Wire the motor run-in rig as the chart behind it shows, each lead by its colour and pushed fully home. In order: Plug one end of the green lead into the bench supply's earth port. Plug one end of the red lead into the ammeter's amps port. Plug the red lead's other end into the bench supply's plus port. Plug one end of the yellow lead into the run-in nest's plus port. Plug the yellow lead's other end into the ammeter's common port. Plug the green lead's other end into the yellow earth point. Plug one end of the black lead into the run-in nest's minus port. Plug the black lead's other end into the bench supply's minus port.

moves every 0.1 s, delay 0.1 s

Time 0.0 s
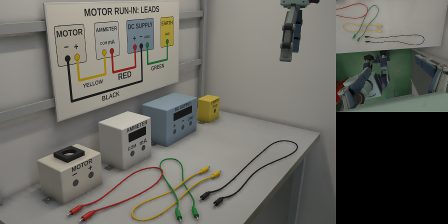C519 R574534461500600500544500590138e622472387

hold
B500499499
B502495497
B503489494
B505483492
B506478489
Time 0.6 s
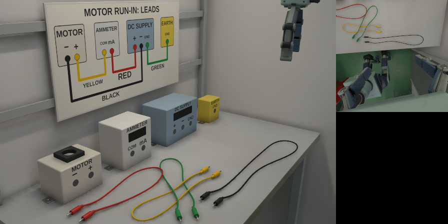C519 R575534464500600500545500589138e623472391

B507474487
B508470484
B509468483
B510466482
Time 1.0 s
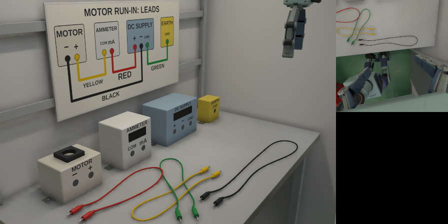C519 R581534475500600500548500588138e625472399

B510464481
B510463481
B510464481
B510465482
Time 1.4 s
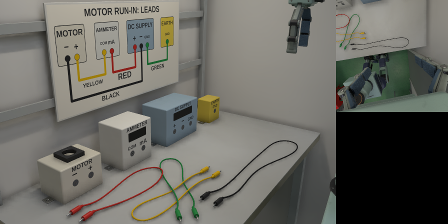C519 R592534494500600500553500585138e632472417

B509467483
B508470484
B507473486
B506477488
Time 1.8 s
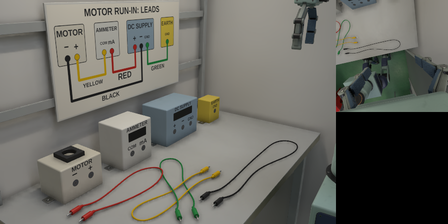C519 R601534509500600500558500582138e637472429

B505481490
B504487493
B502493496
hold
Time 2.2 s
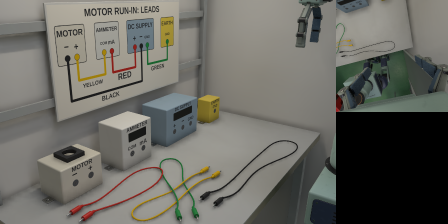C519 R607534516500600500560500580138e640472435

hold
hold
hold
R490505493500496500460
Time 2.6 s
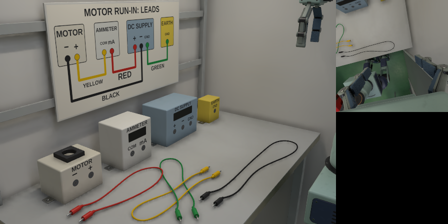C519 R607534516500600500560500580138e640472434

R478511485500492500460
R464518476500486500460
R455523469500480500460
R450525465500475500460e506503503
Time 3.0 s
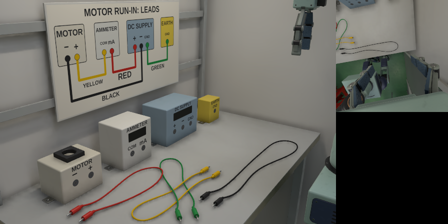C519 R596540508500600500547500589105e640471432

R448526464500472500460e504503509
R448526464499471501460e498501513
R447526463499469501460e491499516
R447526462499467501474e485498517
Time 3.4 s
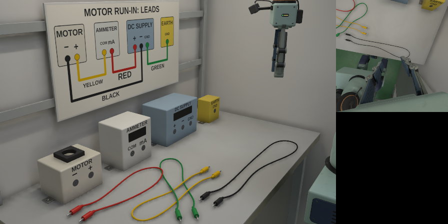C519 R573551493501600500507500600047e639472437

R448526461500465501500e479497516
R451526460500465501500e476496514
R453526457499465501500e471495511
R455526454499464501500e467495507
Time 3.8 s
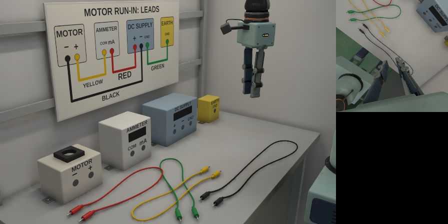C519 R554561478501600501462500593028e631470442

R458526452499464501500e464494501
R461525453499467501500e461493492
R463524454499469501500e456492476
R471518465499476501500e463493468
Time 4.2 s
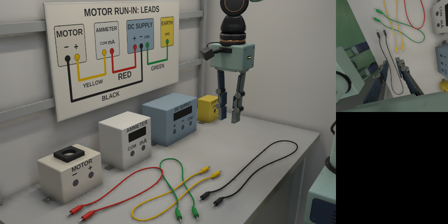C519 R534574455501600500418501557028e609466437

R480511478500485502500e475496475
R485507486500490502500e486499490
R487506487499491501500
R487507486499491501500
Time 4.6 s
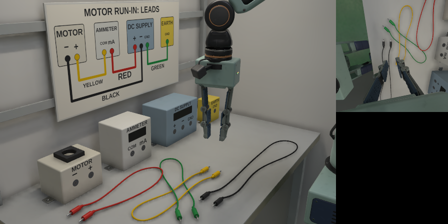C519 R526579445501600500407500537028e600466433

R488508487500491501500
R487508485500490501500e489507530
R479513475500485500500e476516547
R471521465500480500500e458527556
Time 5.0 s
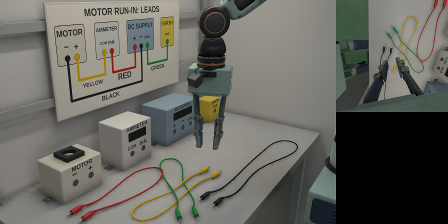C519 R521583438500600500402500522028e594470448

R466529460500478500500e445532545
R468534462500479501500
R476533471500484501500
R484527482500490501500e468521509
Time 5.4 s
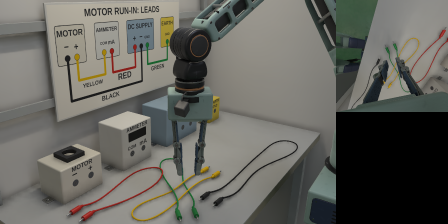C519 R507596422501600500400501491028e570483461

R492516492499495501500e483515510
R497506498e495506506
Re501500502
R500499500500500501500
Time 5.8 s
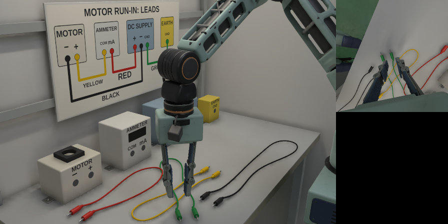C519 R504602419501600500401501485028e566487463

hold
hold
R500502500
R500510500500499500500e493511510
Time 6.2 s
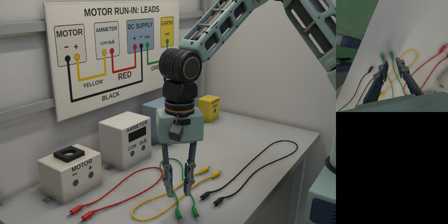C519 R504602419500600500401500484028e566487463

R499519500500498500500e487522519
R498525501500498500500e483530523
R499527500500498500500e483533523
R500522499e487527518
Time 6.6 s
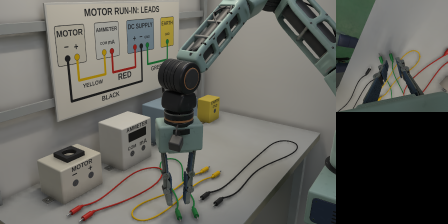C519 R503611419500600500402500482028e559499472

R500515499e492519511
R500507500e496509505
hold
hold
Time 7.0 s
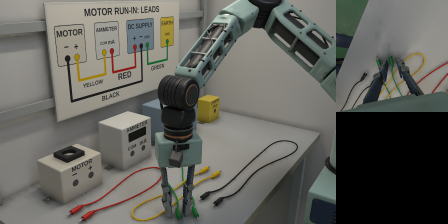C519 R503616419500600500402500481028e557504475

hold
hold
R500500500500500500472
hold
hold
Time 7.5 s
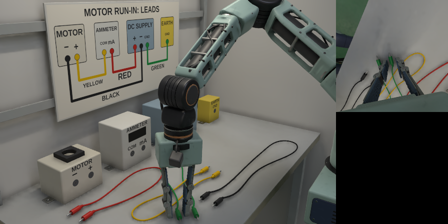C519 R503616419500600500402500481018e557504475

hold
hold
hold
R500494500
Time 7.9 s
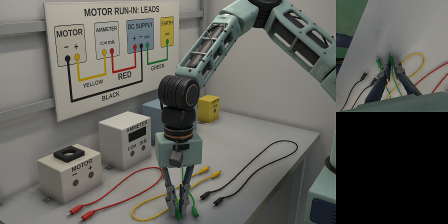C519 R503616419500600500402500481010e557504475

R500482500
R504473511500506500500
R511471529500517500500
R518479545500525500500
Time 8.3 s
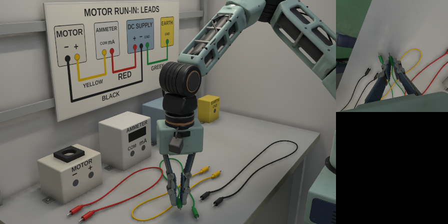C519 R505608422499600500401499488010e561500476

R523491556500531499500
R525499561500535499500
R525501563500538499500
R525501564500541500500
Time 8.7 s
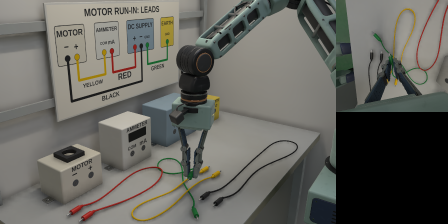C519 R516604450500600499410500543010e587491481

R525501563501543500500
R525501562501543499500
R525501563501544499500
R525500564501545500500
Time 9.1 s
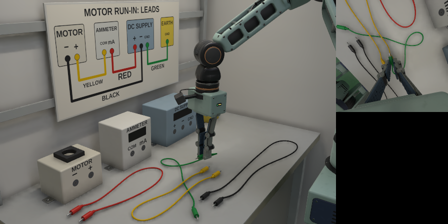C519 R527604477500600499454501589010e602487480

R525500563501544500500e516496496
R524500563501542500500e512499499
R523501563501539500500e509503504
R516501563500537500500e502510510
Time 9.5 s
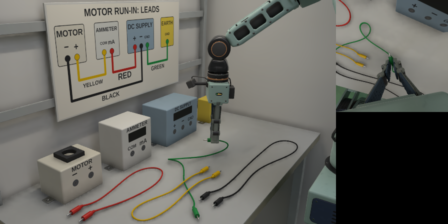C519 R537605505500600500517500599010e608487480

R502502565500534500500
R487503557501528499500e485525524
R476503543502520499500e481528525
R473503530502512500500e480524519
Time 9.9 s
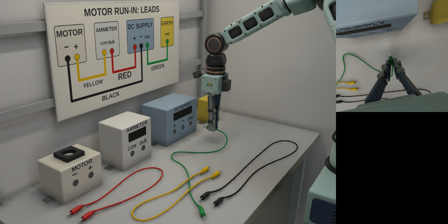C519 R534606529500600499557501582010e604498490

R476502518501505500500e484518512
R484501510e491513508
hold
hold
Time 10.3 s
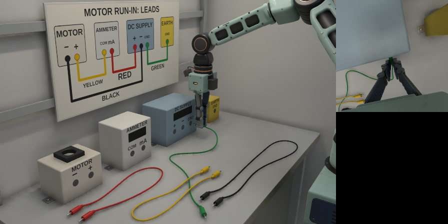C519 R528606535501600500561500580010e599503494

hold
R499500500
hold
hold
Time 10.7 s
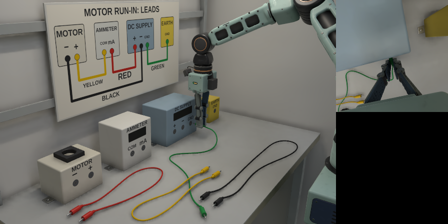C519 R527606535500600500560500580010e599503494

hold
R499500500
R497501501500499501500
R495501502
R495500503
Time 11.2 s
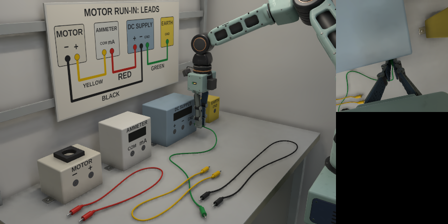C519 R526607535500600500560500580010e598504495

R496500503
R496500503
R496500503
R495499503
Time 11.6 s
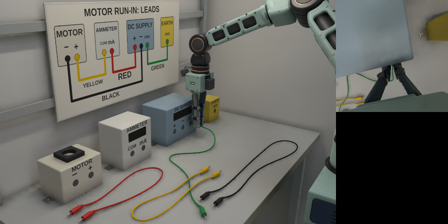C519 R525607536500600500560500580010e597506495

R495499503
R495499504
R494499504
R493499505
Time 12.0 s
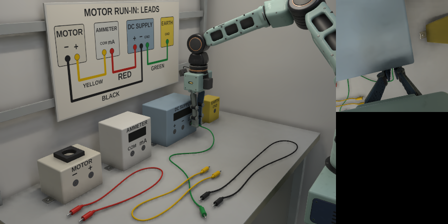C519 R524607537501600499560500580010e595507496

R492499505e499506504
R492499505e501508505
R492499506e500507504
R490499507e498505503
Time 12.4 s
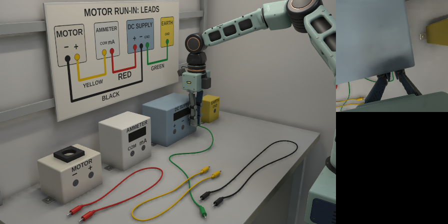C519 R523607538501600498560500580010e595510498

hold
R490499507
hold
R492499505
R494499504
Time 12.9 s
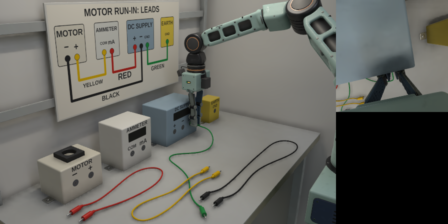C519 R523607538502600498560500580010e595510498

R496499503
R498499501502500502500
R500499500
R500499499
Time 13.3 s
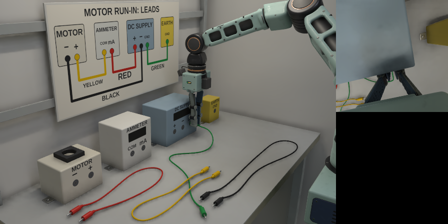C519 R523607538501600500560500580010e596509498

hold
hold
R500499499500500500517
hold
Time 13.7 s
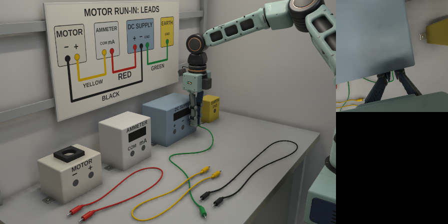C519 R523607538500600500560500580010e597509497

hold
hold
hold
hold
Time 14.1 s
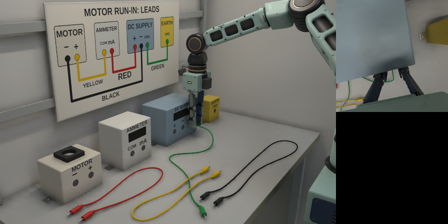C519 R523606537500600500560500580028e597508497

R502494499
R504485497
R500477487500498500500
R492476472500496500500
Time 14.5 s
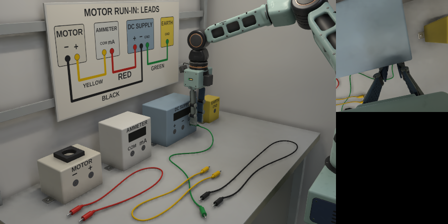C519 R524601535500600500559500581028e599505495

R483482457500491500500
R475492448500486500500
R469498443500482500500
R469500442499479499500
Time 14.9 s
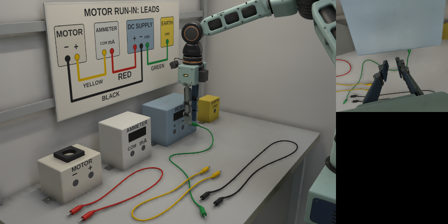C519 R514596514499600501543499590028e595499490

R469500441499477499500e477497492
R469501443500476500500e475499492
R468500443500475501500e474502493
R468500443499474500500e471505493
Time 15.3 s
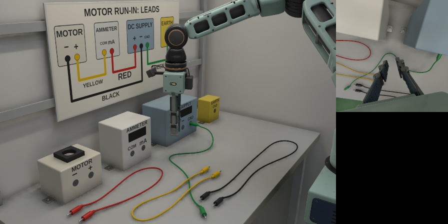C519 R500596489500600501508499600028e584498487

R467501444499474500500
R465501444499473500500
R464501444500473500500
R463501445500473500500
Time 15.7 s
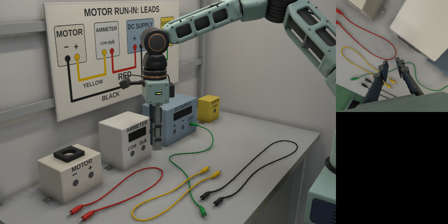C519 R485596465500600501468500595028e568503483

R468502454499478501500
R478502469499485501500
R485500479500490501500
R487500480500491500500e483526505
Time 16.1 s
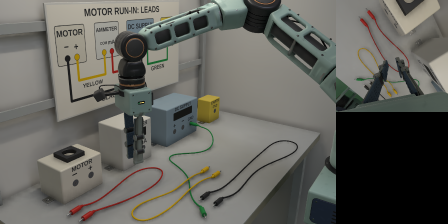C519 R475597449500600500445500583028e556508478

R487501481500492500500e480557520
R491502489500495501500e481574524
R496500498e491553516
hold
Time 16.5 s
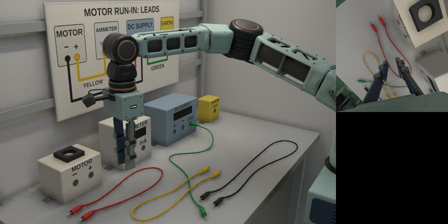C519 R471597444500600500438500578028e549531485

hold
hold
hold
R500499501
R500495503499500501500
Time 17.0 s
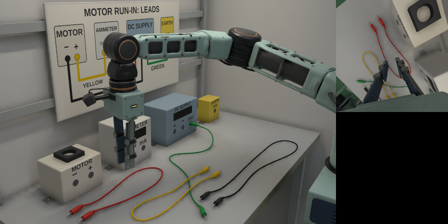C519 R471597444500600500438499579028e549532486

R501489506498500502500
R503482510498500502500
R504476513498500503500e516484507
R505470516498500504500e521479508
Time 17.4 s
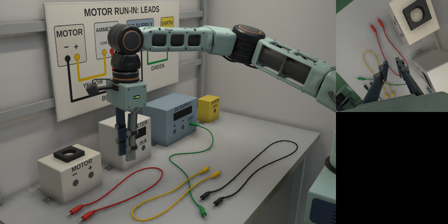C519 R472590448496600498438499579028e554528488

R508464519498499505500e526478510
R510459520498499506500e530476510
R513455521498499507500e535473509
R516453520498498507500e538471506
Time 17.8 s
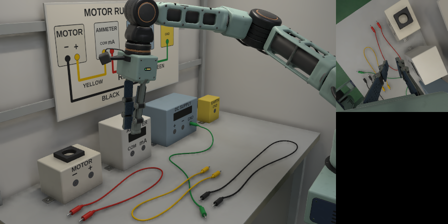C519 R476572456487599494438496578028e567518492

R520450520499498508500e542469503
R523448518500498508500e545468499
R526447514501497508500e546466494
R528449510503496507500e547465489
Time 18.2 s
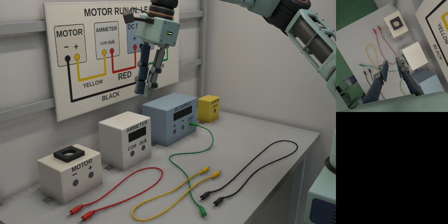C519 R486550464474596494436488576028e586504492

R530453505504496506500e546465483
R530456500504496506500e544466477
R529461495505495504500e542467471
R527467490506495503500e537467465
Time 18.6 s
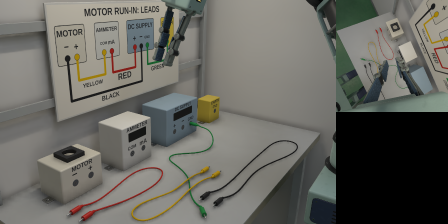C519 R499530465466594498433477570028e606489482

R525475486506495501500e533469461
R522483483506495500500e527472458
R518490481507494498500e520474454
R514498480506495496500e512476453
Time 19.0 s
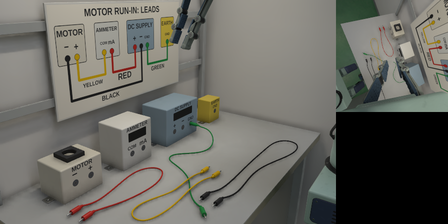C519 R508522458465593505428469562028e618476464

R511505479505496495500e506478452
R507512481504496494500e500482454
R504519483503496493500e493485456
R502523485502497492500e488488459
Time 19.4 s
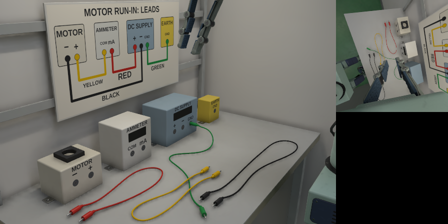C519 R512526449472596509421472555028e619468444

R501527488501498492500e484490463
R500530491499498492500e480493468
R500532493498499492500e478495472
R500532495498499492500e477497477
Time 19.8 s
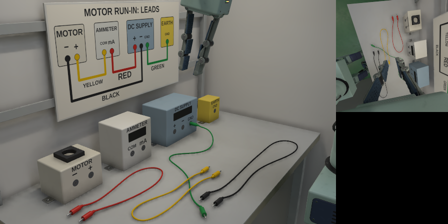C519 R512539445484598508417482553028e610465429

R500531496498500493500e477498482
R501529498497500494500e478500486
R502527499497501494500
R501525500497501495500
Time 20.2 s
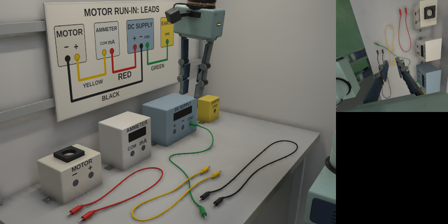C519 R512552444494600504416493554028e600465423

R501521500497501496500
R502517501497501497500
R502513501498501498500
R501509500499500499500
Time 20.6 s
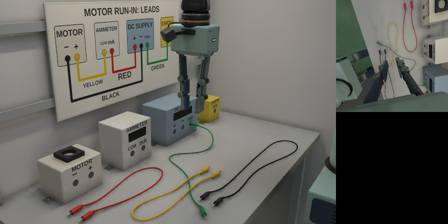C519 R513560444499600500416499555028e594465421

hold
R500501500
R500500500500500500500
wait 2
R490505496
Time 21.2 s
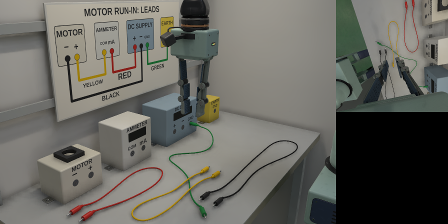C519 R513561444500600500416500555028e594465420

R478512491
R464519485e461509489
R455524481
R448528478500500500500
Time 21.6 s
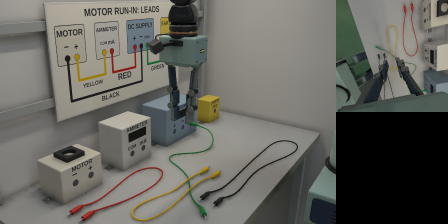C519 R502567439500600500416500555028e578469416

R447529477
R447528477
R445529476
R445530476
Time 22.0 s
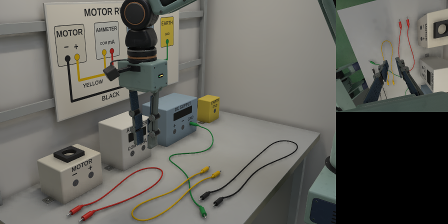C519 R479579429501600500416501555028e555481410

R447532478e455540489
R455535481e461540490
R462536483
R473530488
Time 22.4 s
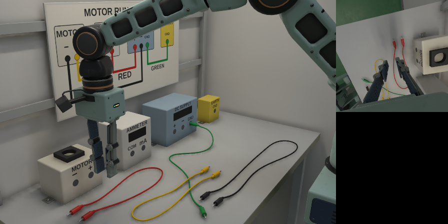C519 R458594420501600500416501554028e537499407

R484522494
R494511498
R498503499
hold
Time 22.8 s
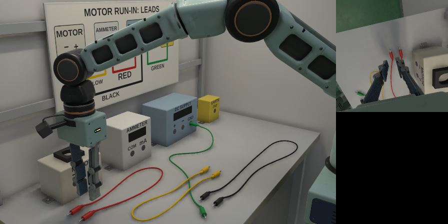C519 R452602417501600500416500555028e534504406

hold
hold
R503510504
R505521508
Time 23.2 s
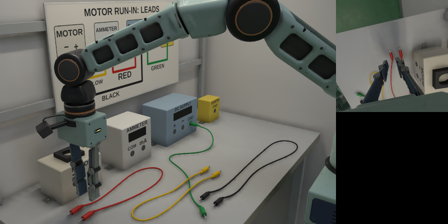C519 R452603418500600500416500554028e534504406

R504525507500501500500
R503523503
R501519500
R500513499
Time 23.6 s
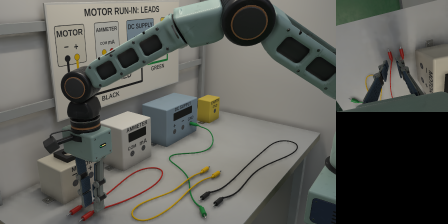C519 R453613420500600500417500555028e532507407

R497507496
R495503493
R495502493
R497501496
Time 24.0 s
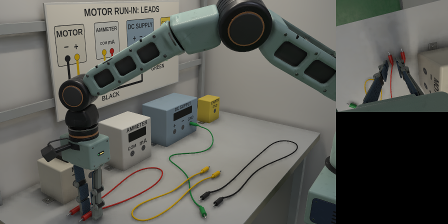C519 R452615417500600500417500555028e531509406

hold
hold
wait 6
R500500500500500500472
hold
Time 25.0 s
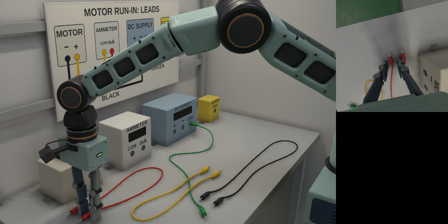C519 R452615417500600500417500555027e531509406

hold
hold
hold
hold
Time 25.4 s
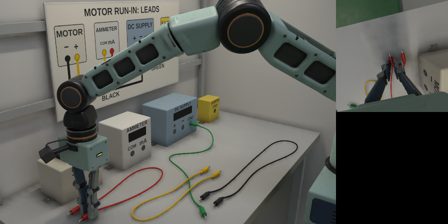C519 R452615417500600500417500555011e531509406

hold
hold
R501493499
R504482497500501500500
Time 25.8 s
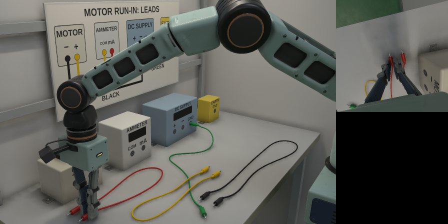C519 R452614417500600500417500555010e531509406

R514473504500508500500e515479495
R527471518500519500500
R537478533500529500500
R543490546500536499500
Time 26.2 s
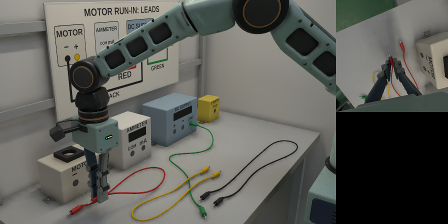C519 R462603424499600500433499574010e540497406

R545499553500541499500e518479508
R545501554500545499500e515484507
R544501552500545499500e512487508
R545501553501544499500e509489509
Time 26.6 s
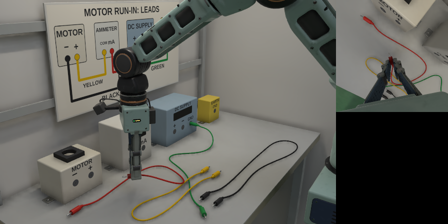C519 R481603446499600499492501600010e547488410

R541502556501543499500e504494512
R532502558501540500500e496502516
R515503555500533499500e487511518
R493503545500523500500e478520518
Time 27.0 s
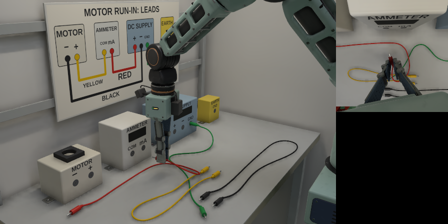C519 R495604471499600499549501587010e546489417

R480504533501514500500
R479504521501506500500
R486502511
R494500504
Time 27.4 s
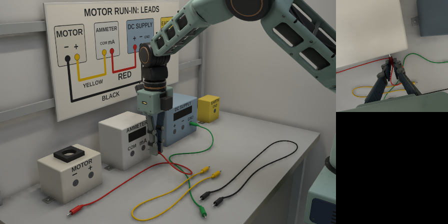C519 R487606481500600500560500580010e538496422

hold
hold
hold
hold
R499500501
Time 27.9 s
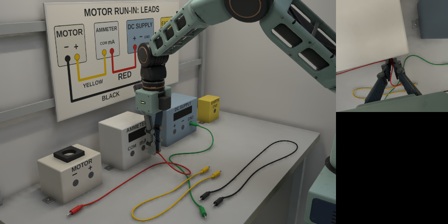C519 R487606481499600500560500580010e538496422

R497499502
R496499502
R496500503
R496500503
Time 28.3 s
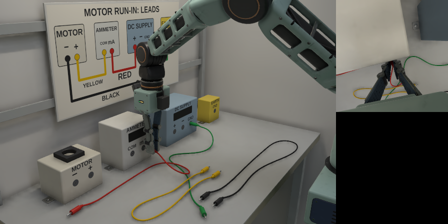C519 R486605482500600500560500580010e538497423

R496500503
R496500503
R496500503
R496499503
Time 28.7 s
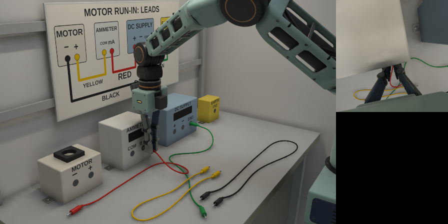C519 R484606483500600500560500580010e537499424

R497499502
R500500500500500500500
hold
hold
hold
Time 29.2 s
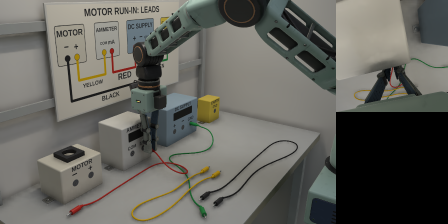C519 R484606484500600500560500580010e537499424

R501499499500500500500
hold
R500499499
R499499500
R497499502
R495499503
R494499504501500501500
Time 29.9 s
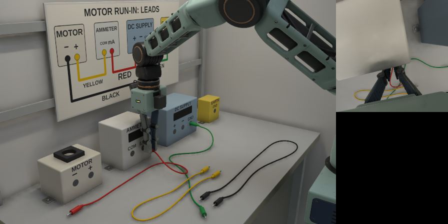C519 R484605484501600500560500580010e536500425

R493499504
R492499505
R491499506
R490499507
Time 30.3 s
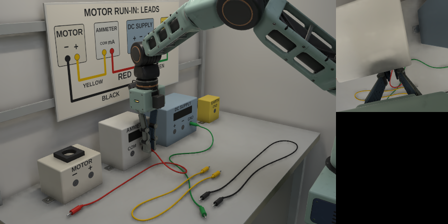C519 R483605484501600499560500580010e535501426

R491499506
R490499507
hold
hold
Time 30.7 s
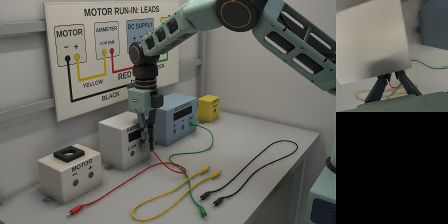C519 R482605485502600499560500580010e535502427

R491499506
R493499504
R495499503
R497499502
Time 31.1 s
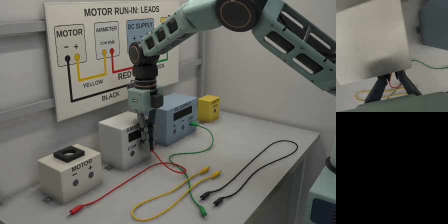C519 R482605485501600499560500580010e535501426

R499499500
R500499499
R501499499
hold
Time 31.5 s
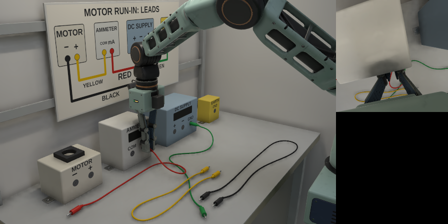C519 R482606485500600500560500580010e536500425

hold
R500500500
hold
hold
hold
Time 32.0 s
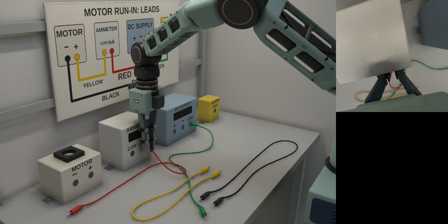C519 R482606485500600500560500580010e536500425

R500500500500500500517
hold
hold
hold
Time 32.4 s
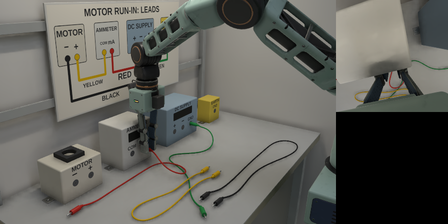C519 R482606485500600500560500580028e536500425

R501497499
R503487497
R504478490500498500500
R499475476500494500500
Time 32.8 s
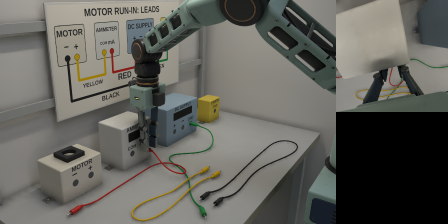C519 R483601483500600500559500581028e539496424

R492479462500486500500
R484488450500474500500
R479497445500465499500e505496480
R475501445500460499500e500501483
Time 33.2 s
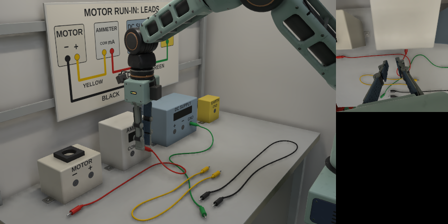C519 R478595463499600501527500596028e543491415

R472501449499458499500e497505488
R470501455499458500500
R465503457499457500500
R460504460499457500500
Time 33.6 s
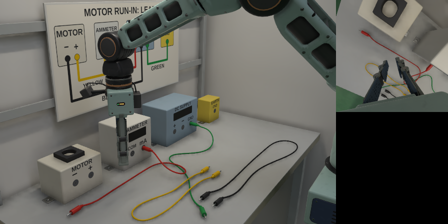C519 R464595442500600500464500593028e540495412

R458505463499459500500
R459508464499463501500
R464511467500471501500
R476512476500482501500e485525494
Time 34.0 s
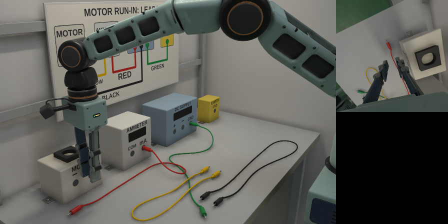C519 R447598427501600500421500562028e531508412

R486510484499490501500
R494505493
R498501498
hold
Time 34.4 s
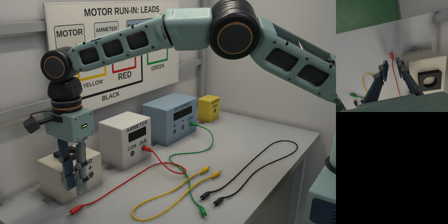C519 R443601423500600500416500554028e528513411

hold
R500500500500500500500
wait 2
R500510500
R500520500
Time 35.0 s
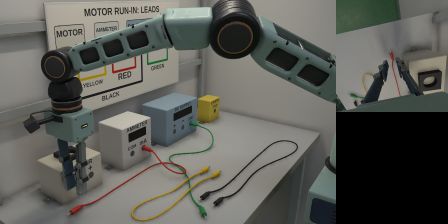C519 R443601423500600500416500554028e528513411

R500527499
R499526499
R500521500
R500514500
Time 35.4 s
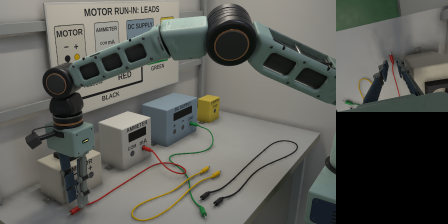C519 R443612422500600500416500554028e526517411

R500507500
R500503500
hold
hold
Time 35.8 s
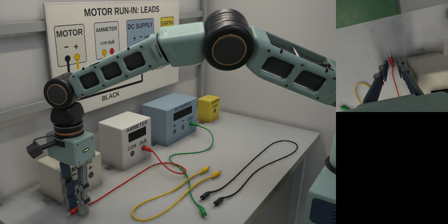C519 R443615422500600500416500554028e525518411

hold
R500500500500500500472
hold
hold
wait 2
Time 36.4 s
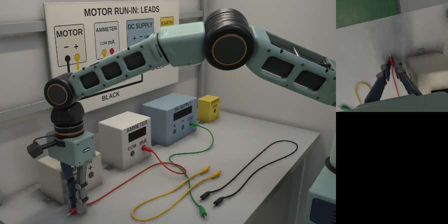C519 R443615422500600500416500554011e526518411

hold
hold
hold
R501493499
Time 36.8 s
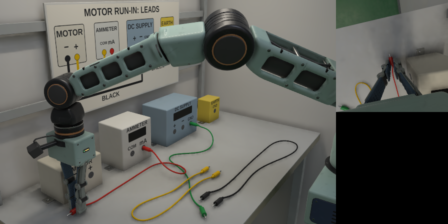C519 R443615422500600500416500554011e526518411

R504482497501501500500
R514473503501505500500
R528470515500511500500
R540476530499517500500e527458501
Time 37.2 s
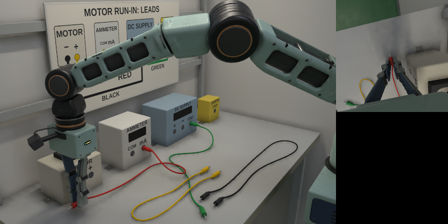C519 R447607423500600501419499559011e531507410

R547488542500521500500
R549497547500524499500
R549500549500526499500
R550500550500528499500e519479510
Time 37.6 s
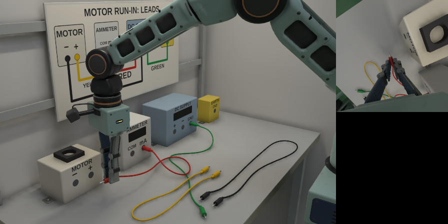C519 R468602441499600500442500582011e542492413

R550499549501529499500e517483509
R549499547501529499500e515486511
R549499549500530499500e513488513
R549500549500530499500e510491514
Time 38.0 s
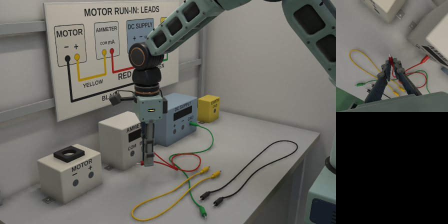C519 R489602462499600500482500598011e550485419

R549500548500529499500e509493515
R549500548501528499500e507495516
R548499549501527500500e505496518
R542501552500525500500e498503522
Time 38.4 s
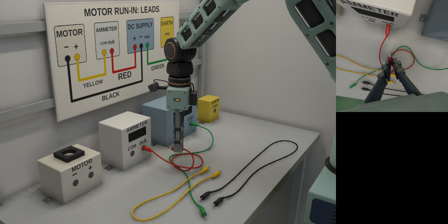C519 R510602483499600500526500597011e553482426

R530503558500523500500
R509505554500519499500
R488506544501515499500
R477507532501509499500
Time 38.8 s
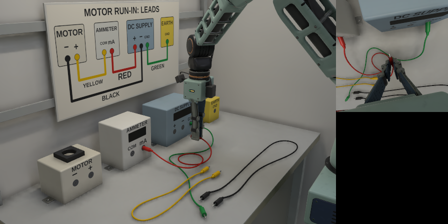C519 R520603507499600499555501583011e547490439

R478506520501503500500
R485503511
hold
hold
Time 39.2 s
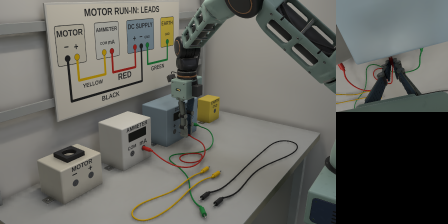C519 R512605514500600500560500580011e543496443

hold
hold
hold
R499500501
R497500502
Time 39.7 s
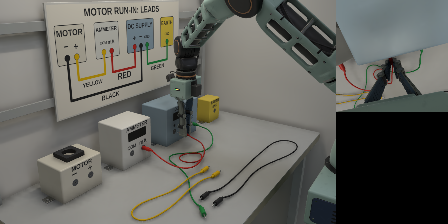C519 R512605514500600500559500580011e543496443

R496500503
R496500503
R496500503
R496500503
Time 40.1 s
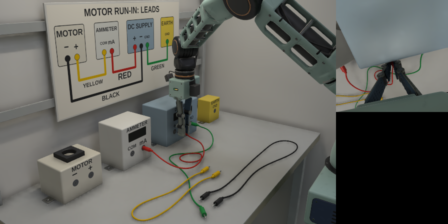C519 R510605516500600500559500580011e542497444

R496500503
R495500503
R495499504
R495500504
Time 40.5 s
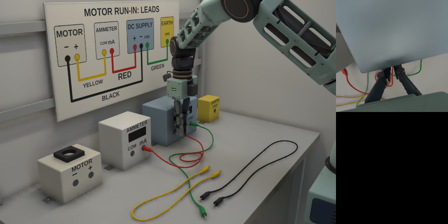C519 R509606517500600500560500580011e541499445

R494500504
R494500504
R493500505
R492500506
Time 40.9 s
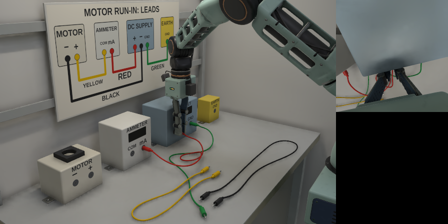C519 R508606517501600500560500580011e540500446

R491500506
R491500506
R490500507
hold
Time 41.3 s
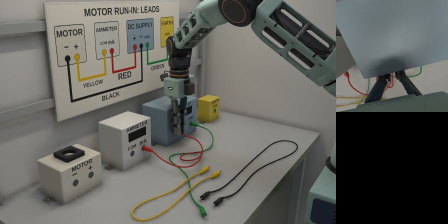C519 R507605518501600499560500580011e540501447

R491500506
R493500505e499500496
R495500503
R497500502
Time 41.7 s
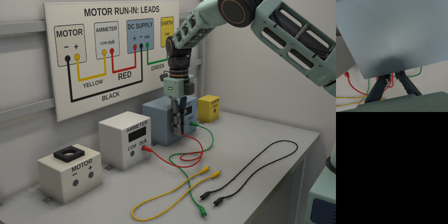C519 R507606518501600499560500580010e540501446

R499500500
R500499499
R501499499
hold
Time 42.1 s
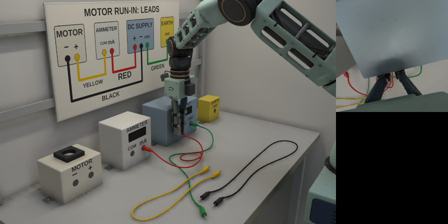C519 R507606518500600500560500580010e540500445

R501499499
hold
hold
R501499499500500500517
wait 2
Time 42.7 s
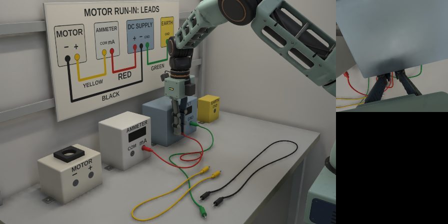C519 R507606518500600501560500580015e540499445

hold
hold
hold
R502495498
R504484496
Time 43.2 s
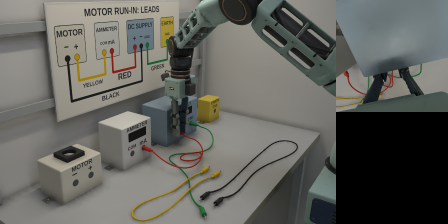C519 R507605517500600500560500580028e541499444

R508477486500505500500
R513477471500514500500
R514484460500526500500e512478462
R514493456500537500500e507485459
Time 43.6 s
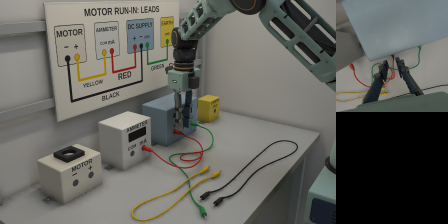C519 R512596509499600501570500571028e546490434

R512500458499543500500e504491461
R511502461499545499500
R511503462499546499500
R510503463500545499500
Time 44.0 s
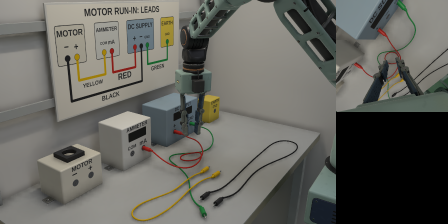C519 R517596491499600500599500514028e548486417

R511504463500543500500e504502462
R511507462499541500500
R510510465499534500500
R508511474500523499500
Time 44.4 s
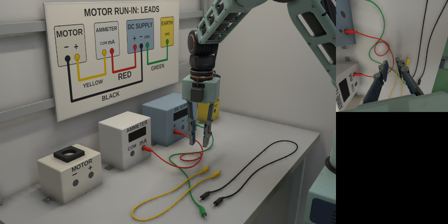C519 R522599474499600500588501453028e551487401

R505509484500513499500
hold
R500501499499501500500
R500500500
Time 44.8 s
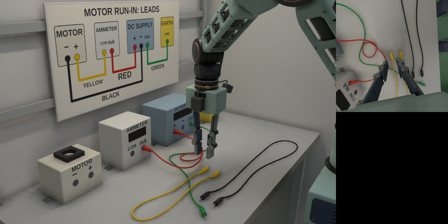C519 R523602469500600501579500439028e551488398

hold
hold
R501509500500500500500
R502519499500501500500
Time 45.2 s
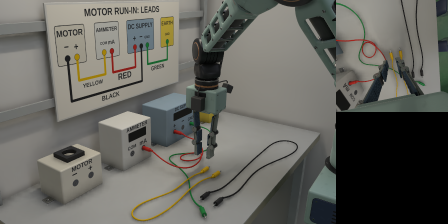C519 R523602469500600500579500439028e551488398

R502526499500502500500
R502527499e486512504
R502522500500501500500
R500514500
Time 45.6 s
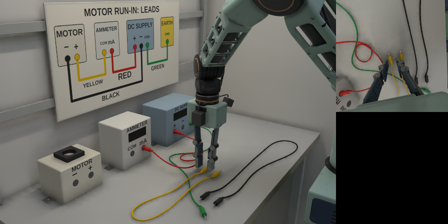C519 R524614468500600500578500438028e545493400

R500507500
hold
hold
hold
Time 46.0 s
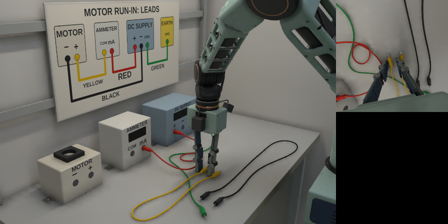C519 R524616468500600500578500437028e544494401

hold
R500500500500500500472
hold
hold
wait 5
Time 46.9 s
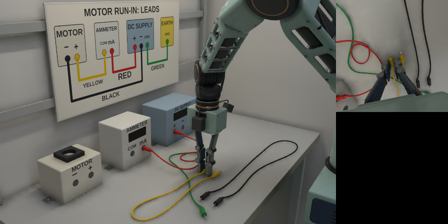C519 R524616468500600500578500437011e544494401

hold
hold
R499493500
R499481500500499500500
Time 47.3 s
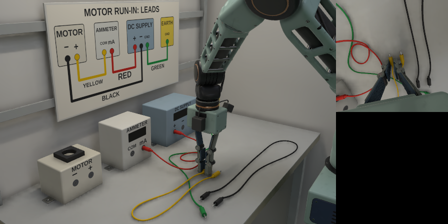C519 R524615468500600500578500437010e544493401

R491472493500493500500
R477471481500482500500
R463478470500471500500e514494483
R452489461500463500500
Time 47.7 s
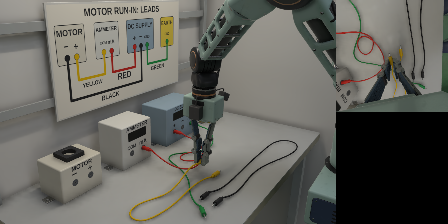C519 R518604463499600500588501453010e551488395

R448498458500459500500
R447500457500457500500
R447499458499455500500e493508496
R447499459499456501500e489511497
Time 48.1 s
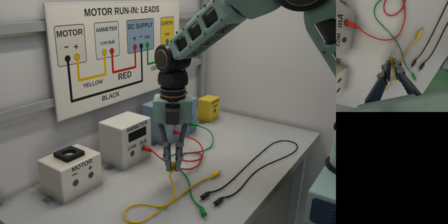C519 R495602445501600501599499513010e550491391

R444501466499457501500
R439503479499460501500
R442506496499468501500
R451507510499477501500
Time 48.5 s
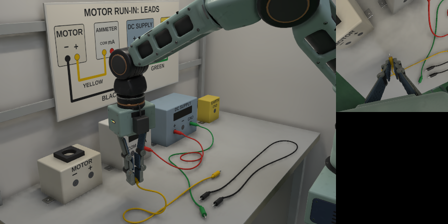C519 R474602433501600501577499564010e543498393

R465506517499487502500
R476505517499495502500e483519515
R486503512500499501500e490513508
hold
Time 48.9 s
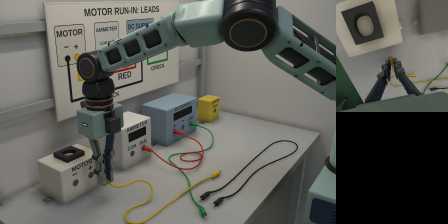C519 R456605438500600500559500580010e531509403

R499500502
hold
hold
hold
R500501500
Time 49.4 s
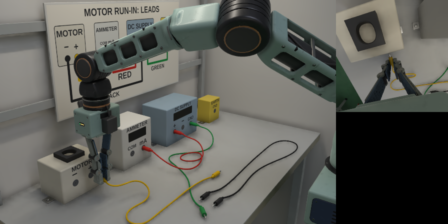C519 R456605439500600500559500580010e531509403

R500503500
R499503501
R498502503
R497501503
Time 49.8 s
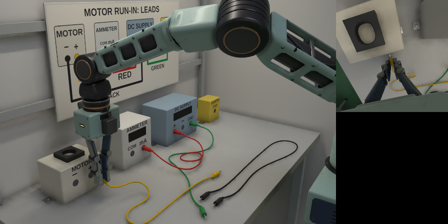C519 R455606440500600500560500580010e531510403

R497500502
R496500502
R496500503
R496500503
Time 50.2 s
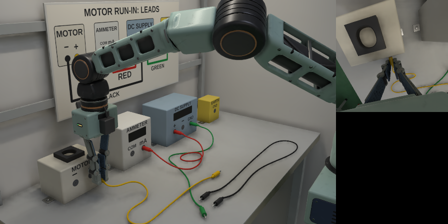C519 R454606440500600500560500580010e529512405

R496499504
R500500500500500500500
hold
hold
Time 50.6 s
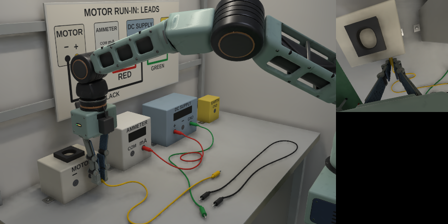C519 R454606440500600500560500580010e529512405

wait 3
R500500500500500501500
R502501500
R503502499
R502502499
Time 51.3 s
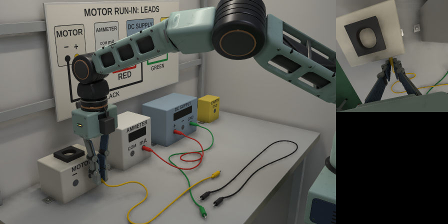C519 R454607440499600500560500580010e530511404

R500501500
R498501502
R496501503
R496500503
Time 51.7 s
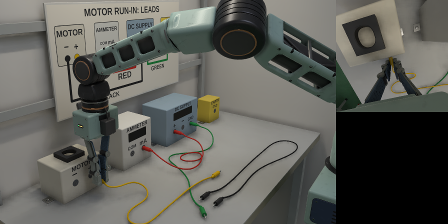C519 R454607441500600500560500580010e529512405

R500500500500500500500
hold
hold
hold
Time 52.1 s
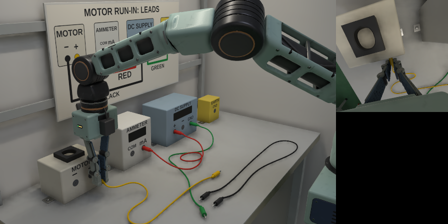C519 R454607441500600500560500580010e529512405

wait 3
R500498499
R501496498
R502495498
R502495498
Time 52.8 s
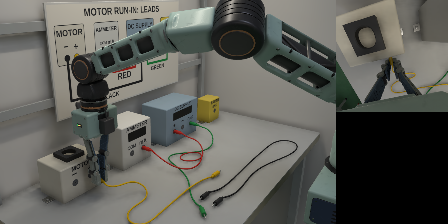C519 R454606440500600500559500580010e530511405

R500497499
R498499501
R497500503
R497500503
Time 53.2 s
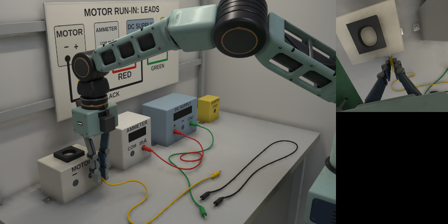C519 R454605440500600500559500580010e530511405

R497500503
R496500503
R500500500500500500500
hold
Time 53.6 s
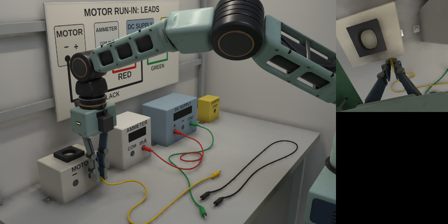C519 R453606441501600500560500580010e529512406

hold
hold
hold
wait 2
R500500500501500501500
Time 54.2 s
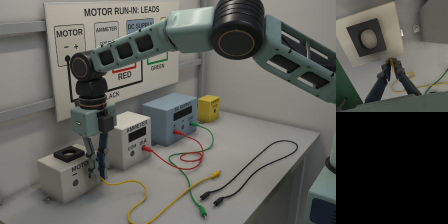C519 R453605441501600500560500580010e529512406

R501502499
R502504498
R502506499
R502506499
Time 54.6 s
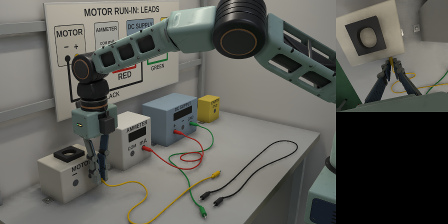C519 R454607440500600500560500580010e530511405

R501505499
R499503501
R497501502
R496500503
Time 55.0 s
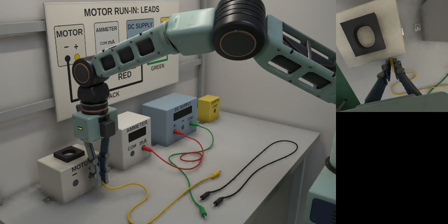C519 R454608440500600500559500580010e529512405

R496499503
R500500500500500500500
hold
hold
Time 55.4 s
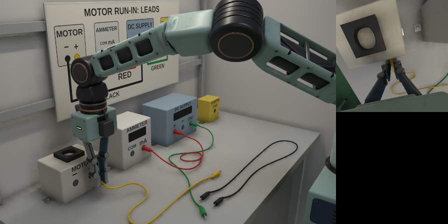C519 R454608440501600500560500580010e529512406

hold
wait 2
R504496498500500501500
R507493495
R506494495
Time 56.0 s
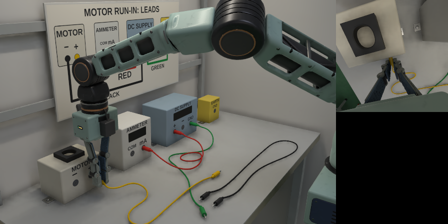C519 R455607439499600500559500580010e531510404

R502498499
hold
hold
hold
hold
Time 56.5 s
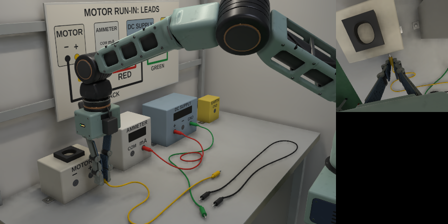C519 R456606439500600500560500580010e531509404

R499500500
R498500501
R497500502
R497500502
R498500502
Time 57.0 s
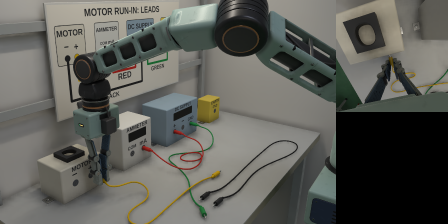C519 R455606440500600500559500580010e530510405

R498501503
R497501503
R497500502
R497499501
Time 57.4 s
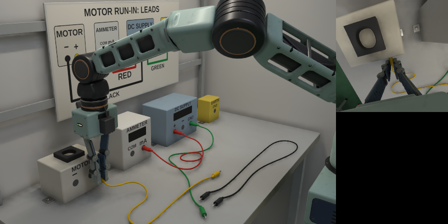C519 R454606441500600500560500580010e530511406

R497500502
hold
R497500502
hold
hold
R496500502
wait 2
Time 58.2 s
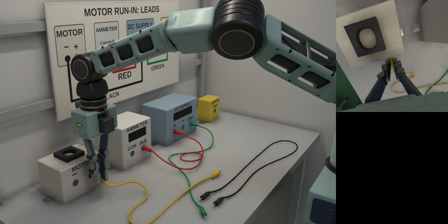C519 R454606441501600500560500580010e529512406

R497499502
hold
R497499503
R498500503
hold
R497500503
R497501503
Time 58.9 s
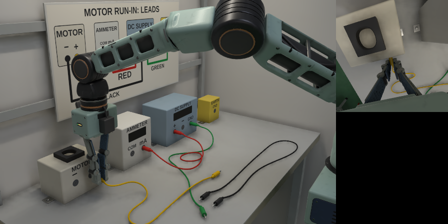C519 R454606441501600499559500580010e529511406

R497502503
hold
R496501502
R496500501
hold
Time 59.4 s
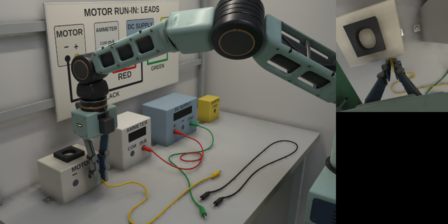C519 R454607441501600500560500580010e529512406

R496498501
R496497501
hold
R497496502
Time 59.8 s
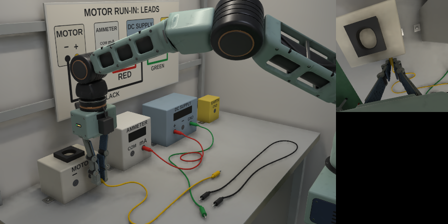C519 R454606440501600499560500580010e529512406

R497495503
hold
R499498504
R498499502
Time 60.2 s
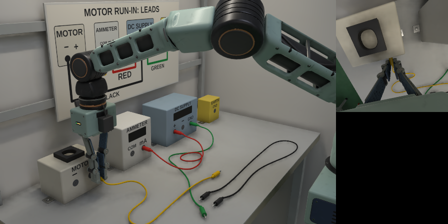C519 R453605441501600500560500580010e529511407

hold
R498499502
R497499502500501500500
R496499503
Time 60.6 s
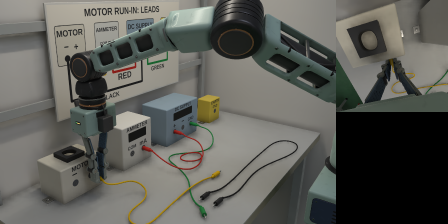C519 R453606441500600500560500580010e529512407

R496500503500500500500
R497500503
R496500503500500500500
R495500504500500499500
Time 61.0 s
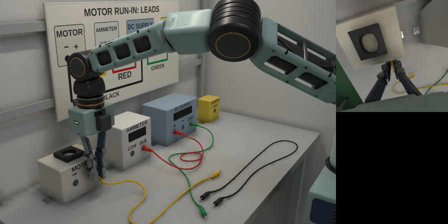C519 R452605442501600499560500580010e528513409

R494500505
R493501505
R493500506
R493500506500500500500
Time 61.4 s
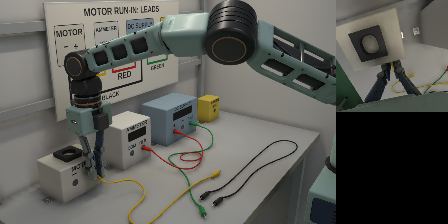C519 R451605443503600499560499580010e527515410

R492500506
R491500507501501500500
R491500508
R490500509501500501500
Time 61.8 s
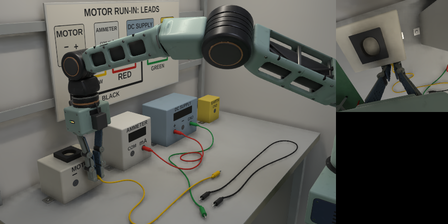C519 R451605443506600498560498580010e525518412

R490500509500500501500
R490500509501500501500
R490500510501500501500
R490500510501501501500
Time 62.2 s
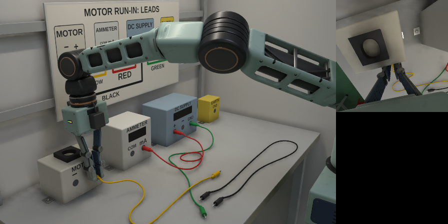C519 R451605443509600496560497580010e524521415

R490500510500501501500
R490500510501501500500
R491500510501500500500
R491501510501500501500
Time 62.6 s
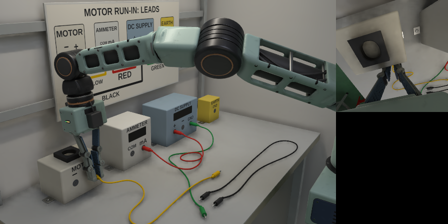C519 R450605443513599494560496580010e522525418

R491501510500501500500
R499502501500500500500
hold
hold
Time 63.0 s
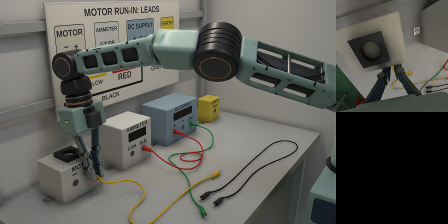C519 R450605443513599494560497580010e522524418

R498502502
hold
hold
R499502501499500501500
R501502499497500502500
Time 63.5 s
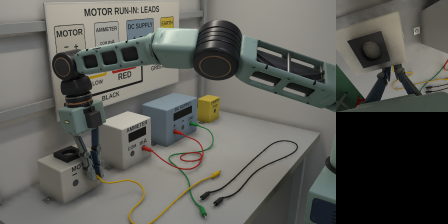C519 R450605443513599494560497580010e523524418

hold
hold
R500500500500500500500
hold
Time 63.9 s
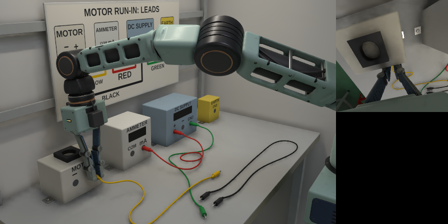C519 R450605443511599492560500580010e523522418

hold
hold
R500500500500500500517
hold
hold
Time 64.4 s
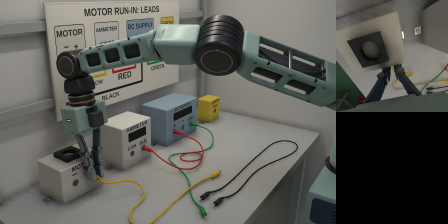C519 R450605443511599492560500580013e523522418

hold
hold
R502495498499500500500
R505485496497500501500
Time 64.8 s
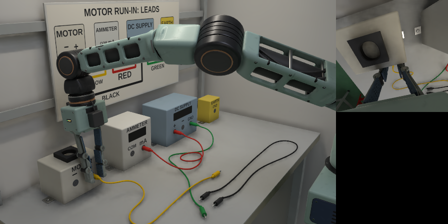C519 R450605443511599492560500580028e524521418

R517478498497503502500
R533477504499508501500
R548484509501518500500
R558494514502529500500e534455479
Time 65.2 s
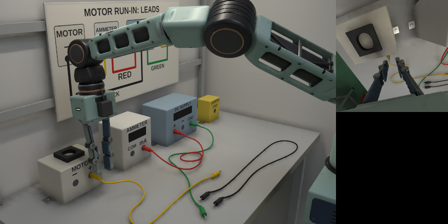C519 R461597443508599488567504574028e533504413

R562502516502537500500e534461481
R563504517502542500500e533467484
R562503518503544499500e531472485
R560503517503543498500e527478486
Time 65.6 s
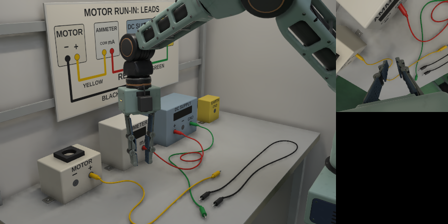C519 R487597450499599488596504527028e548489405

R560504517503543497500
R561504517503543496500
R559506517503539496500
R556509516503534496500e512495491
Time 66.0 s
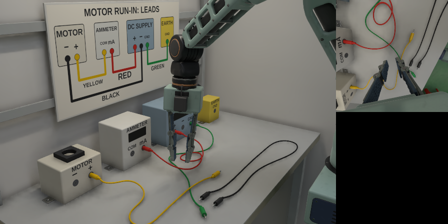C519 R513599457496600493594501465028e558481401

R545511512502524497500e504499494
R529511508501514498500
R516509505501507498500
R506504502
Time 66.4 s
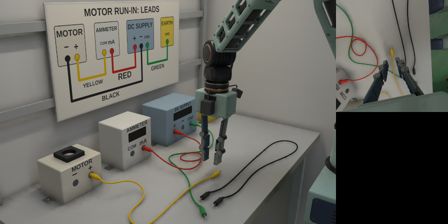C519 R530604462497600496578500437028e559481401

hold
hold
hold
R501508501501501499500
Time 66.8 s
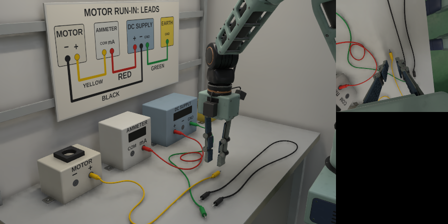C519 R530604462498600497577499437028e559481400

R501517501502501499500
R501522501502501499500
R501521501502501499500
R501517500
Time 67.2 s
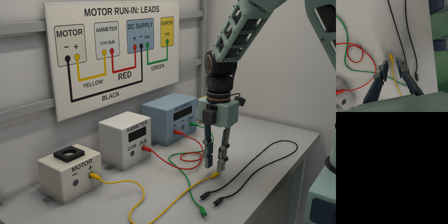C519 R531611462500600499577500436028e553485401

R501512500
hold
R500502500
hold
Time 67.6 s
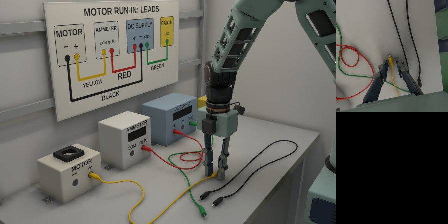C519 R531616463500600500576500435028e551486402

hold
hold
R500500500500501500490
R500500500500501500490
R500500500500500500473
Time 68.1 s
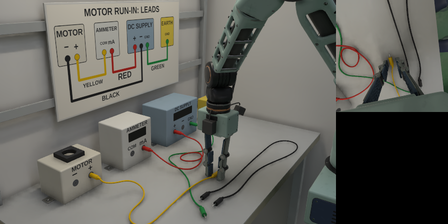C519 R531616462500600500576500435019e551486402

hold
hold
hold
hold
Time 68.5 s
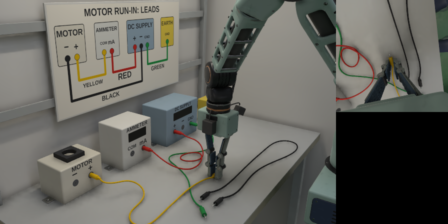C519 R531616462500600500576500435011e551486402

hold
R499493500500499500500
R498480500500498500500
R489472499500488500500
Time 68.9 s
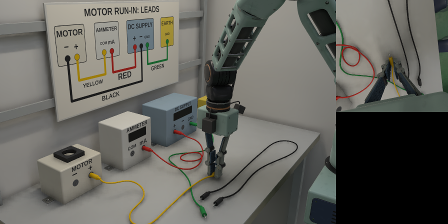C519 R530612463500600500577500436010e554484401

R474471496500471499500e512493497
R460478495500459499500e503498502
R455490495500455500500e494503508
R454498497500453500500
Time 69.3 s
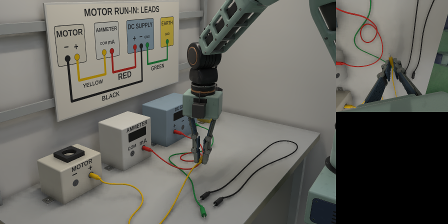C519 R516603461501600500599499485010e556483401

R454501499499452501500
R453502504499452501500
R453503510499453501500e478514521
R455504515500457501500e476518521
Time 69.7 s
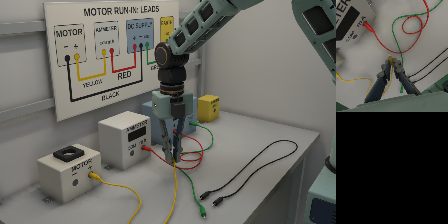C519 R496603462501600500585499553010e548488409

R459506519500464501500
R467506520500477501500
R475505517500490501500
R485503510
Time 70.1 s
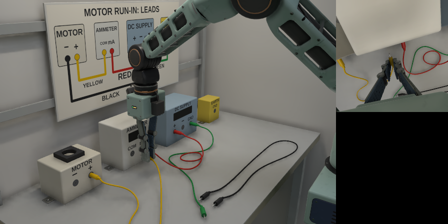C519 R481605470501600500560499580010e539496418

R494501504
R499500501500500501500
R501500500
hold
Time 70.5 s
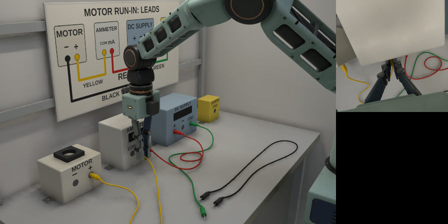C519 R479606471500600500560500580010e538497419

hold
hold
R499500501
R497500502
R496500503
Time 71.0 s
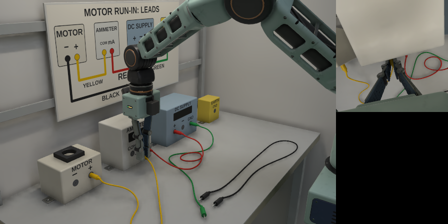C519 R479606472500600500560500580010e538497420

R496500503
R496499503
R496499503
R496500504
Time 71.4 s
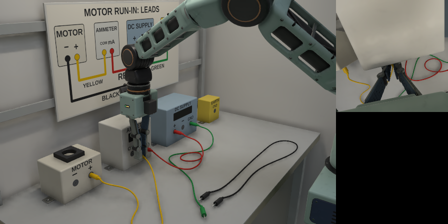C519 R477605473500600500560500580010e537499421

R495500504
R495500504
R494500504
R494500504
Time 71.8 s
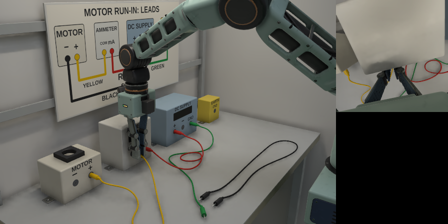C519 R476606474500600500560500580010e536500422

R493500505
R492500506
R491500507
R490500507
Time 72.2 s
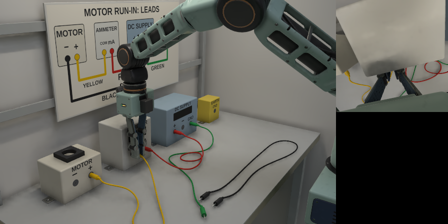C519 R475606475501600499560500580011e535501423

R491500506
R490500507
hold
R491500506
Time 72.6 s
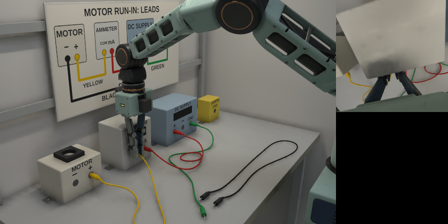C519 R475606475502600499560500580010e534502424

R493500505
R495500504
R497500502
R499500501
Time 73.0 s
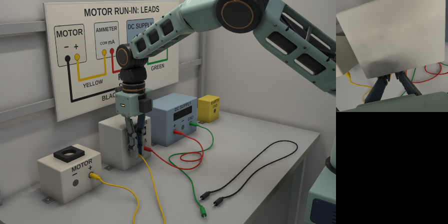C519 R475606475501600499560500580010e535501423

R500500500
R501500499
hold
R501499499
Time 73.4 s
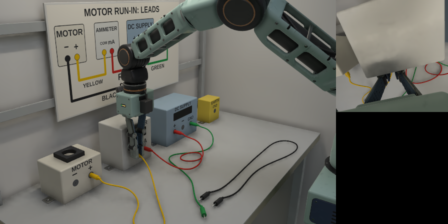C519 R475606475500600500560500580010e535500422

hold
hold
R501499499500500500517
hold
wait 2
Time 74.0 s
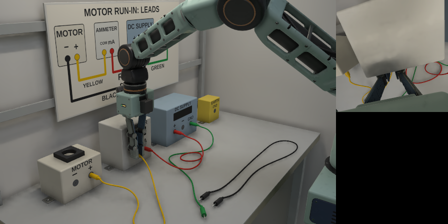C519 R475606475500600500560500580016e536500422

hold
hold
R502495499
R504484497e506492493
R511477488500495500500
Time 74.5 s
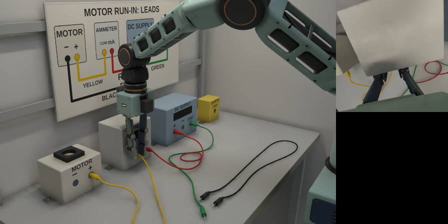C519 R476604474500600500560500580028e537498421

R521476474500485500500
R529483466500473499500
R530493464500462499500
R527500466500456499500
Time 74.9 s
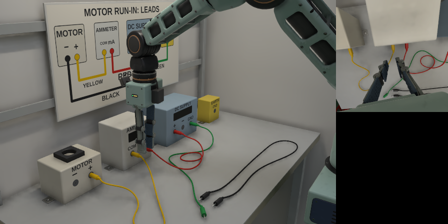C519 R485595463499600500534500594028e550485415

R525501468500455499500e527480496
R524501469500454499500e526483498
R523501471499454499500e525485501
R523501472499454499500
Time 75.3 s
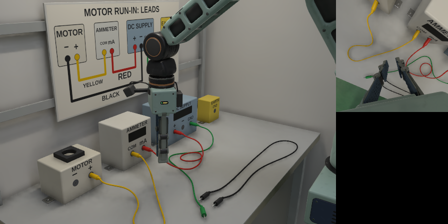C519 R496596449500600501467499594028e562477414

R523501471500454499500
R523501471500454499500
R524502470499454499500
R524504469499456499500
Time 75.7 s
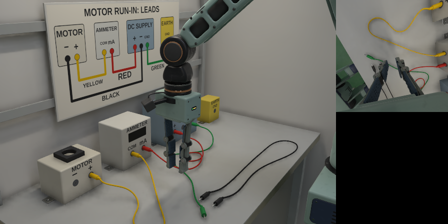C519 R506596437500600501414500551028e573472416

R525506467500458500500
R523509470500466500500
R519511478499477499500
R511509487499487499500
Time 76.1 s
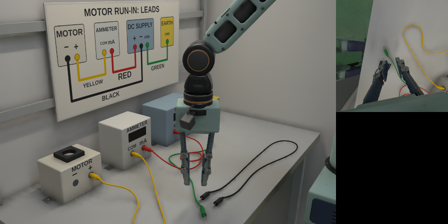C519 R516600424499600501400500498028e579469416

R504504494
hold
hold
hold
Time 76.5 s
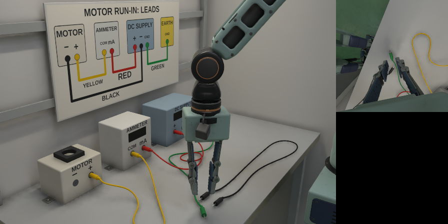C519 R518601421500600500401500490028e579469416

hold
R500510500
R499520500500501500500e483506493
R498525500
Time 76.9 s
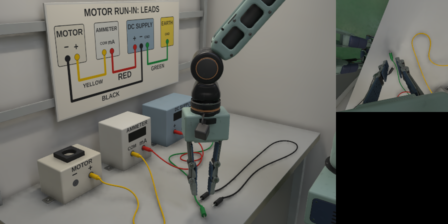C519 R518604421500600500400500491028e576470414

R499525499500501500500
R500522500
R500515500
R500507500
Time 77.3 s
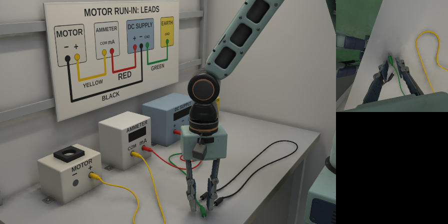C519 R517613421501600500400501492028e569473413

hold
hold
hold
hold
R500500500500500500472
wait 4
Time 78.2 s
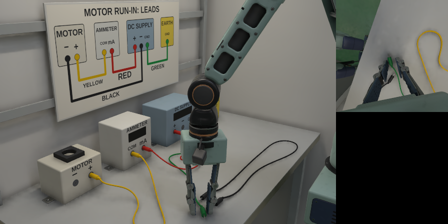C519 R517615421500600500400500492028e567474413

hold
hold
hold
hold
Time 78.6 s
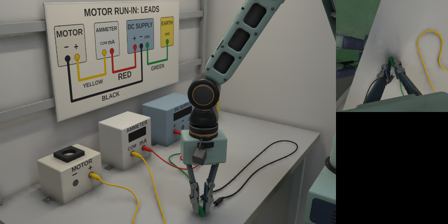C519 R517615421500600500400500492011e567474413

hold
R500493500
R500482500
R501468503500505500500
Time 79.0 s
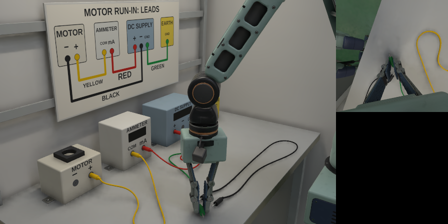C519 R517612421500600500400500492011e570473414

R504455510500511500500
R510460525499516500500
R518479546499520500500
R523496559499523499500
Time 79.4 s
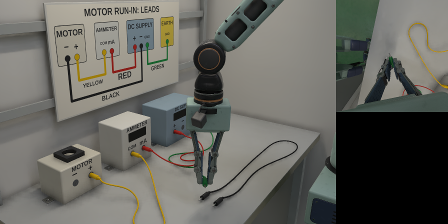C519 R522597432499600499401499514011e585467419

R525502563500526499500
R524503562501527500500
R525504564501529500500e494502510
R525504564500530500500e488504510
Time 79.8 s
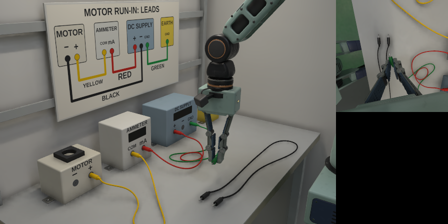C519 R533598459499600498415500552011e585467424

R524503563500530500500e484505513
R525503563500530500500
R525503562501531500500
R524503563501532500500
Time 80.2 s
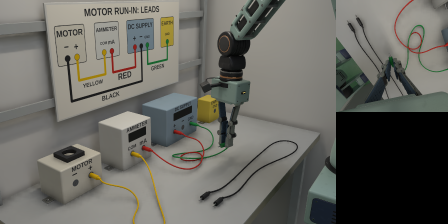C519 R543599486497600497447501585011e578470432

R524503563501531500500
R525503564501531501500e476517530
R525503563501531501500
R525503563501530501500
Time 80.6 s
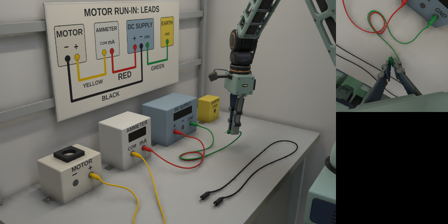C519 R554600514495600499491501600011e568478446

R524503563501529501500
R524503563501527501500e487527540
R523503564501526500500
R515505564501525500500
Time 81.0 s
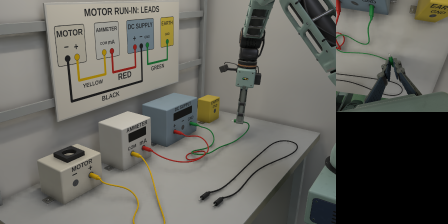C519 R564601541495600501532501595011e562490464

R501506563502523501500
R487508556502519501500
R476508542502513500500
R473506529502508500500
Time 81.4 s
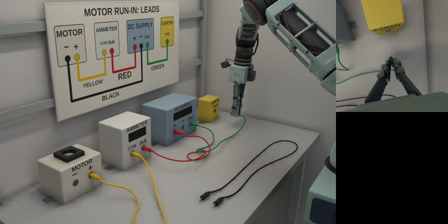C519 R561604565495600503557501582011e561506480

R476504519e493520510
R485503510e495513505
R493501504
hold
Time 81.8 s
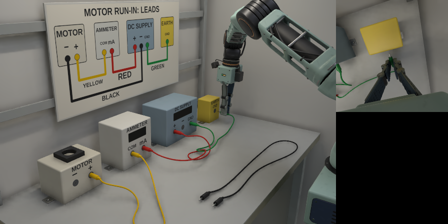C519 R554606570495600504560500580011e559512483

hold
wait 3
R499500500
R497499502499500498500
R496499503498500498500
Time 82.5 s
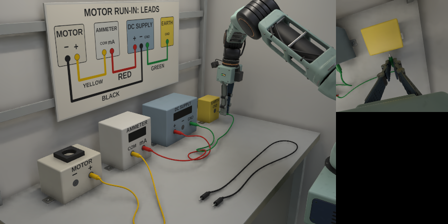C519 R554606570495600504560500580011e559513484

R496500503
R496500503
R495500503
R495500504
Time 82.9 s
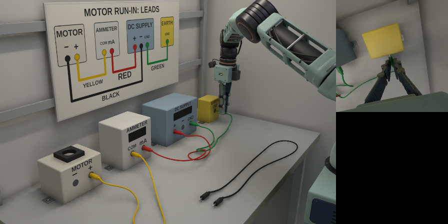C519 R552605571497600502560500580011e559515485

R496500504
R494500504
R494499504
R493499504
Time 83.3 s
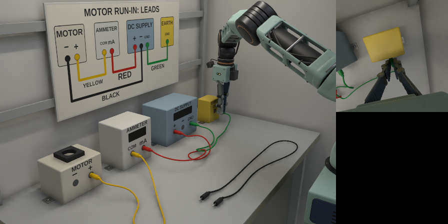C519 R551606573497600502560500580011e559517487

R493499504
R492499506
R491499507
R490499507
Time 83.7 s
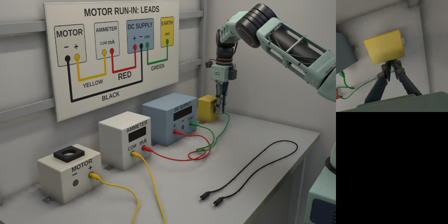C519 R550606573498600501560501580011e559519488

R488500508
R490500507
R490500507
R491500506
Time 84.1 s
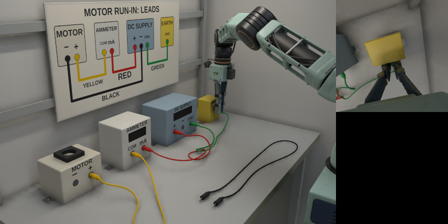C519 R549605574499600500560501580011e560520489

R493500504
R495500503
R497500502
R498500501
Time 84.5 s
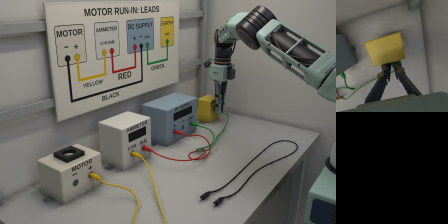C519 R549606574498600501560500580011e559519488

R500499499
R501499498
hold
hold
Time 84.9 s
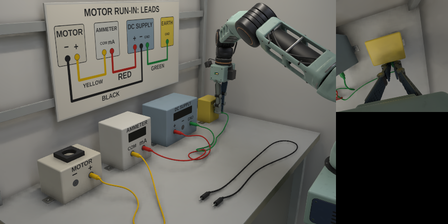C519 R549606574497600503560500580011e559517487

R500499500500500500500
hold
hold
hold
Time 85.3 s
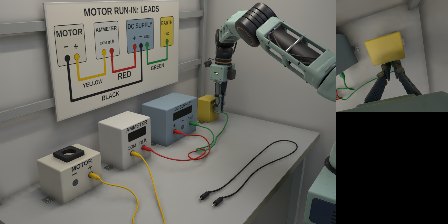C519 R549606574497600502560500580011e559518487

R500500500
hold
hold
hold
R500500500500500500517
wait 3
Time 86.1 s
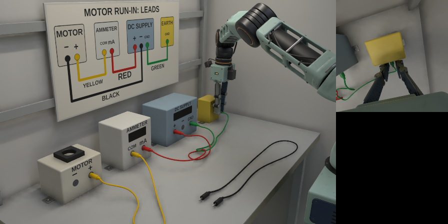C519 R549606574497600502560500580028e559518487

hold
R502492498
R505481495
R503475480500498501500
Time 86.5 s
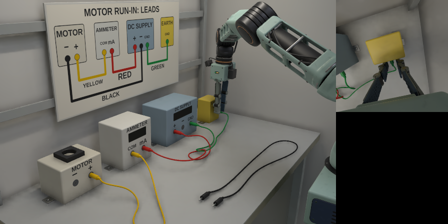C519 R550602573497600503560500580028e559515486

R498477461500494500500
R491484444500488499500
R487493435499484499500e491460449
R486500431499480499500e495464449
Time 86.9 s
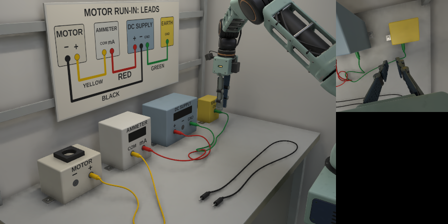C519 R547595551496600502547500588028e556497467

R485501430499477499500e502466450
R485501430499476499500
R485501431499474498500
R485501431499473498500
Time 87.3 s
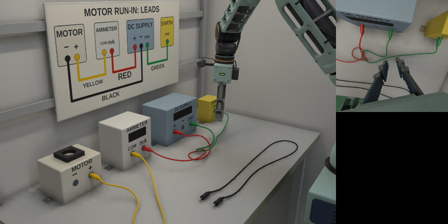C519 R541596521497600501513499599028e560483446

R484501430499472499500
R484501430499472499500e522480465
R485500431499473499500e522484468
R484501431499473499500
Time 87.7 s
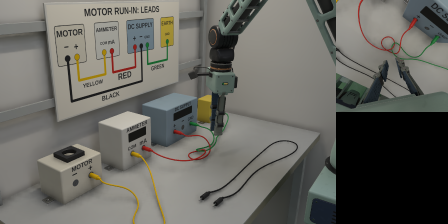C519 R534596491498600500471499596028e570473430

R485501432499474499500
R485501431499475499500
R485501430499477499500
R485503434500480499500
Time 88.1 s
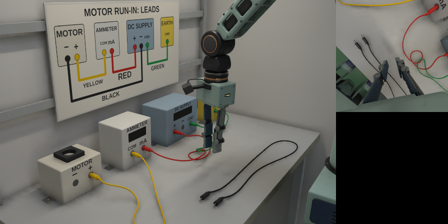C519 R528597461499600500438499579028e580469422

R486506437500482499500
R489509450499487500500
R493511466498492500500
R496509482499496500500
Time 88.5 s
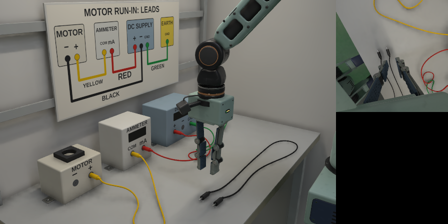C519 R523600439500600501423500564028e581469417

R498504493
hold
hold
R500500501
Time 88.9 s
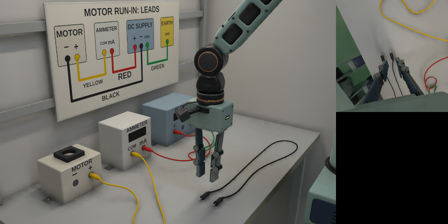C519 R522601438500600500423500563028e580469417

hold
hold
R500509501
R500519501e482506494
R500526501e477509494
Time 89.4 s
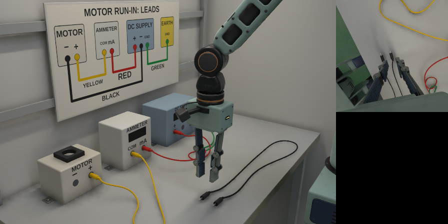C519 R522604438500600500423500563028e576470416

R500527501e477510497
R501522501e481508500
R500515500e487505501
R500507500e494503500
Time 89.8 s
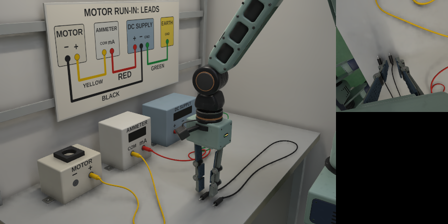C519 R522614438500600500423500563028e568474415

hold
hold
hold
hold
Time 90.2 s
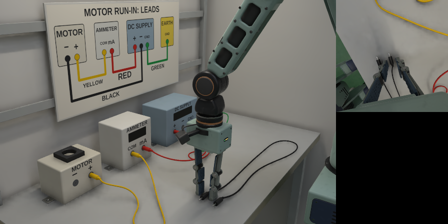C519 R522615438500600500423500563028e568474415

R500500500499500500472
hold
hold
hold
hold
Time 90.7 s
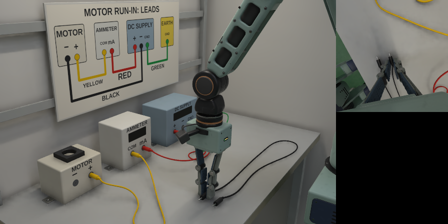C519 R522615438500600499423500563011e568474415

hold
R500494500
R500482500500501500500
R490473496500507500500
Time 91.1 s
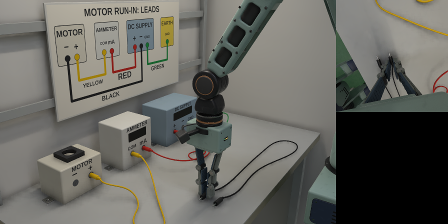C519 R522613438500600499423501564010e571473415

R474470490500517500500
R457478484501527499500
R445489479500534500500e471516475
R439498477500539500500
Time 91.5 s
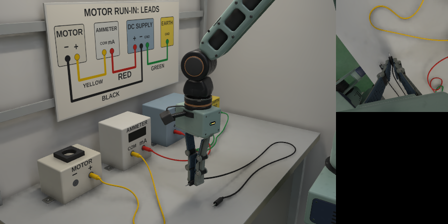C519 R509602433500600500445500584010e567475409

R437500476500543501500
R438500478500544501500
R437500480500544501500
R437502488500541501500
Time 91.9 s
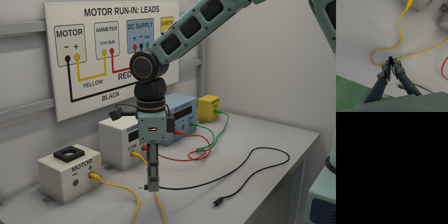C519 R482602423501600500506500600010e550489397

R436504499500538502500e460545493
R443506510500531502500e462544504
R455507517499522502500e469537513
R467505520499513502500
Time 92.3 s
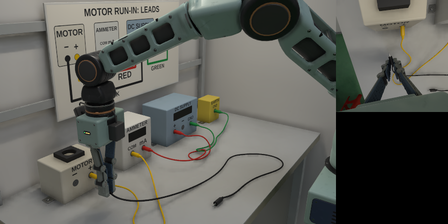C519 R457604423501600500554499584010e533508398

R477504517500505501500
R486503511
R494502505500500501500
hold
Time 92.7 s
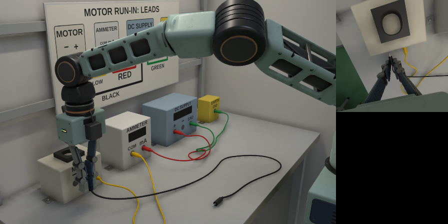C519 R448605429500600500560500580010e529514403

hold
hold
hold
hold
R498500502
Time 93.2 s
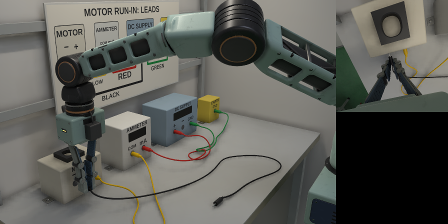C519 R448605429500600500560500580010e529514403

R496500503
R496500503
R496500503
R496500503
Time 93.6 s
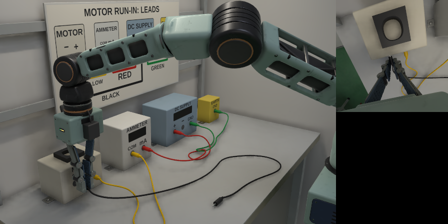C519 R446605430500600500560500580010e528515404

R496500503
R495500504
R495500504
R495500504
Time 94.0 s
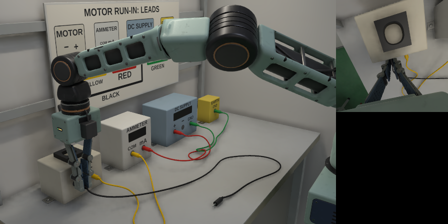C519 R445605432500600500560500580010e526517406

R495500504
R494500505
R493500506
R492500506
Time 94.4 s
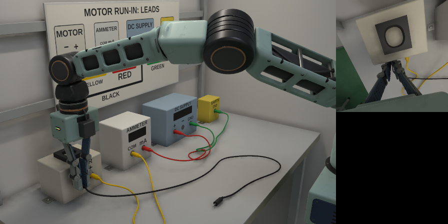C519 R444605432501600499560500580010e526519408

R492500506
R491500507
R490500508
R489500508
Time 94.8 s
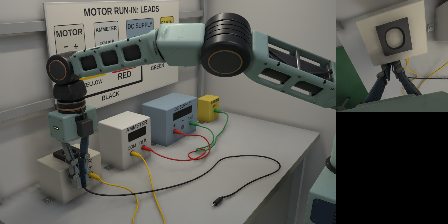C519 R444605433502600499560500580011e524521410

R490500508
R491500507
R493500506
R495500504
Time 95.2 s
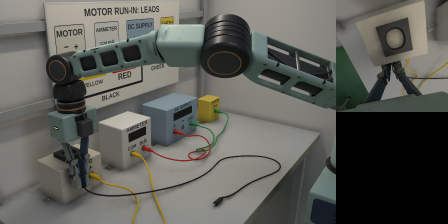C519 R444605433502600498560500580010e525521410

R497500503
R499500502
R500500501
hold
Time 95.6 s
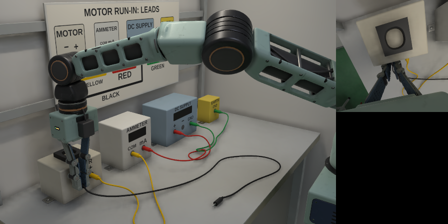C519 R444605433500600499560501580010e526518408

R500499501
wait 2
R499499501
R498499502
R496499503
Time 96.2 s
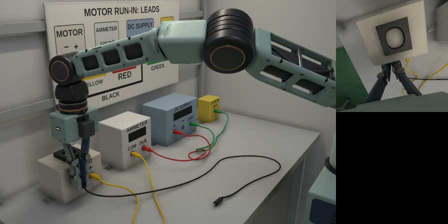C519 R444605433500600500560500580010e526519408

R494499505
R493500506
R491500507
R490500508
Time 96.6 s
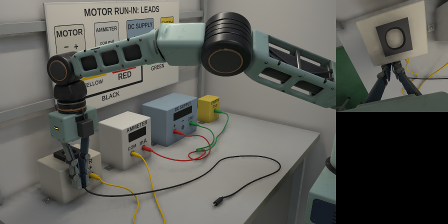C519 R444605433502600499560500580010e525521410

R488500509
R487500510
hold
R488500509
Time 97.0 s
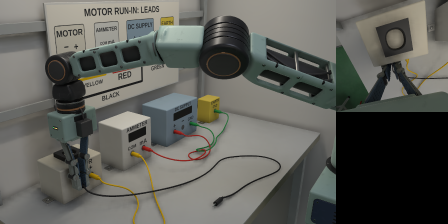C519 R443605433503600498560500580011e524522411

R490500508
R492500507
R493500505
R495500504
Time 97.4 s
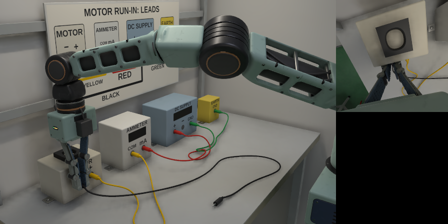C519 R443605433503600498560500580010e524521410

R496499503
R498499502
R500499501
hold
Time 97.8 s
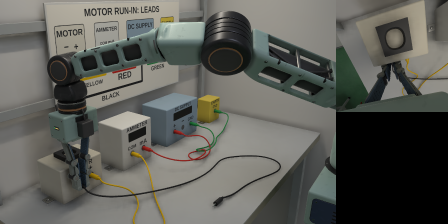C519 R444606433501600499560500580010e525519408

R500499501
hold
hold
R500499500501500500517
hold
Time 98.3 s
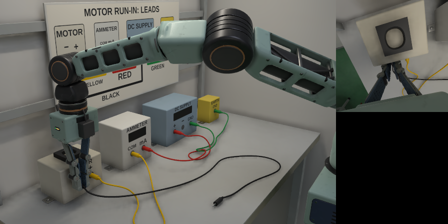C519 R444606433500600499560500580011e526518408

hold
hold
R502495499
R504484497
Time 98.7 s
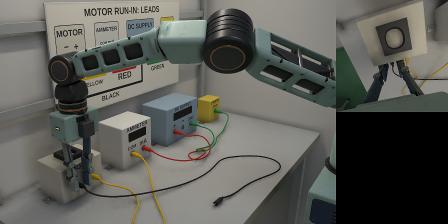C519 R444605433500600500560500580028e526518408

R515477496500498501500
R533476495500493500500e526461481
R550481497500484500500e535452480
R560492499500474500500
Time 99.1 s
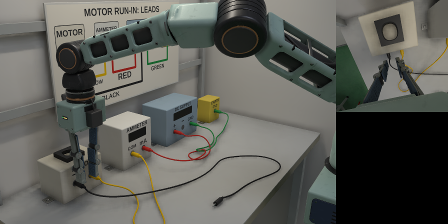C519 R454596431499600500553500585028e536502401

R566500500500466499500
R568502500500461499500
R568501500501458499500
R569501501501457498500
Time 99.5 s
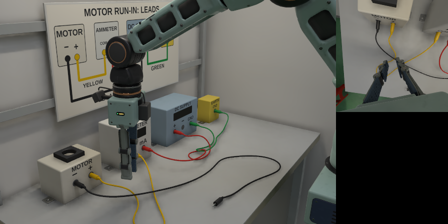C519 R482596431498600500505501600028e557482403

R567502501500458498500
R567502501500458498500
R564503501500463499500
R561507500500468499500
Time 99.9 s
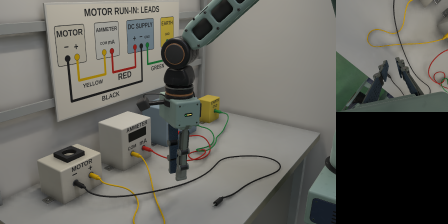C519 R510597431499600500446500584028e578470413

R550510500500476499500
R533511500501486498500
R518509500501493498500
R507504500
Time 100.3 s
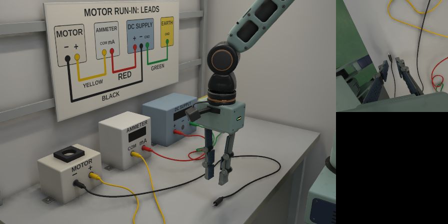C519 R529601431499600500423499563028e588467417

hold
hold
hold
hold
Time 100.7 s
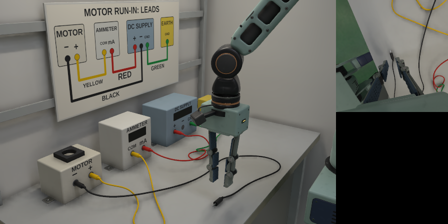C519 R530601431500600500422500562028e588467417

R500510501
R500520501e481506490
R500526501e474509489
R500526501e474509492
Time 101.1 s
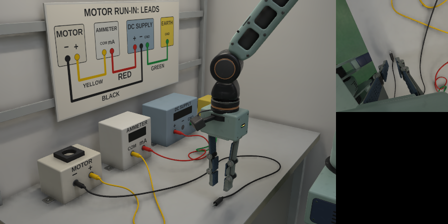C519 R530607431500600500422500563028e580469414

R500522502e478508496
R500515501e486506498
R501507500e493502500
Re498500500
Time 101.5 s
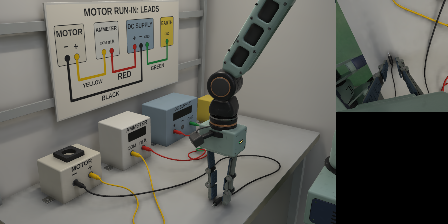C519 R530615432500600500422500563028e573472413

hold
hold
hold
R500500500500501500472
hold
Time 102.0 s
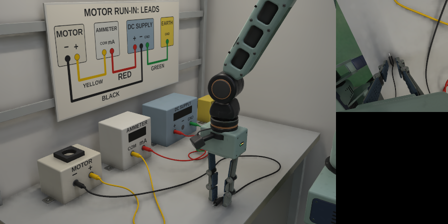C519 R530615432500600500422500563027e573472413

hold
hold
hold
hold
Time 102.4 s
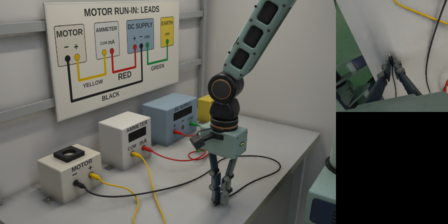C519 R530615432500600500423500563011e573472413

R499493500
R499481500
R501470509499506500500
R502463525500515500500
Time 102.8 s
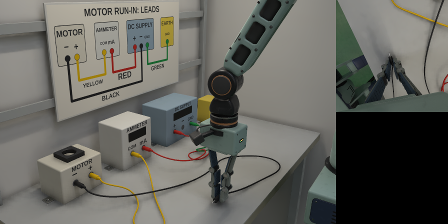C519 R530610432500600500423500564010e581469414

R503470544500522500500
R505485559500528499500
R505496569500532499500
R505499570501534499500e470509507
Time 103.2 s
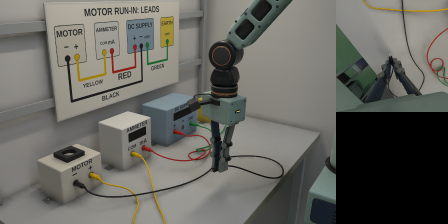C519 R532600453500600498451501587010e582468420

R506499571502536500500e466512509
R506499571502537500500e464515514
R506499570501536500500e462519520
R504499570501535500500
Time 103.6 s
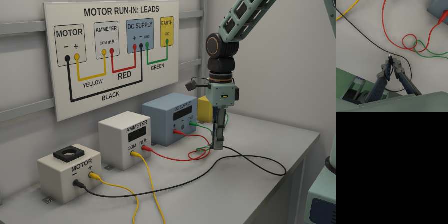C519 R534599483500600499502501600010e566475427

R497503568501533500500
R486508565501530500500
R476512556501525500500
R471514543501518500500
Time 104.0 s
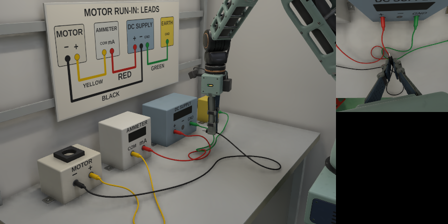C519 R531601512500600499548501587010e549489442

R472512528502511501500e478528517
R477509517
R485506509501501501500
hold
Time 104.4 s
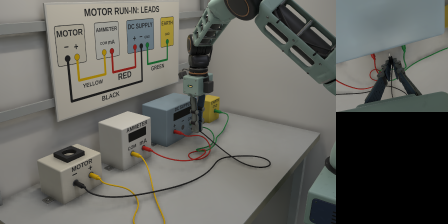C519 R522605523500600500560500580010e543498448

R498500501
hold
R500500500
hold
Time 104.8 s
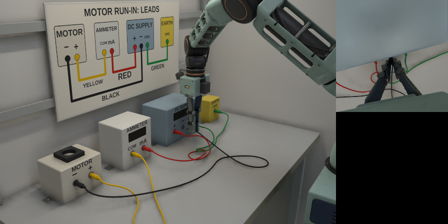C519 R520606524500600500560500580010e542499449

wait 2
R499500501
R498500502
R496500502500499500500
R496500503
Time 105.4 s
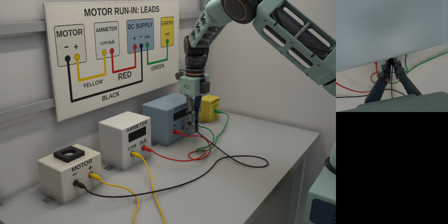C519 R519606525500600500560500580010e542499449

R495500503
R495500503
R495500503
R495500504
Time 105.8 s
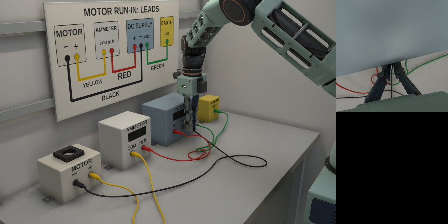C519 R518606526500600499560500580010e542501450

R494500505
R492501506
R494501504
R494501505
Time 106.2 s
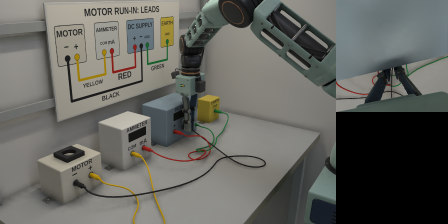C519 R516606527500600499560500580010e541502451

R493501506
R492501506
R491502507
R491502507
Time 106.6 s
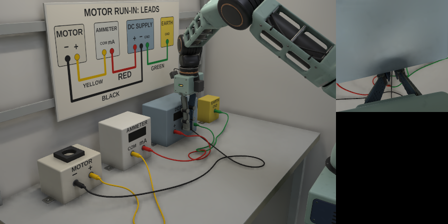C519 R515605528501600499560501580010e541503453

R490502507
hold
R492501507
R493501505
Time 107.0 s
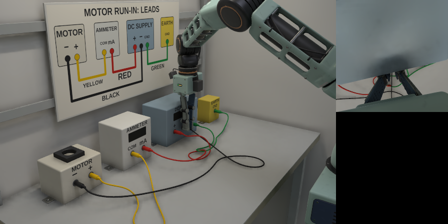C519 R515606528502600498560501580010e540504453

R495501504
R497501503
R499501501
R500501500
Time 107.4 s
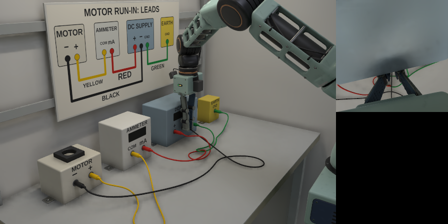C519 R515606528501600499560501580010e541503453

R501501499
hold
hold
R501501499500500500539
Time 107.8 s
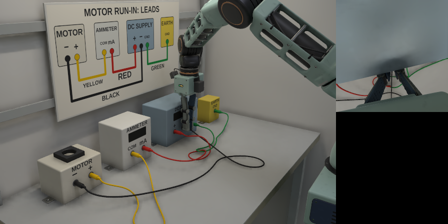C519 R515606528500600500560500580010e541502451

hold
hold
hold
hold
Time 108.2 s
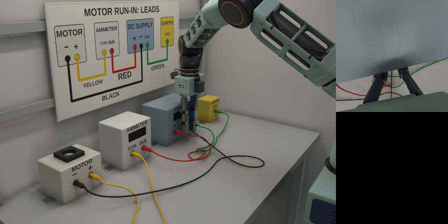C519 R515606527500600500560500580032e541502451

hold
R501498500
R502488499
R505476495e505489490
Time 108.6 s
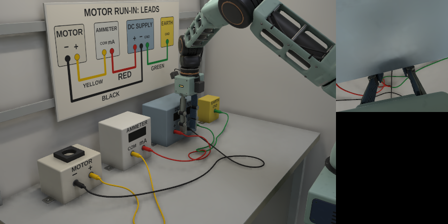C519 R515606527500600500560500580050e541502451

R509463485
R513454474
R516453461
R517457451
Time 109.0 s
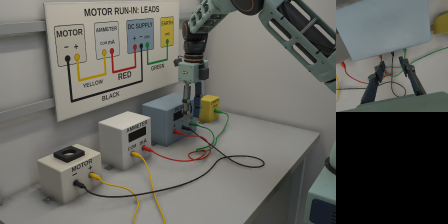C519 R520588519499600500560500580050e550487439

R517462447e536465457
R517465450
R514471459
R510480472
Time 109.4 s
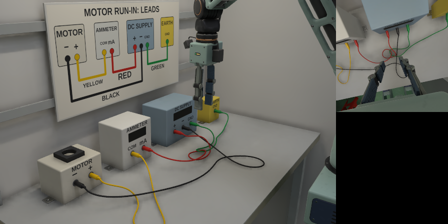C519 R527572497499600501560500580050e568473423

R505490485
hold
R500500500
R499500500
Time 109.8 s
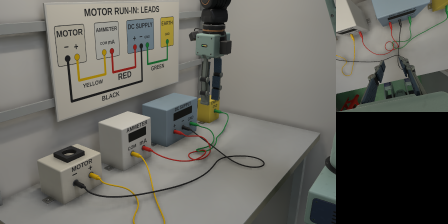C519 R529568492499600500560500580050e573471421

hold
hold
hold
hold
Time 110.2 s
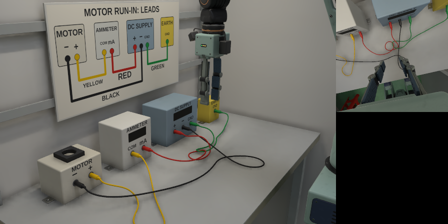C519 R529568492500600500560500580050e573471421

hold
hold
hold
hold
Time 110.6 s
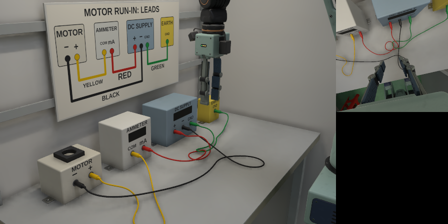C519 R529568492500600500560500580050e573471421

hold
hold
hold
hold
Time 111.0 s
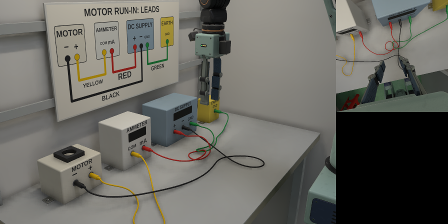C519 R529568492500600500560500580050e573471421

done
